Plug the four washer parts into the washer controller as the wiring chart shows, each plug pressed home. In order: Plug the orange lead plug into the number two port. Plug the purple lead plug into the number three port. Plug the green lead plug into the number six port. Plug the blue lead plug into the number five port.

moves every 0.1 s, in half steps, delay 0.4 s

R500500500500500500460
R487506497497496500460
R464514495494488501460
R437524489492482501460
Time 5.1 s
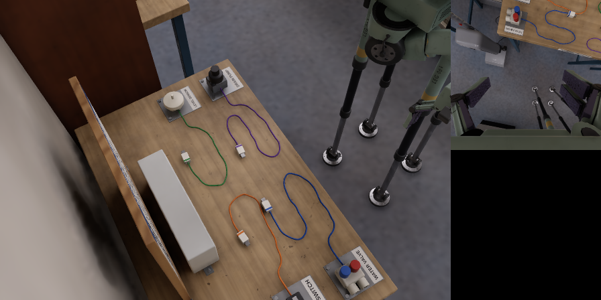C560 R598730380479596482434499575120e669721439

R417532486489476501460e474494465
R407538483486472502460e465498450
R402540483486470502460e456492449
R399540483485470503462e445494440
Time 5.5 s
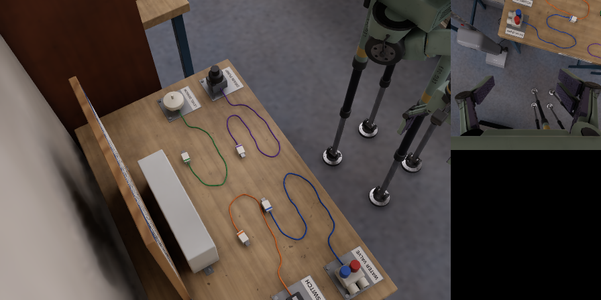C560 R592732379480596479430501571105e668720438

R397540483485468503500e436494435
R397538483485468503500e424498428
R398538484485470503500e412510421
R395540485485470503500e402508427
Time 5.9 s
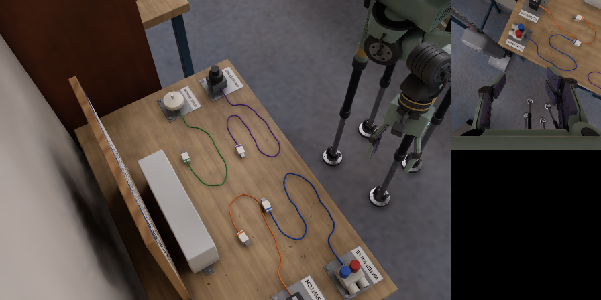C560 R573740375485593466417507555069e661718429

R397542483483468502500e394490444
R399540483483468502500
R398538484485470503500e380498455
R401538484485470503500e376520455
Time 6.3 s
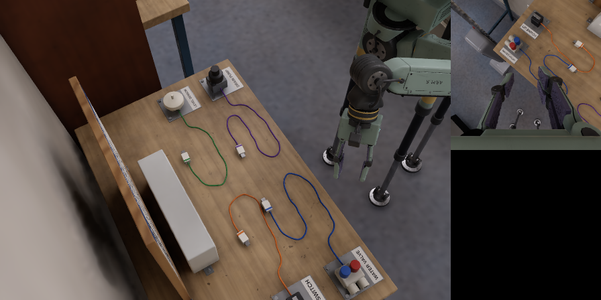C560 R551748372493588454406510533045e644718414

R399540483485470503500e369518467
R397540483483470502500e365510482
R397540486483468502500e362514492
R399540487485468503500e362516502
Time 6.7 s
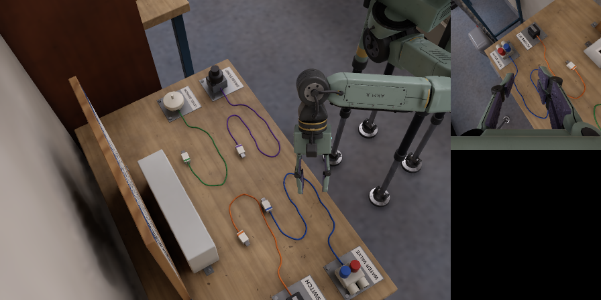C560 R529757369504583444401511510045e620716403

R398542484485470503500e362518515
R401542484483470502500
R410544486483468502500
R432552490485468503500
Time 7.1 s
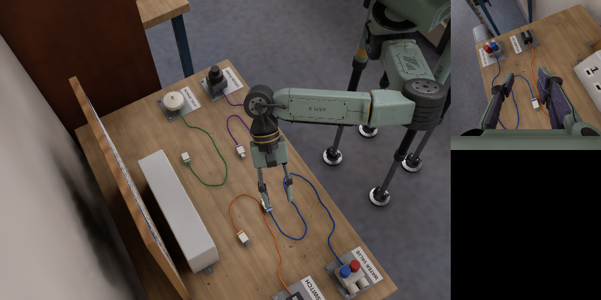C560 R508765365517576438402509485045e591719398

R459562494485470503500
R482558497486476502500e442526523
R496544499490482500500e464514517
R500524500494490501500e483506509
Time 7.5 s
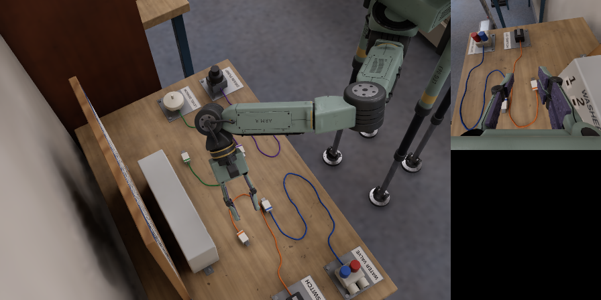C560 R488775362531570435408505461045e562726403

Re494508501
R500500500499500502500
hold
R500500500
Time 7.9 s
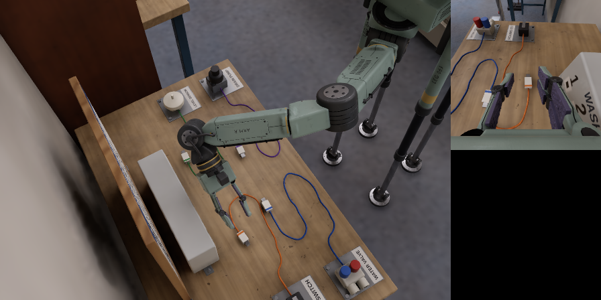C560 R484785362542564436416501446045e548732408

R499512494
R500532490500500500487
R500548487
R499556484
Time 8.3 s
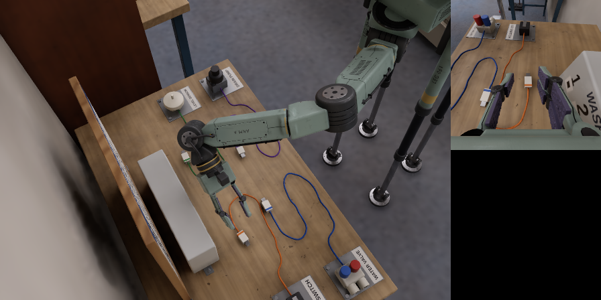C560 R484786362541564435416500446045e548733408

R501552486
R503542490
R504526495
R502514497
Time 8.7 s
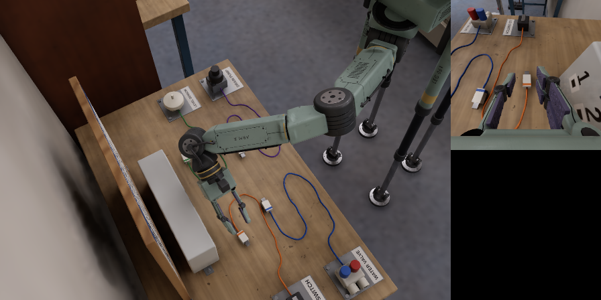C560 R484793359542564436416500446036e547736408

hold
R500502500
R500500500500500500468
R500500500
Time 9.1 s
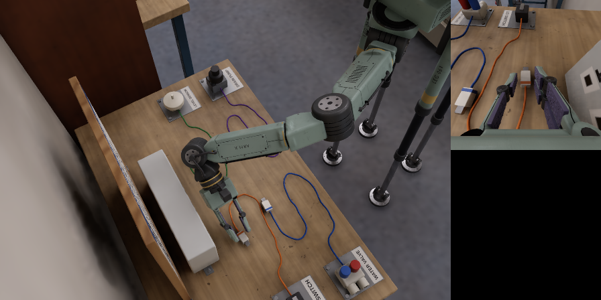C560 R485801357542564435416500446032e547741407

hold
hold
hold
hold
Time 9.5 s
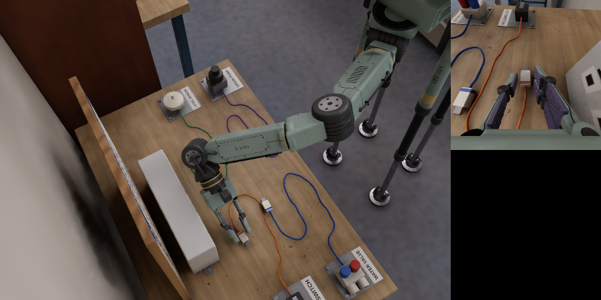C560 R485801357542564435416500446028e547742407

hold
hold
R500496500
R502482501
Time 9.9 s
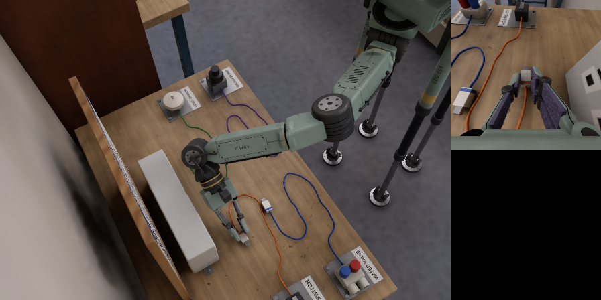C560 R485801357542564435416500446019e547742407

R502466501
R503452502
R503444502
R504448501
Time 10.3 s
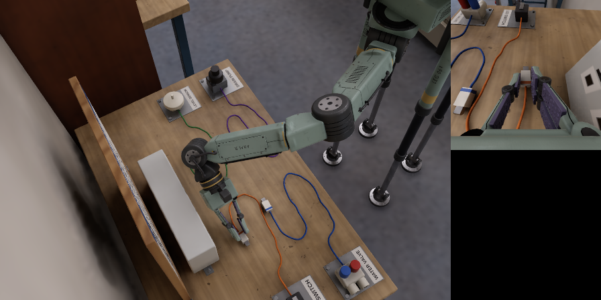C560 R484801357542564435416500446019e547742407

R503464500
R502482501
hold
hold
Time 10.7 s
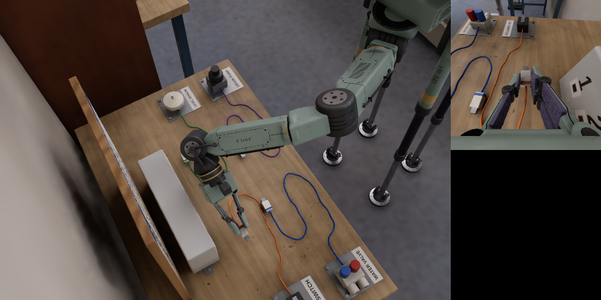C560 R485790358541564435416500446019e548736407

hold
R499500502500508500500
R499498504500516500500
R499496507500526500500
R498496509502532501500
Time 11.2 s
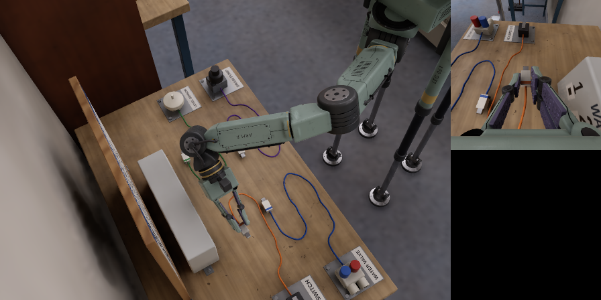C560 R485787358542564435416500446019e549734407

R498498509502536501500
R498498509500538500500
R497496510500538500500
R496496512501538498500
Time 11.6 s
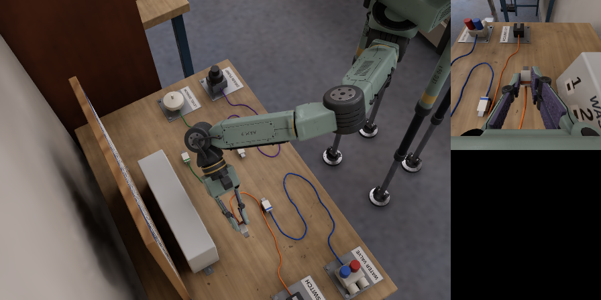C560 R485786359534564431410500455019e553731405

R497498510501538498500e556500480
R497496510500538500500e561510477
R498496509500538500500
R499498512500538500500e561508484
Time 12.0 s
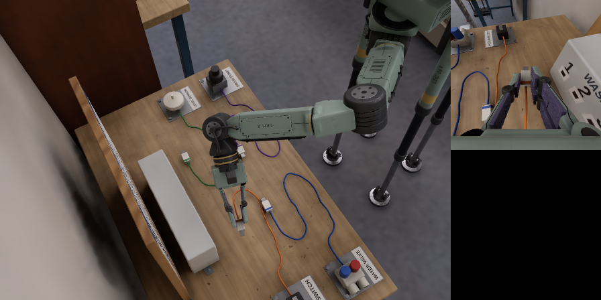C560 R485786361514564424402500482019e564726402

R497498513500538500500e563524481
R497498510500538500500
R495496509500538500500
R497496510500540500500
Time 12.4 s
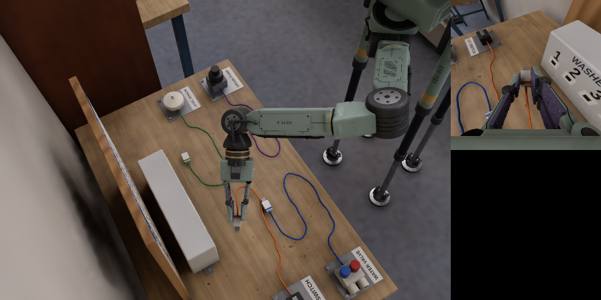C560 R484785363493564423400500510019e576726398

R494498511502540501500
R493500509502538501500
R494500508500538500500
R494500508499538502500
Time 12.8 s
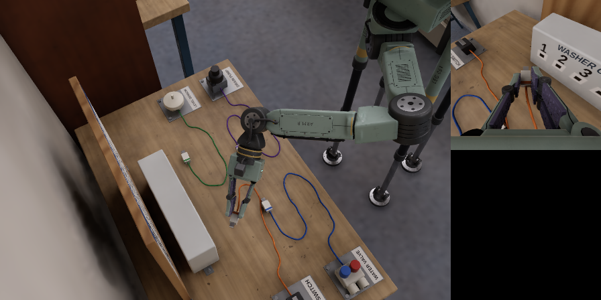C560 R483784366472564428407501537019e588729395

R489502507500538500500
R485504503500538500500e532504502
R475510496502534501500e514502501
R469516488502532501500e500510497
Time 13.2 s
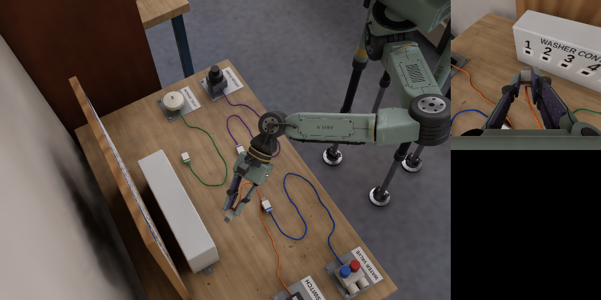C560 R482784368452564440422501562019e600730395

R465518486500524500500
R471516485500516500500
R482510491499508502500
hold
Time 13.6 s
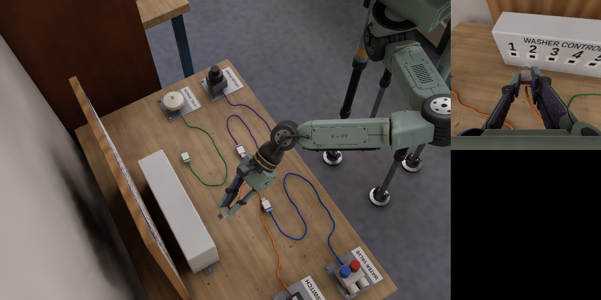C560 R479785369438564455441500581019e606731395

R500502500500500500500
hold
hold
R492500494500502500500
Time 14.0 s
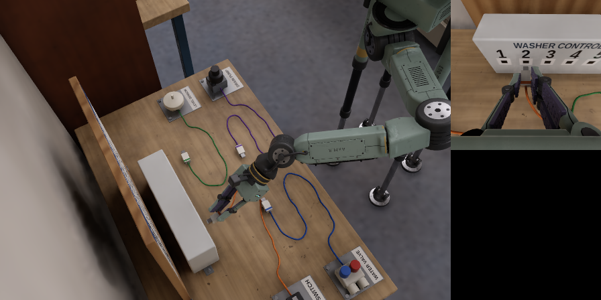C560 R473788366432564463453500588019e603734394

R485500491500504500500
R485502491
R488500493
R489498494
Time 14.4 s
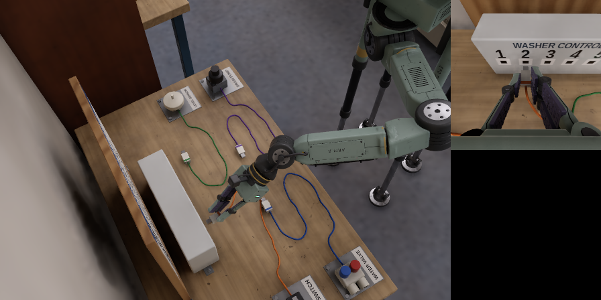C560 R472788366432563463453500588019e603734394

R489500494
R489502494500498500500
R488502493
R488504493
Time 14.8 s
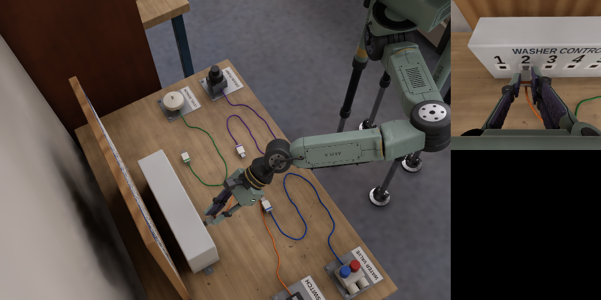C560 R469788364431564465454500589019e601734393

R486506492
R483506492
R483506492
hold
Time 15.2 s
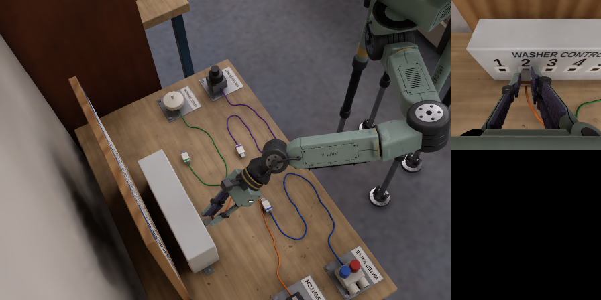C560 R468788363432564464453500589019e599735393

hold
R495504496
R498502499
R502500501
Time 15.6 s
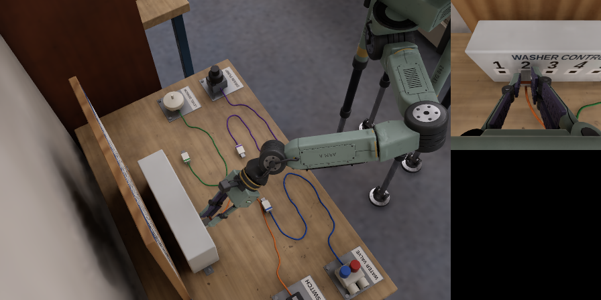C560 R467788363432564464453500588019e597735393

R503500502
hold
hold
R503498502500500500515
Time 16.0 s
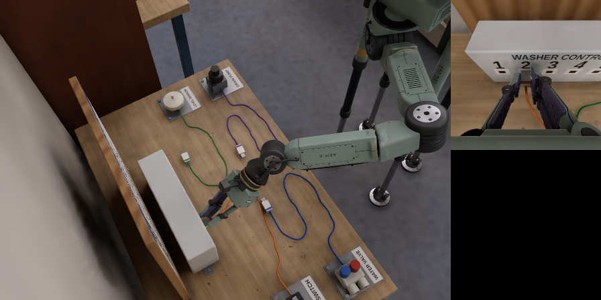C560 R467788363432564464453500588019e597735393

hold
hold
hold
hold
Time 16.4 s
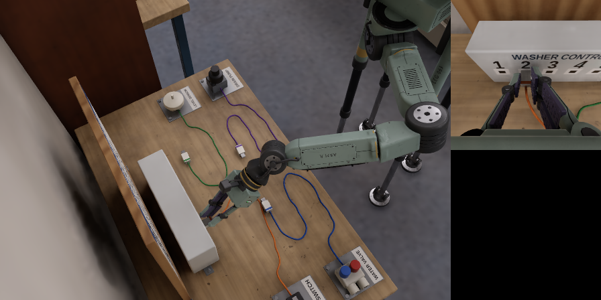C560 R467788363432563464453500588019e598735393

hold
hold
hold
R515486509500498500500
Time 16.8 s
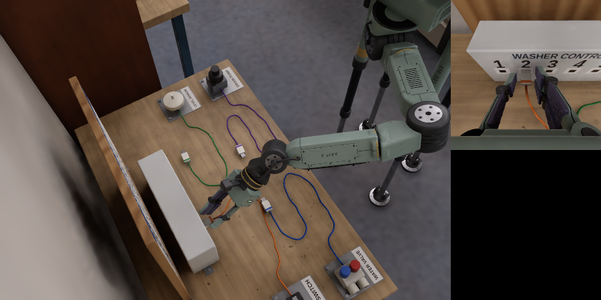C560 R467788363432563464453500588034e598735393

R533472520500492500511e528468509
R542466537501482498500e529460512
R537472554503472500500
R525486562503466500500
R514496567501462498500
R506502568501462498500
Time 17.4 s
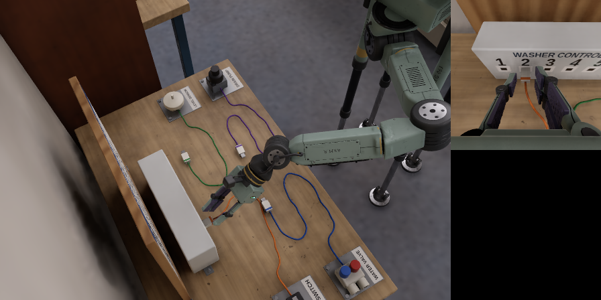C560 R471785365433563462451500587035e601732394

R506502568501462498500e434512497
R507502569504460498500e428516498
R509502567504460498500
R507502569501462498500
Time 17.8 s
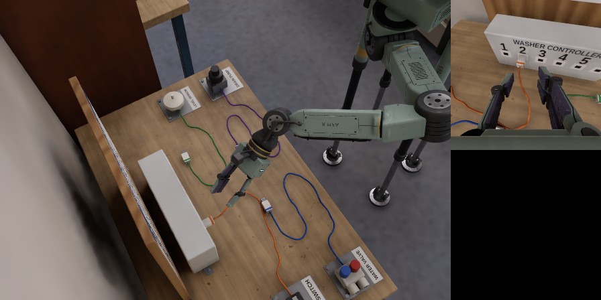C560 R477781377443564449432499574045e600727395

R509502570501462498500
R509504570501460498500
R507504569502460497500e409486533
R506502571502460497500e411486537
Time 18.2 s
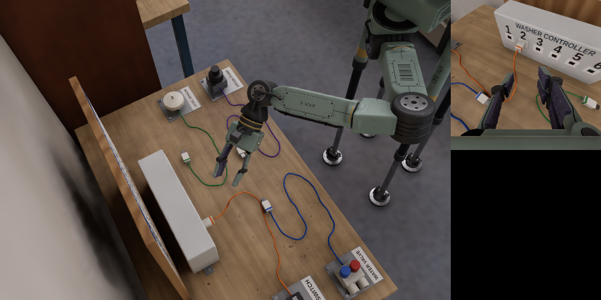C560 R479782392460566436415498552045e586728396

R509500570501460498500e414494540
R509504570502462497500e421494543
R509506567504462498500e426486549
R508510565503462500500e432482551
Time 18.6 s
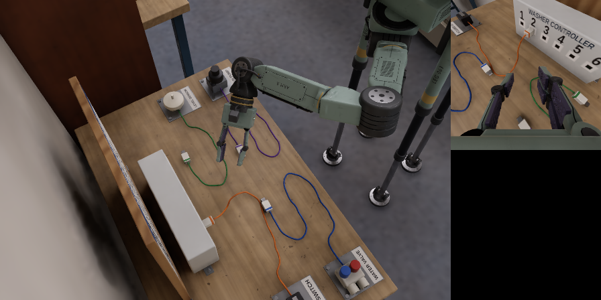C560 R481782406479567428404498527045e567726401

R507518556501462498500e439486549
R505534539502464497500e449496544
R503546522503468500500e459504534
R501544511503474500500e470502525
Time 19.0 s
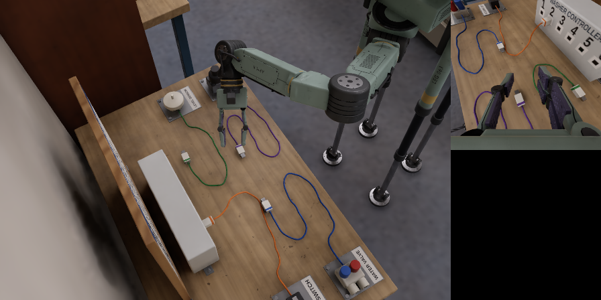C560 R482783421501568427400499498045e551723410

R502534504503482500500e481504515
R502518501502492501500
hold
R500500500500500500500
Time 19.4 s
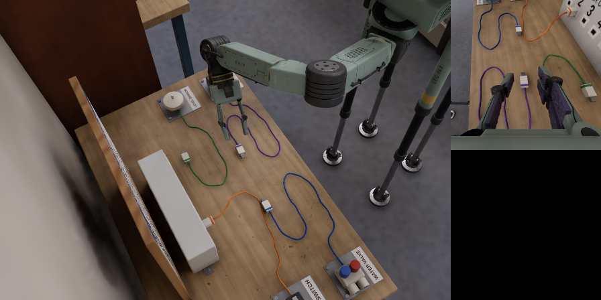C560 R484789430520569430404500472045e540722419

hold
R500502497500500500487
R502514491
R503528487
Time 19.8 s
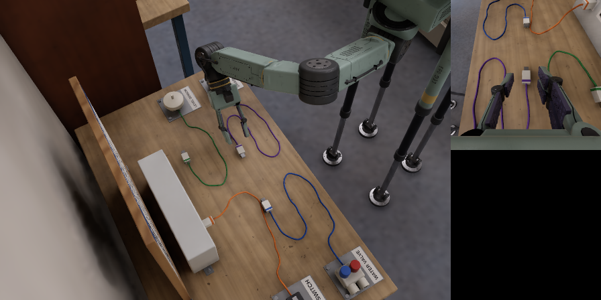C560 R484794431526569433407500464045e537723421

R503534487
R503530490
R502518494
R501510498
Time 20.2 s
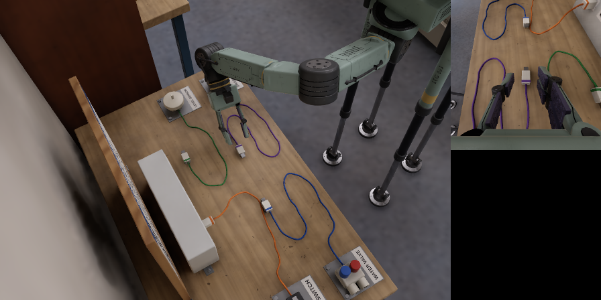C560 R484795430526569433407500464041e537723421

hold
hold
R500500500500500500468
hold
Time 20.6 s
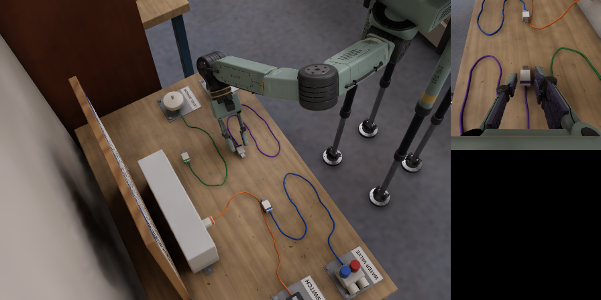C560 R485801428526569433407500464032e537726419

hold
hold
hold
hold
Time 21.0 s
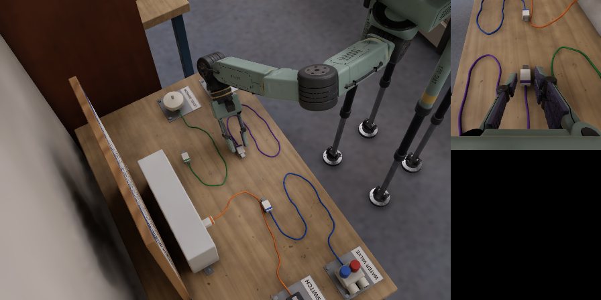C560 R485801428526569433407500464031e537726419

hold
hold
R500496500
R500484500
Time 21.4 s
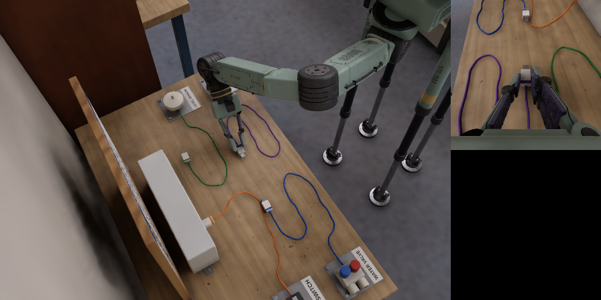C560 R485801428526569433407500464020e537726419

R500468500
R500452500
R500444500
R500450500
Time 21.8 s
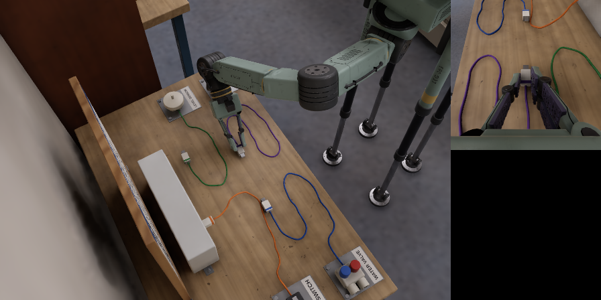C560 R485801428526569433407500464019e537726419

R500462500
R500480500
R500494500
R500500500
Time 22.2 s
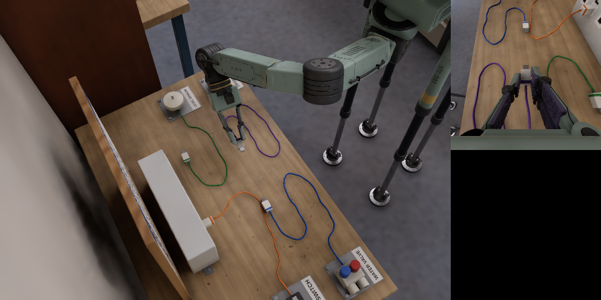C560 R485791428526569433407500464019e539721420

hold
R501500498
R497500490500508500500
R496498479500516500500
R494496468500524500500
R493496459500532500500
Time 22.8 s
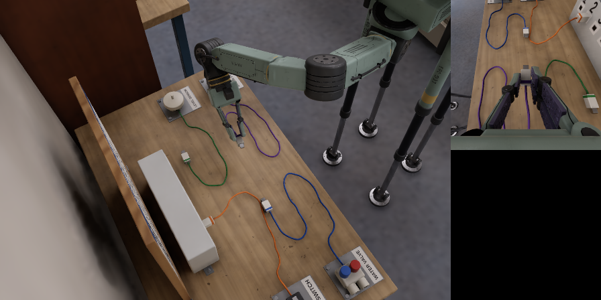C560 R485787428526569433407500464019e540718420

R491496455500536500500
R491496455500538500500e554498463
R493496454500538500500e557518453
R493498454500536500500e560526452
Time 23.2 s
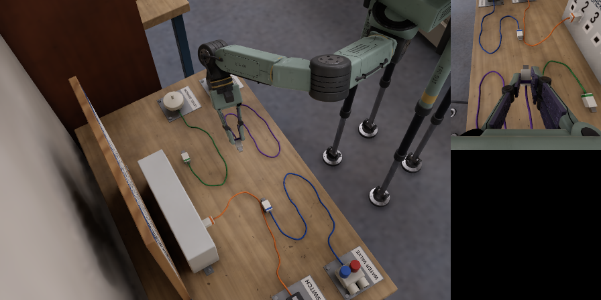C560 R484787424519569430403500474019e544717418

R490498454500536500500e560528455
R491496455499536502500e564532456
R493496454499536502500e566532460
R493496454500538500500e573526465
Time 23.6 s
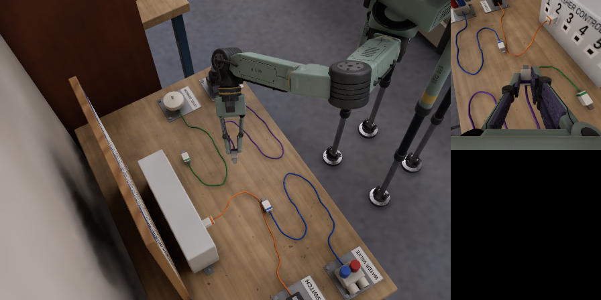C560 R482786414500569428400501501019e555717411

R491496455500538500500e573528468
R491496455500538500500e573536471
R493498454500536500500e571532477
R493496454500536503500
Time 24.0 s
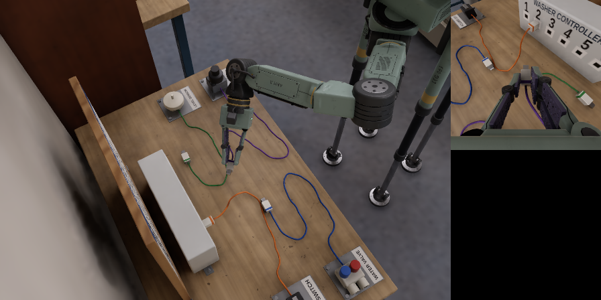C560 R480785404480569430404500527019e568723402

R490496454500538503500
R489498456500538500500
R484502455500538500500
R479506458500536500500
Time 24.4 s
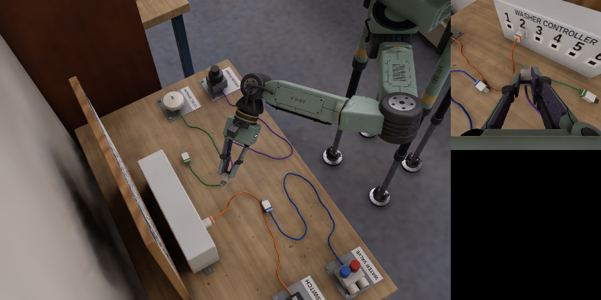C560 R478784395463569438415501553019e583729396

R471512460499532502500
R461518465499528502500
R461522475502522501500
R468518483500516500500
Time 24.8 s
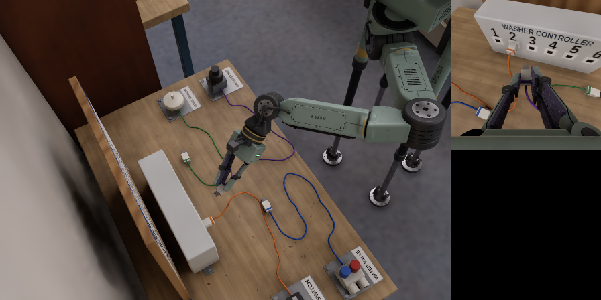C560 R476784385447569451433501574019e596733394

R482510491500508500500
hold
R499500502
hold
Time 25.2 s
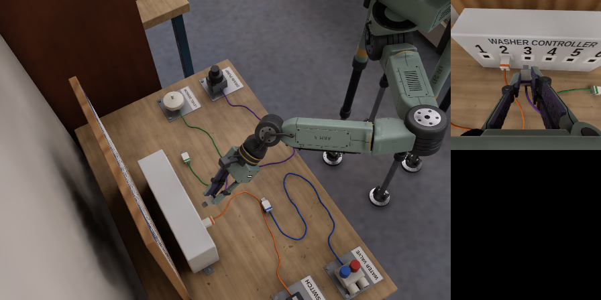C560 R468787378437569463450501586019e597738392

hold
R495502496
R489502494500502500500
R488502493
R488500493
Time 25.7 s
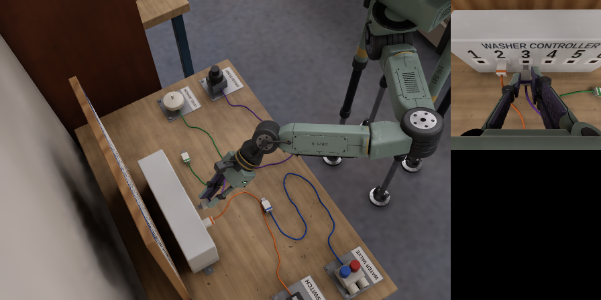C560 R466788376436569465453501588019e595740392

R489498494
R489500494
R489500494
R488502493499498502500
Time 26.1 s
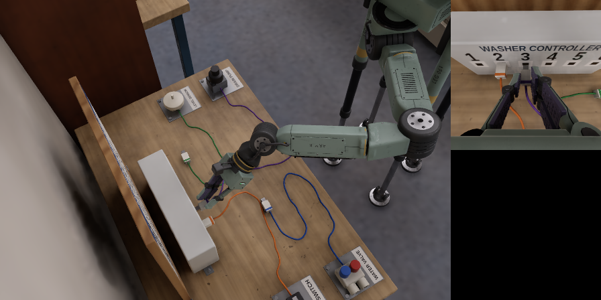C560 R464789375436569466454501589019e594740392

R488504493
R485504491e489498501
R485504491
R485504491
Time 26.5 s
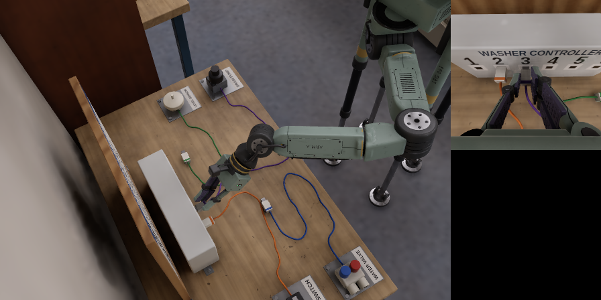C560 R462789374436569466454501589019e592740392

hold
R488504493
hold
hold
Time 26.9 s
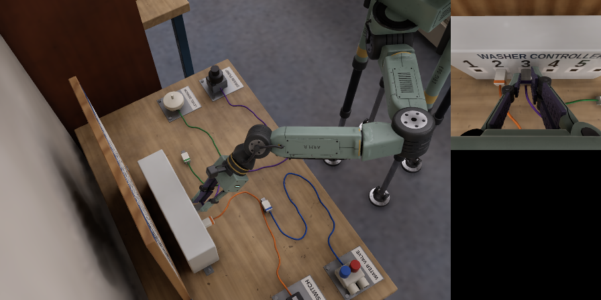C560 R461789374437569466453501588019e590740392

R492502497
R498500499
R502500501
R503498502
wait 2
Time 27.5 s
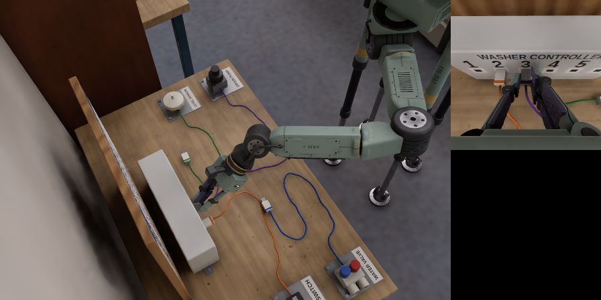C560 R461789374437570466453501588019e590739393

R502498501500500500515
hold
hold
hold
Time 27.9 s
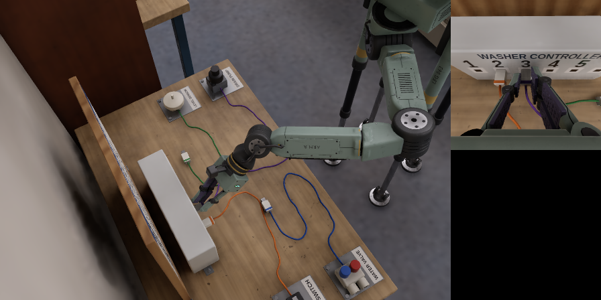C560 R461789374436569465453501588019e590740392

R500500500
hold
hold
hold
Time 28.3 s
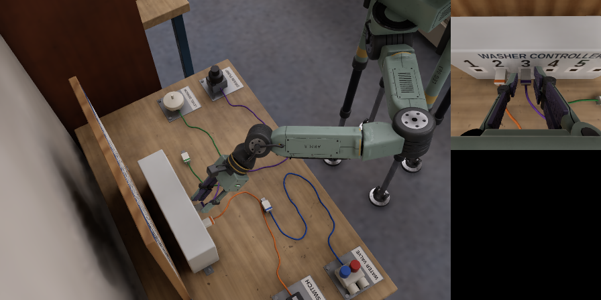C560 R461789374436569465453501588034e591740392

R517484511502504501500
R533470520502510501511
R531466529500522500500
R516476538500532500500
R498486539502536501500
R486494537502538501500
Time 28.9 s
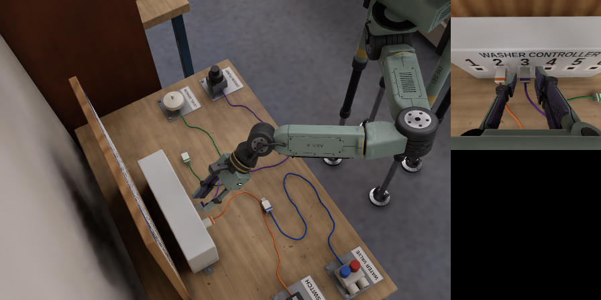C560 R464786375435569467455500589034e592739392

R479498534502540501500
R479502534502540501500
R479502534500540503500
R479502534500540503500
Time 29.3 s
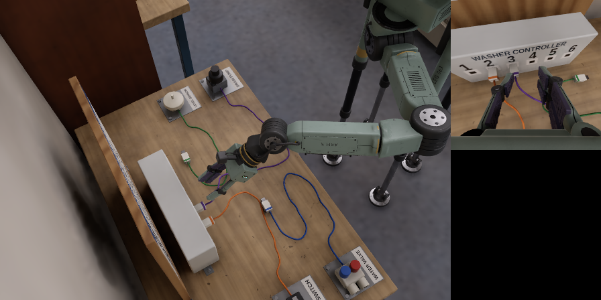C560 R466782383429568482476500597045e600738393

R477502533502538501500
R476502534502538501500
R479502534499538502500
R479502534499540502500
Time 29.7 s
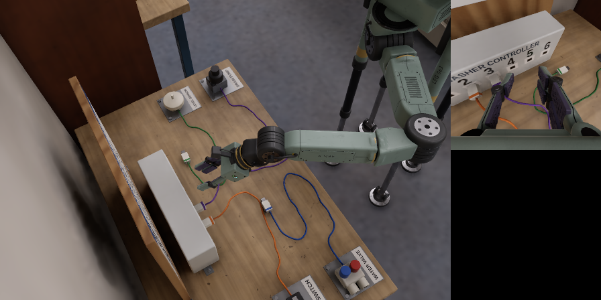C560 R461782390426567504505499600045e597745391

R480500533502538501500
R479502534502538501500
R479504534500538500500
R478502531499538502500
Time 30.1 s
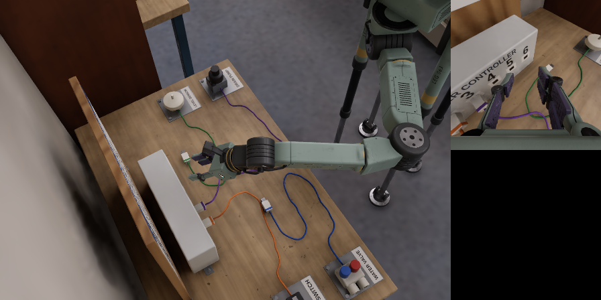C560 R457782397430567525533499594045e590754391

R481506531500538503500
R481508531502538501500
R482512529500538500500
R483518525500538500500
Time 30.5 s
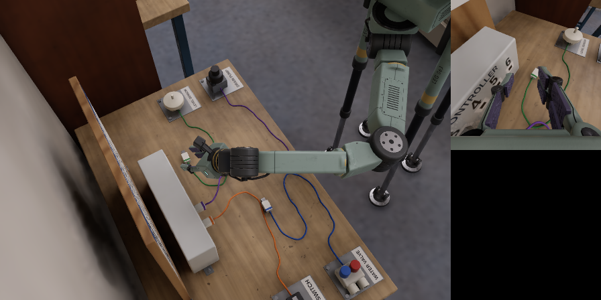C560 R452782405439566544558499581045e578759393

R488532519502538501500
R494544511500534503500
R498542506499526502500
R500532503500516500500
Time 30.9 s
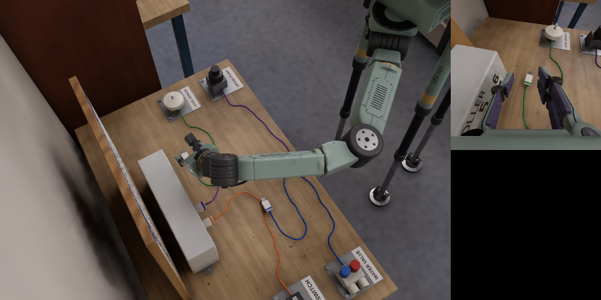C560 R448784411454565560579499561045e564761397

R502516501500508500500
hold
hold
R496514505498500499487
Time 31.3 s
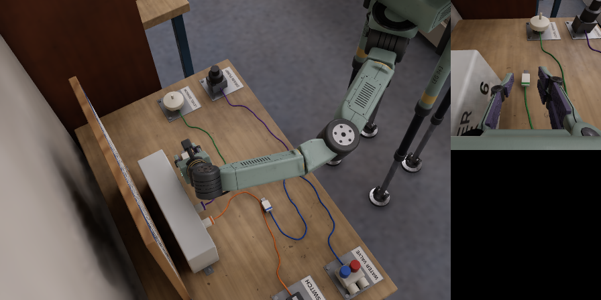C560 R447793413468564569591500542045e551763403

R490530510
R490534513
R494528508
R496518505
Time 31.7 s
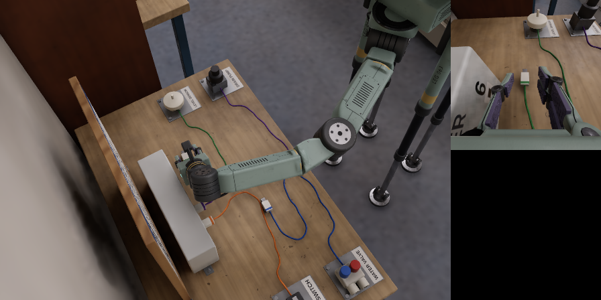C560 R447794413469564570592500540045e549763405

R499510502
hold
hold
R500500500500500500468
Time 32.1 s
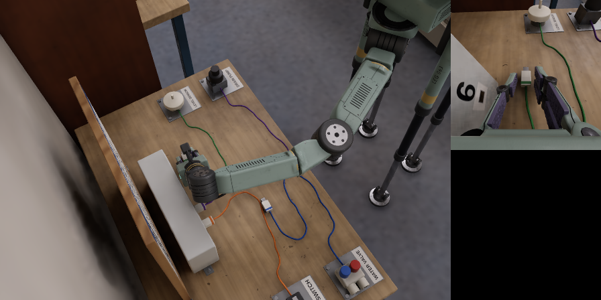C560 R446801415470565570592500540032e548766406

hold
hold
hold
hold
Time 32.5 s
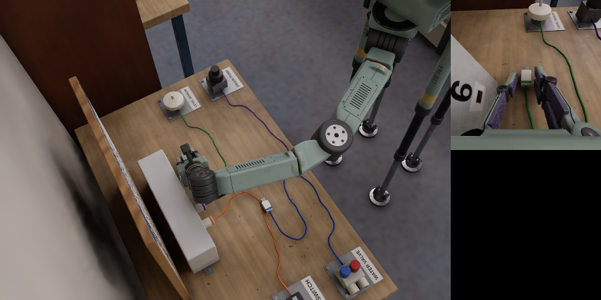C560 R446801415470565570592500540032e548767406

hold
hold
hold
R502498501
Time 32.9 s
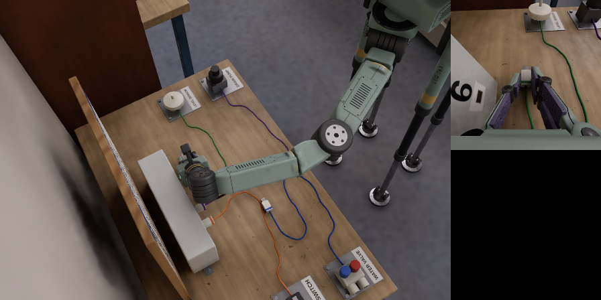C560 R446801415470565570592500540020e548767406

R505484504
R511468506
R515450507
R517444508
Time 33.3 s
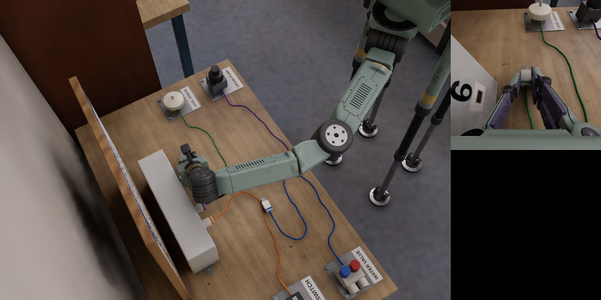C560 R446801415470565570592500540019e548767406

R515450509
R512462507
R508478503
hold
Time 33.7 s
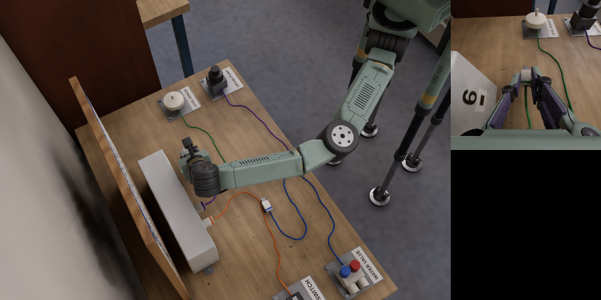C560 R448794417469565570592500540019e551765404

hold
hold
R500500500500492500500
R501498498500482500500
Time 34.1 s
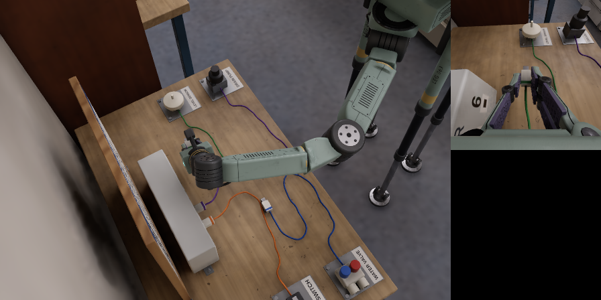C560 R450787418470565570592500540019e554762402

R504498498500474500500
R506496499500468500500
R507496498500464500500
R507496498502462501500
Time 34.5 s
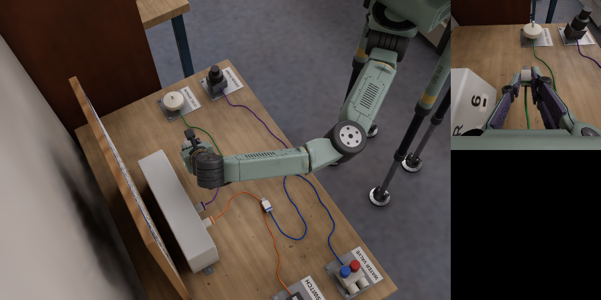C560 R450787418467565569590500544019e555762401

R507496498502462501500
R507496498500462500500
R507496498500462500500e551476486
R507496498500462500500
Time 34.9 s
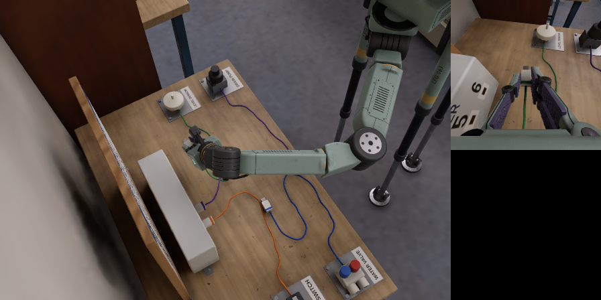C560 R451786417451565558577500564019e567764396

R508496496500462500500
R508496496500462500500
R505496496500462500500
R505496496500464500500
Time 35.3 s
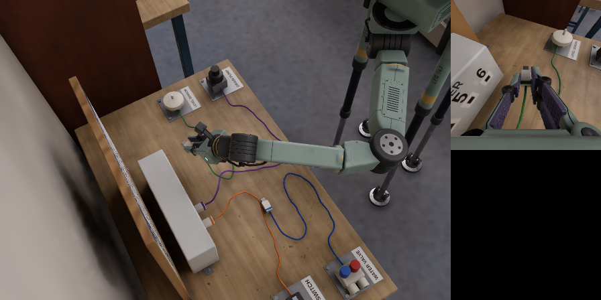C560 R453785417437565542556500583019e579762393

R507496498500462500500
R506496495500462500500
R505498496500462500500
R504500495501462498500e492474504
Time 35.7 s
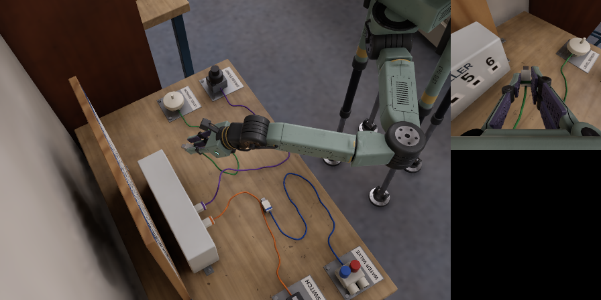C560 R454785416427565523530500595019e588753391

R504500495501460498500
R501500493502460501500
R497502490500462500500
R493504489500462500500
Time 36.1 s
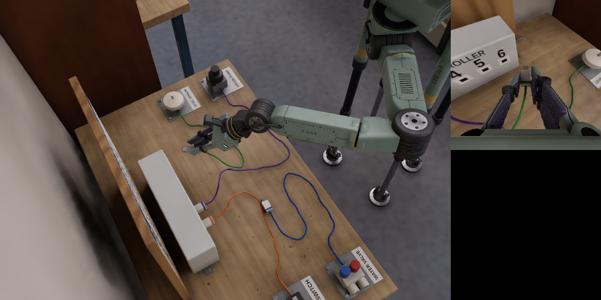C560 R455784416424565502503500600019e590741392

R483508487500464500500
R472516484500468500500
R467520480500474500500
R472518484500482500500e460504509
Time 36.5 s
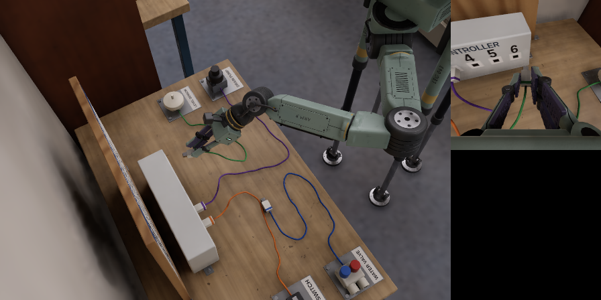C560 R455784414426565481475500597019e586739393

R485510491
hold
hold
R500500500
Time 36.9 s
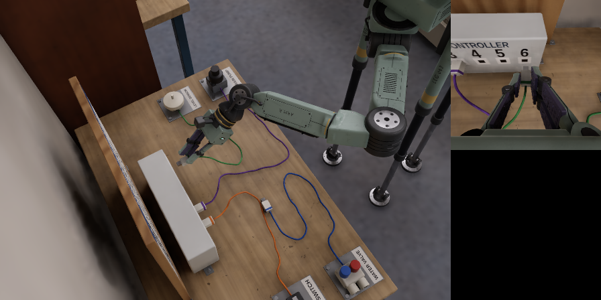C560 R449788410432565466454499589019e575741395

R498500499
R494500498500498500500
R489500494
R488500493
R489500494
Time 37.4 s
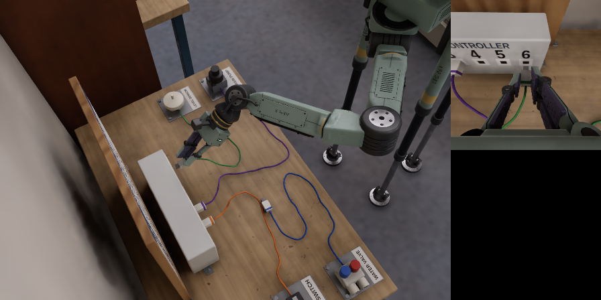C560 R448789409433565464453500588019e572741395

R489500494
R489500494
R488502493
R486504492499500502500
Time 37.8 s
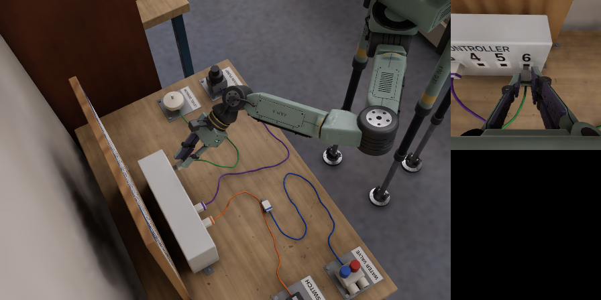C560 R446789408433565464452500588019e571741396

R488504493
R486506492
R483506489
R483506489
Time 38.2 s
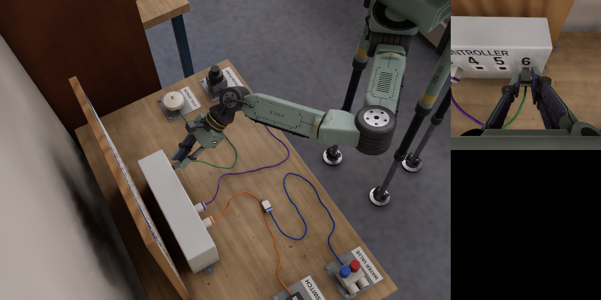C560 R444788407433565464452499588019e569741396

hold
hold
R494504495
R498502499
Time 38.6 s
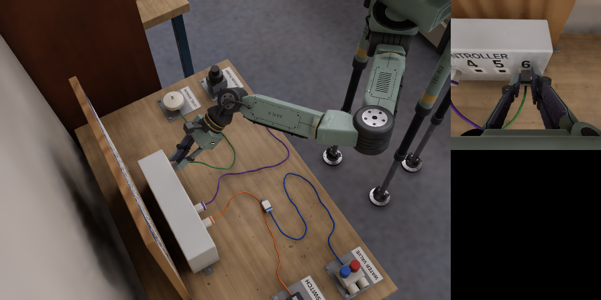C560 R443788407433565464452500588019e568742396

R503500500
hold
R503498502
hold
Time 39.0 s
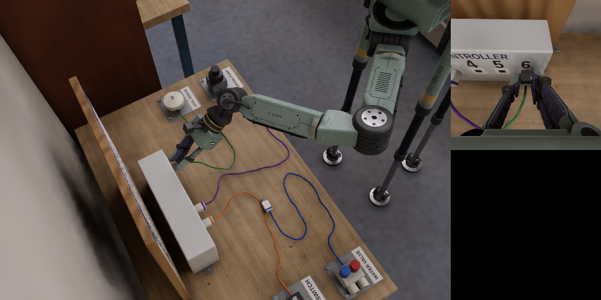C560 R443788407433565464452500588019e568742396

hold
R503498500500500500515
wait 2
R502500501
hold
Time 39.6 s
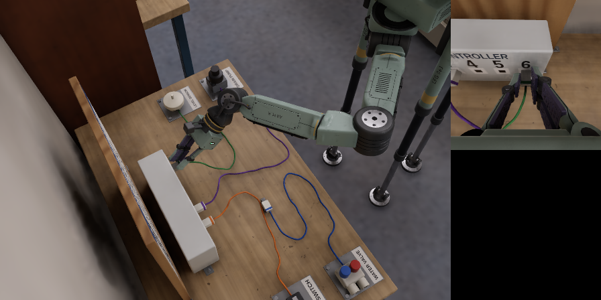C560 R443789407433564463452500588019e568742396

hold
hold
hold
R515486509500504500500
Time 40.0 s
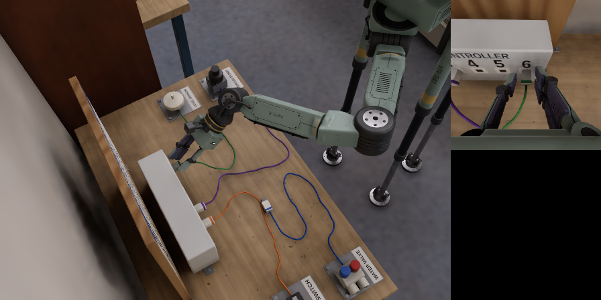C560 R444788407433564464452499588034e569742396

R535472517500510500511
R554466509500520500500
R561472497500530497500
R562484479500536497500e601486487
R556494467501538498500e597494492
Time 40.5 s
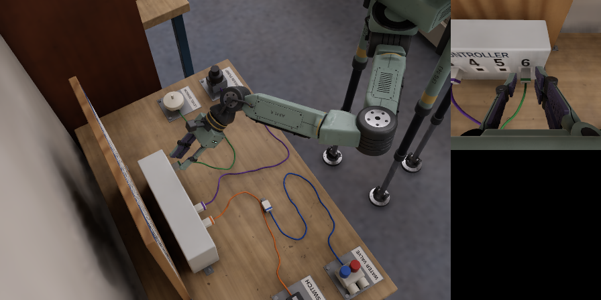C560 R446786408432564465454500589034e570741396

R553502460501538498500e589504496
R553502458500538500500
R552502459500538500500
R553500458500540500500
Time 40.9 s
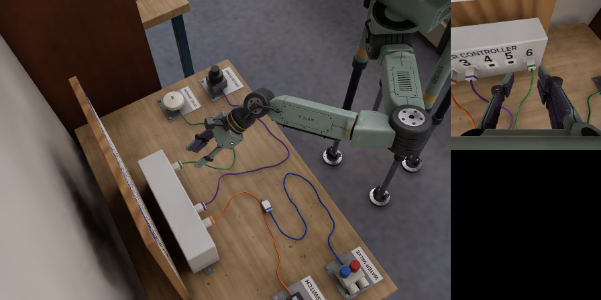C560 R459782406427565480474501597045e588738393

R552502459501540498500
R552502462500538497500
R552502462498538499500
R553502460498538499500
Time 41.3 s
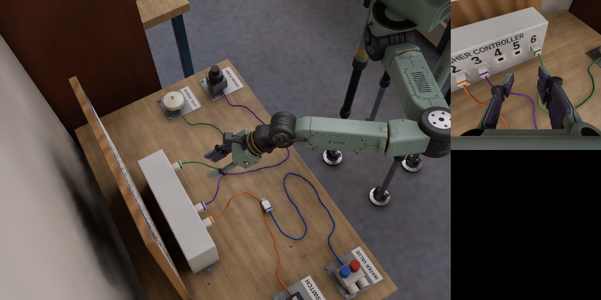C560 R470782398424566501502501600045e605740392

R555504459501540498500
R553504460501540498500
R555502462500540497500
R554502463500538497500
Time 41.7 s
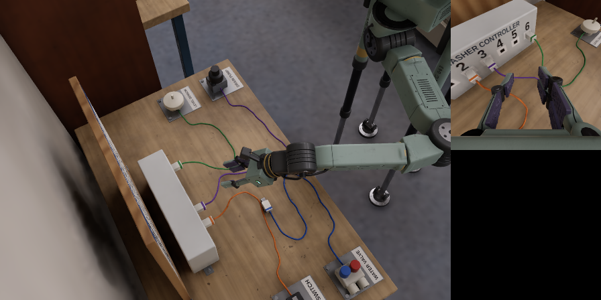C560 R481782389428566522530501595045e613753392

R552504462500538497500
R552508462500538497500
R548514464500540497500
R542522469498540496500
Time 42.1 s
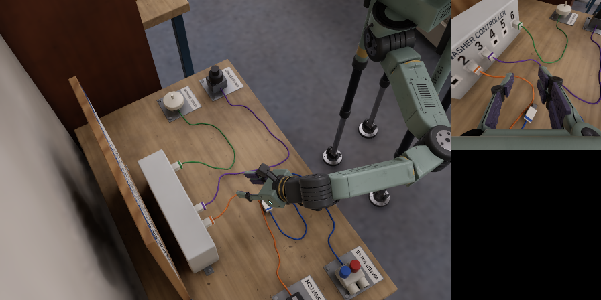C560 R493782380438566542556501583045e612760392

R527536481498536496500
R517548491498534496500
R508546496500528497500
R503534500500518497500
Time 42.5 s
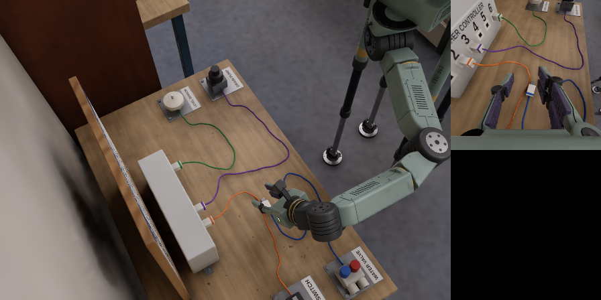C560 R504784372452566557577501564045e605761392

R502520501500510497500
hold
R500500500498500499500
hold
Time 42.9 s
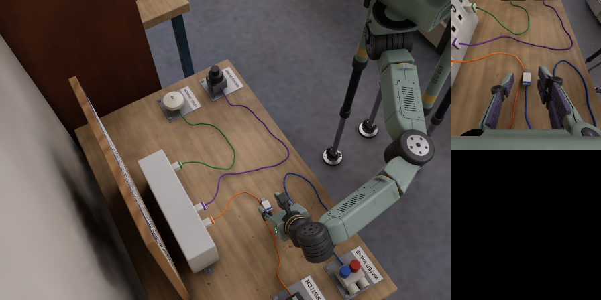C560 R507792370466567566589500545045e594761391

R500500500
R499504502500500500487
R497516508
R494528511
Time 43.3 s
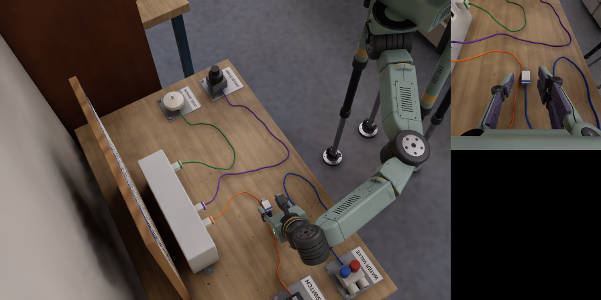C560 R507794370468568567590500543045e592762391

R494532511
R494530511500502500500
R497520508
R499510502
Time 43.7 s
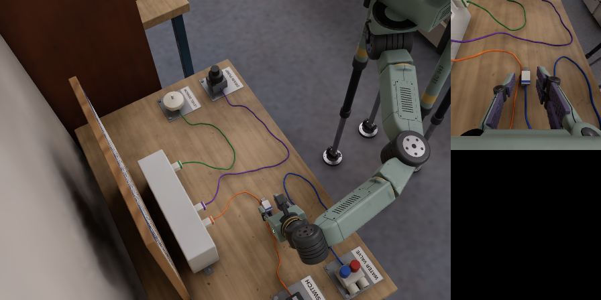C560 R507796372469568567590500543037e592763391

hold
hold
R500500500500500500468
hold
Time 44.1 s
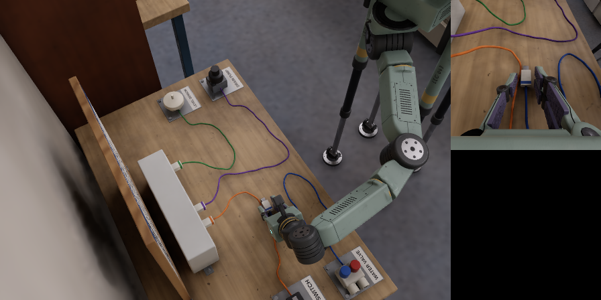C560 R506801373469568567591500542032e593766392

hold
hold
hold
hold
hold
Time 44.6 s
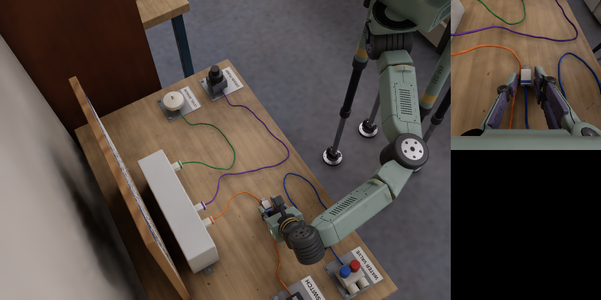C560 R506802373469568567591500542028e593766392

hold
R500498500
R500484500
R500468500
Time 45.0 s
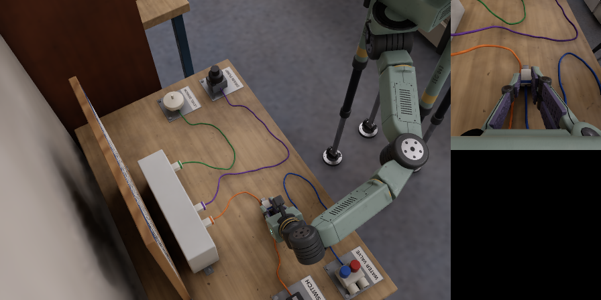C560 R506802373469568567591500542019e593766392

R500452500
R500444500
R499448502
R500462500
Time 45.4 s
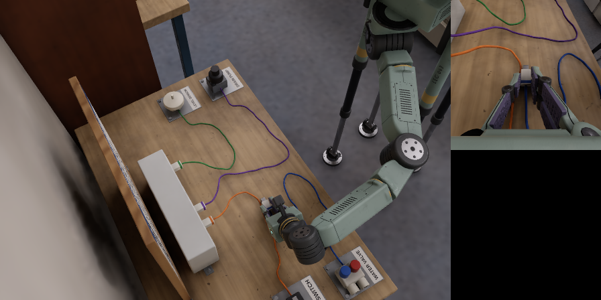C560 R506800373469568567591500542019e593766392

R500480500
hold
hold
hold
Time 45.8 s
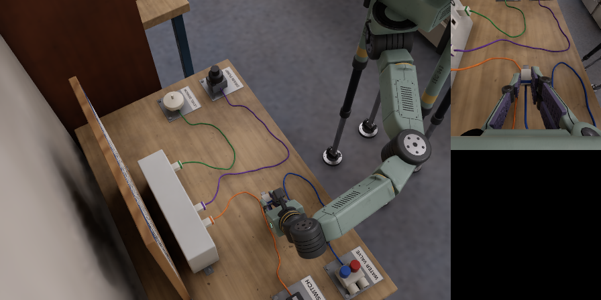C560 R506790373469568567591500542019e592760391

hold
R492498507500492500500
R482498514500482500500
R473498519500474500500
R467498523500466500500
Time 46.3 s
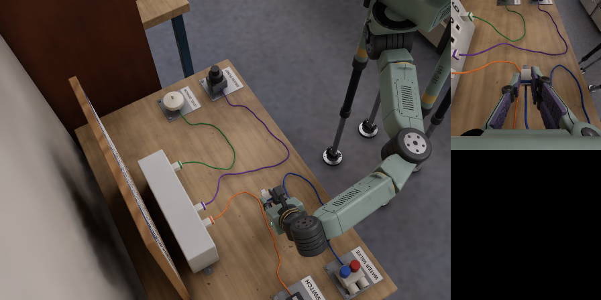C560 R506787373469568567591500542019e592759391

R465496526500464500500
R464496527499462502500
R461496528499462502500
R461496528502462501500e538496504
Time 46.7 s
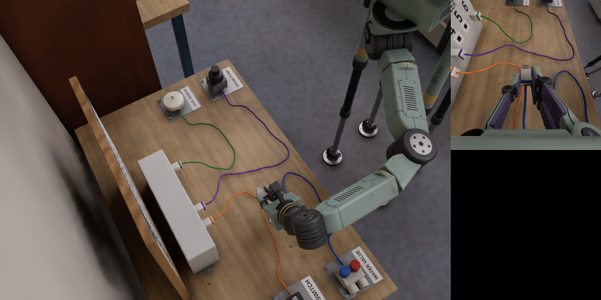C560 R502787376462568563585500552019e597761391

R464496527502462501500
R464496527500462500500
R464496527500462500500
R462498526499462502500
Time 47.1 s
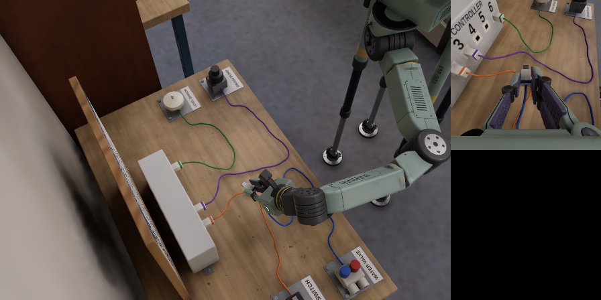C560 R494786382446568549568500573019e606763392

R463498525499462502500
R465496526500462500500
R465496526500462500500
R462496529500462500500
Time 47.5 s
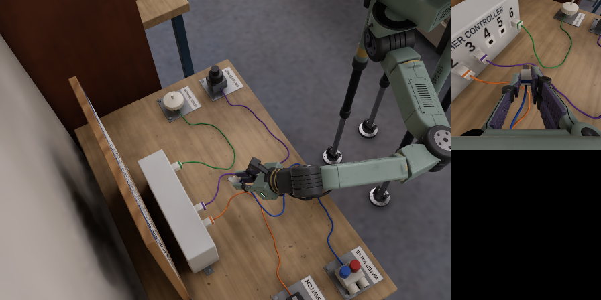C560 R486785388435568533545500589019e612759392

R462496529500462500500
R464496527500462500500
R463498525499462502500
R462498523499464502500
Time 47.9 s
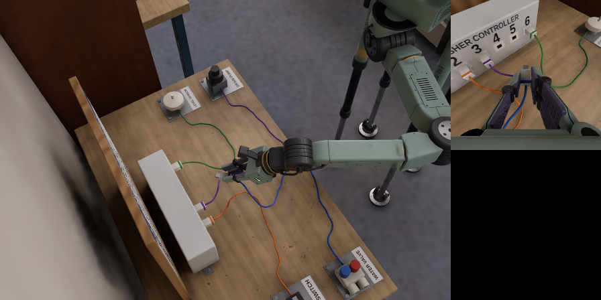C560 R478785393428568514518500598019e612749393

R460502519500462500500
R457504513502462501500
R453512499502464501500
R451518488500468500500e426506504
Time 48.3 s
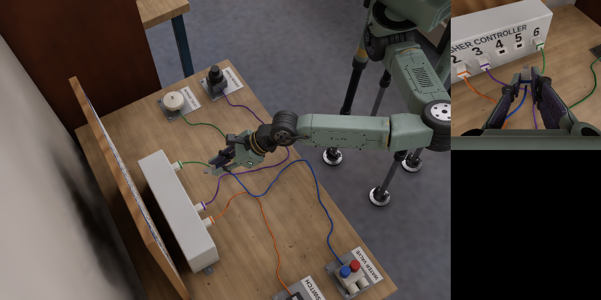C560 R470784399427568493491500600019e605734394

R459520484500476500500e437504507
R469516484500484500500e456510504
R485510491500492500500
R495504496
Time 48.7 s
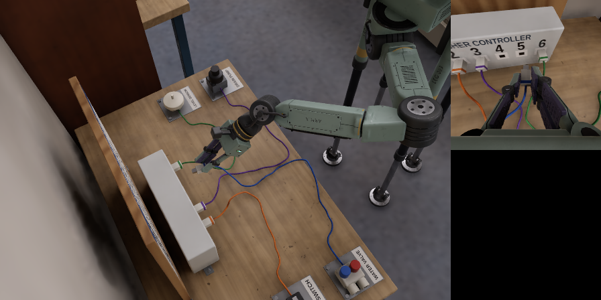C560 R461785401431568474465500594019e590731394

hold
hold
R494500498500498500500
R489500494
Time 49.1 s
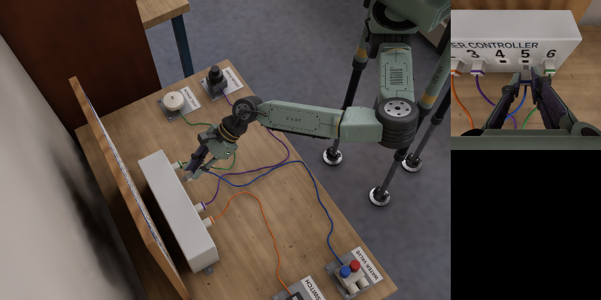C560 R454789399435568466453500588019e580733395

R488500493
R489500494499500502500
R489500494
R489500494
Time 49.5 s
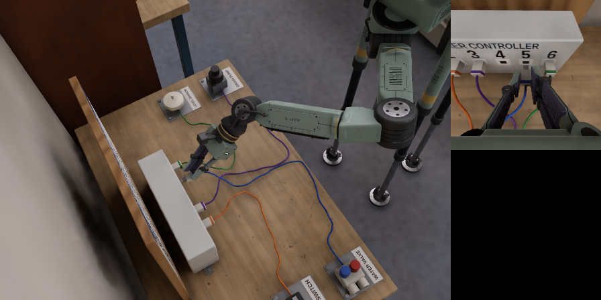C560 R453789398435568465452500588019e580733395

R488500493
R486502492
R488504493
R486504492
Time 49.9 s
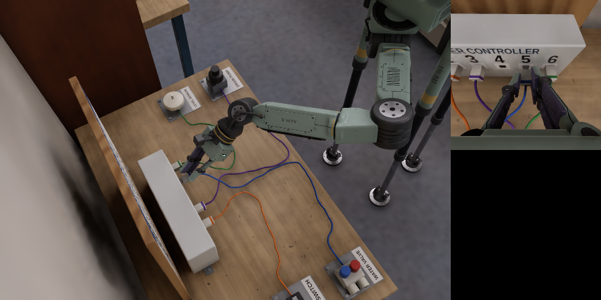C560 R451789397435567465452500588019e578734395

R485504491
R483504489
hold
hold
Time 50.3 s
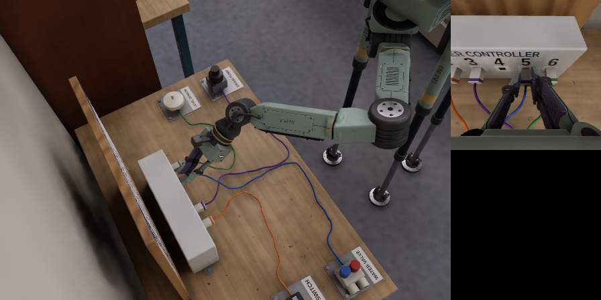C560 R450789396435568465452500588019e576734396

R494504495
R498502499
R502500501
R504498501
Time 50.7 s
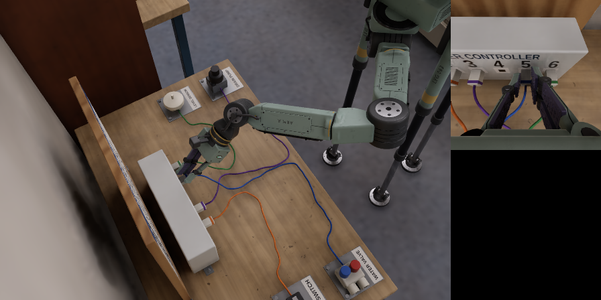C560 R449789396436568465452500588019e575734396

hold
hold
R502498501500500500515
hold
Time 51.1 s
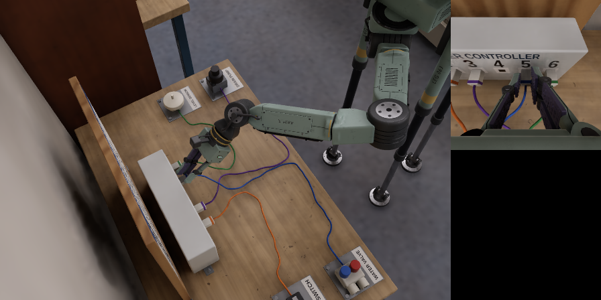C560 R449789396435567464452500588019e576734396

hold
hold
hold
hold
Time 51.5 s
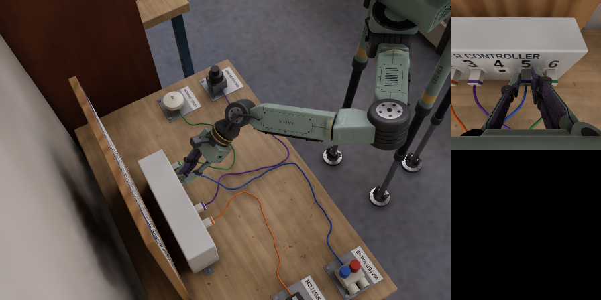C560 R449789396435567465452500588023e576734396

R511492506
R526478515
R544462524500500500526e539464502
R563450533
R572448538e561476499
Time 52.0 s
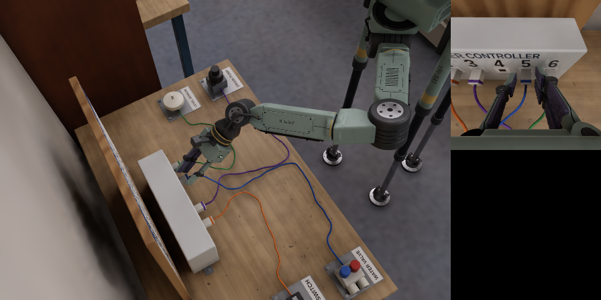C560 R450788396435567465452500588034e576734396

R577448542501500498500e565496495
R566458536
R550468526
R529482515
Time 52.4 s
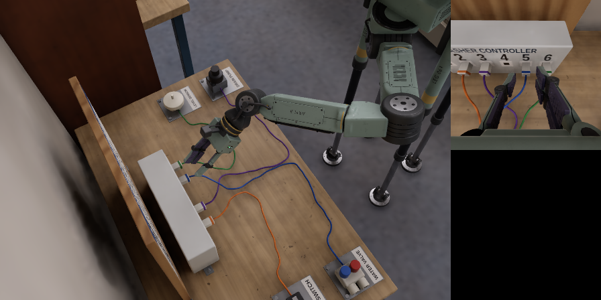C560 R458781401435567465452500588041e584728396

R512494507
hold
hold
hold
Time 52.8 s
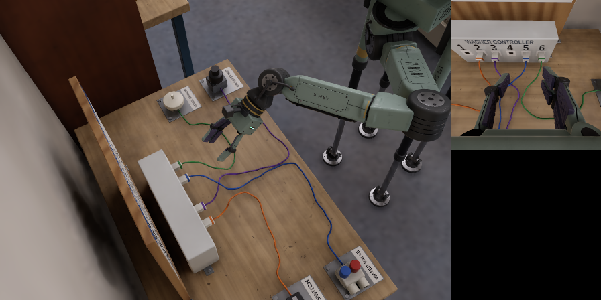C560 R472772408435567465452500588060e596726396

hold
hold
hold
hold
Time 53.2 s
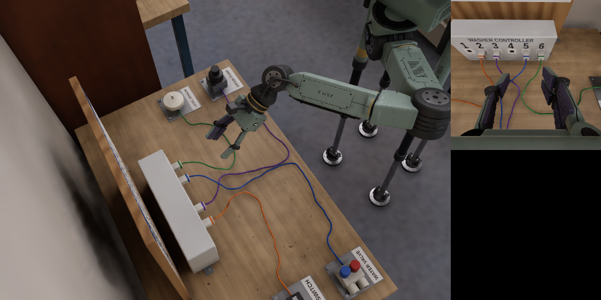C560 R474771409435567465452500588060e597725396

hold
hold
hold
hold
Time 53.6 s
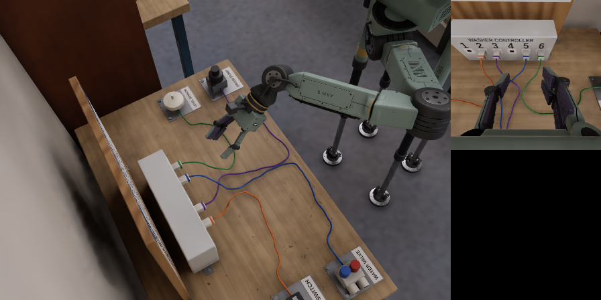C560 R474771409435567465452500588060e597725396

hold
hold
hold
hold
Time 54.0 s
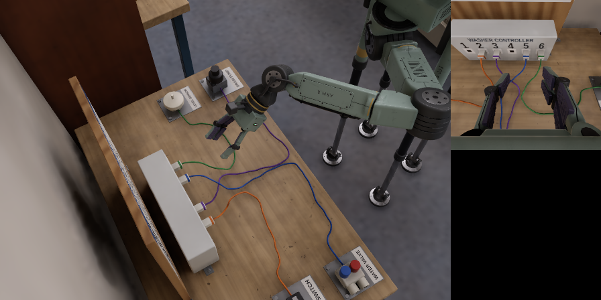C560 R474771409435567465452500588060e597725396

done
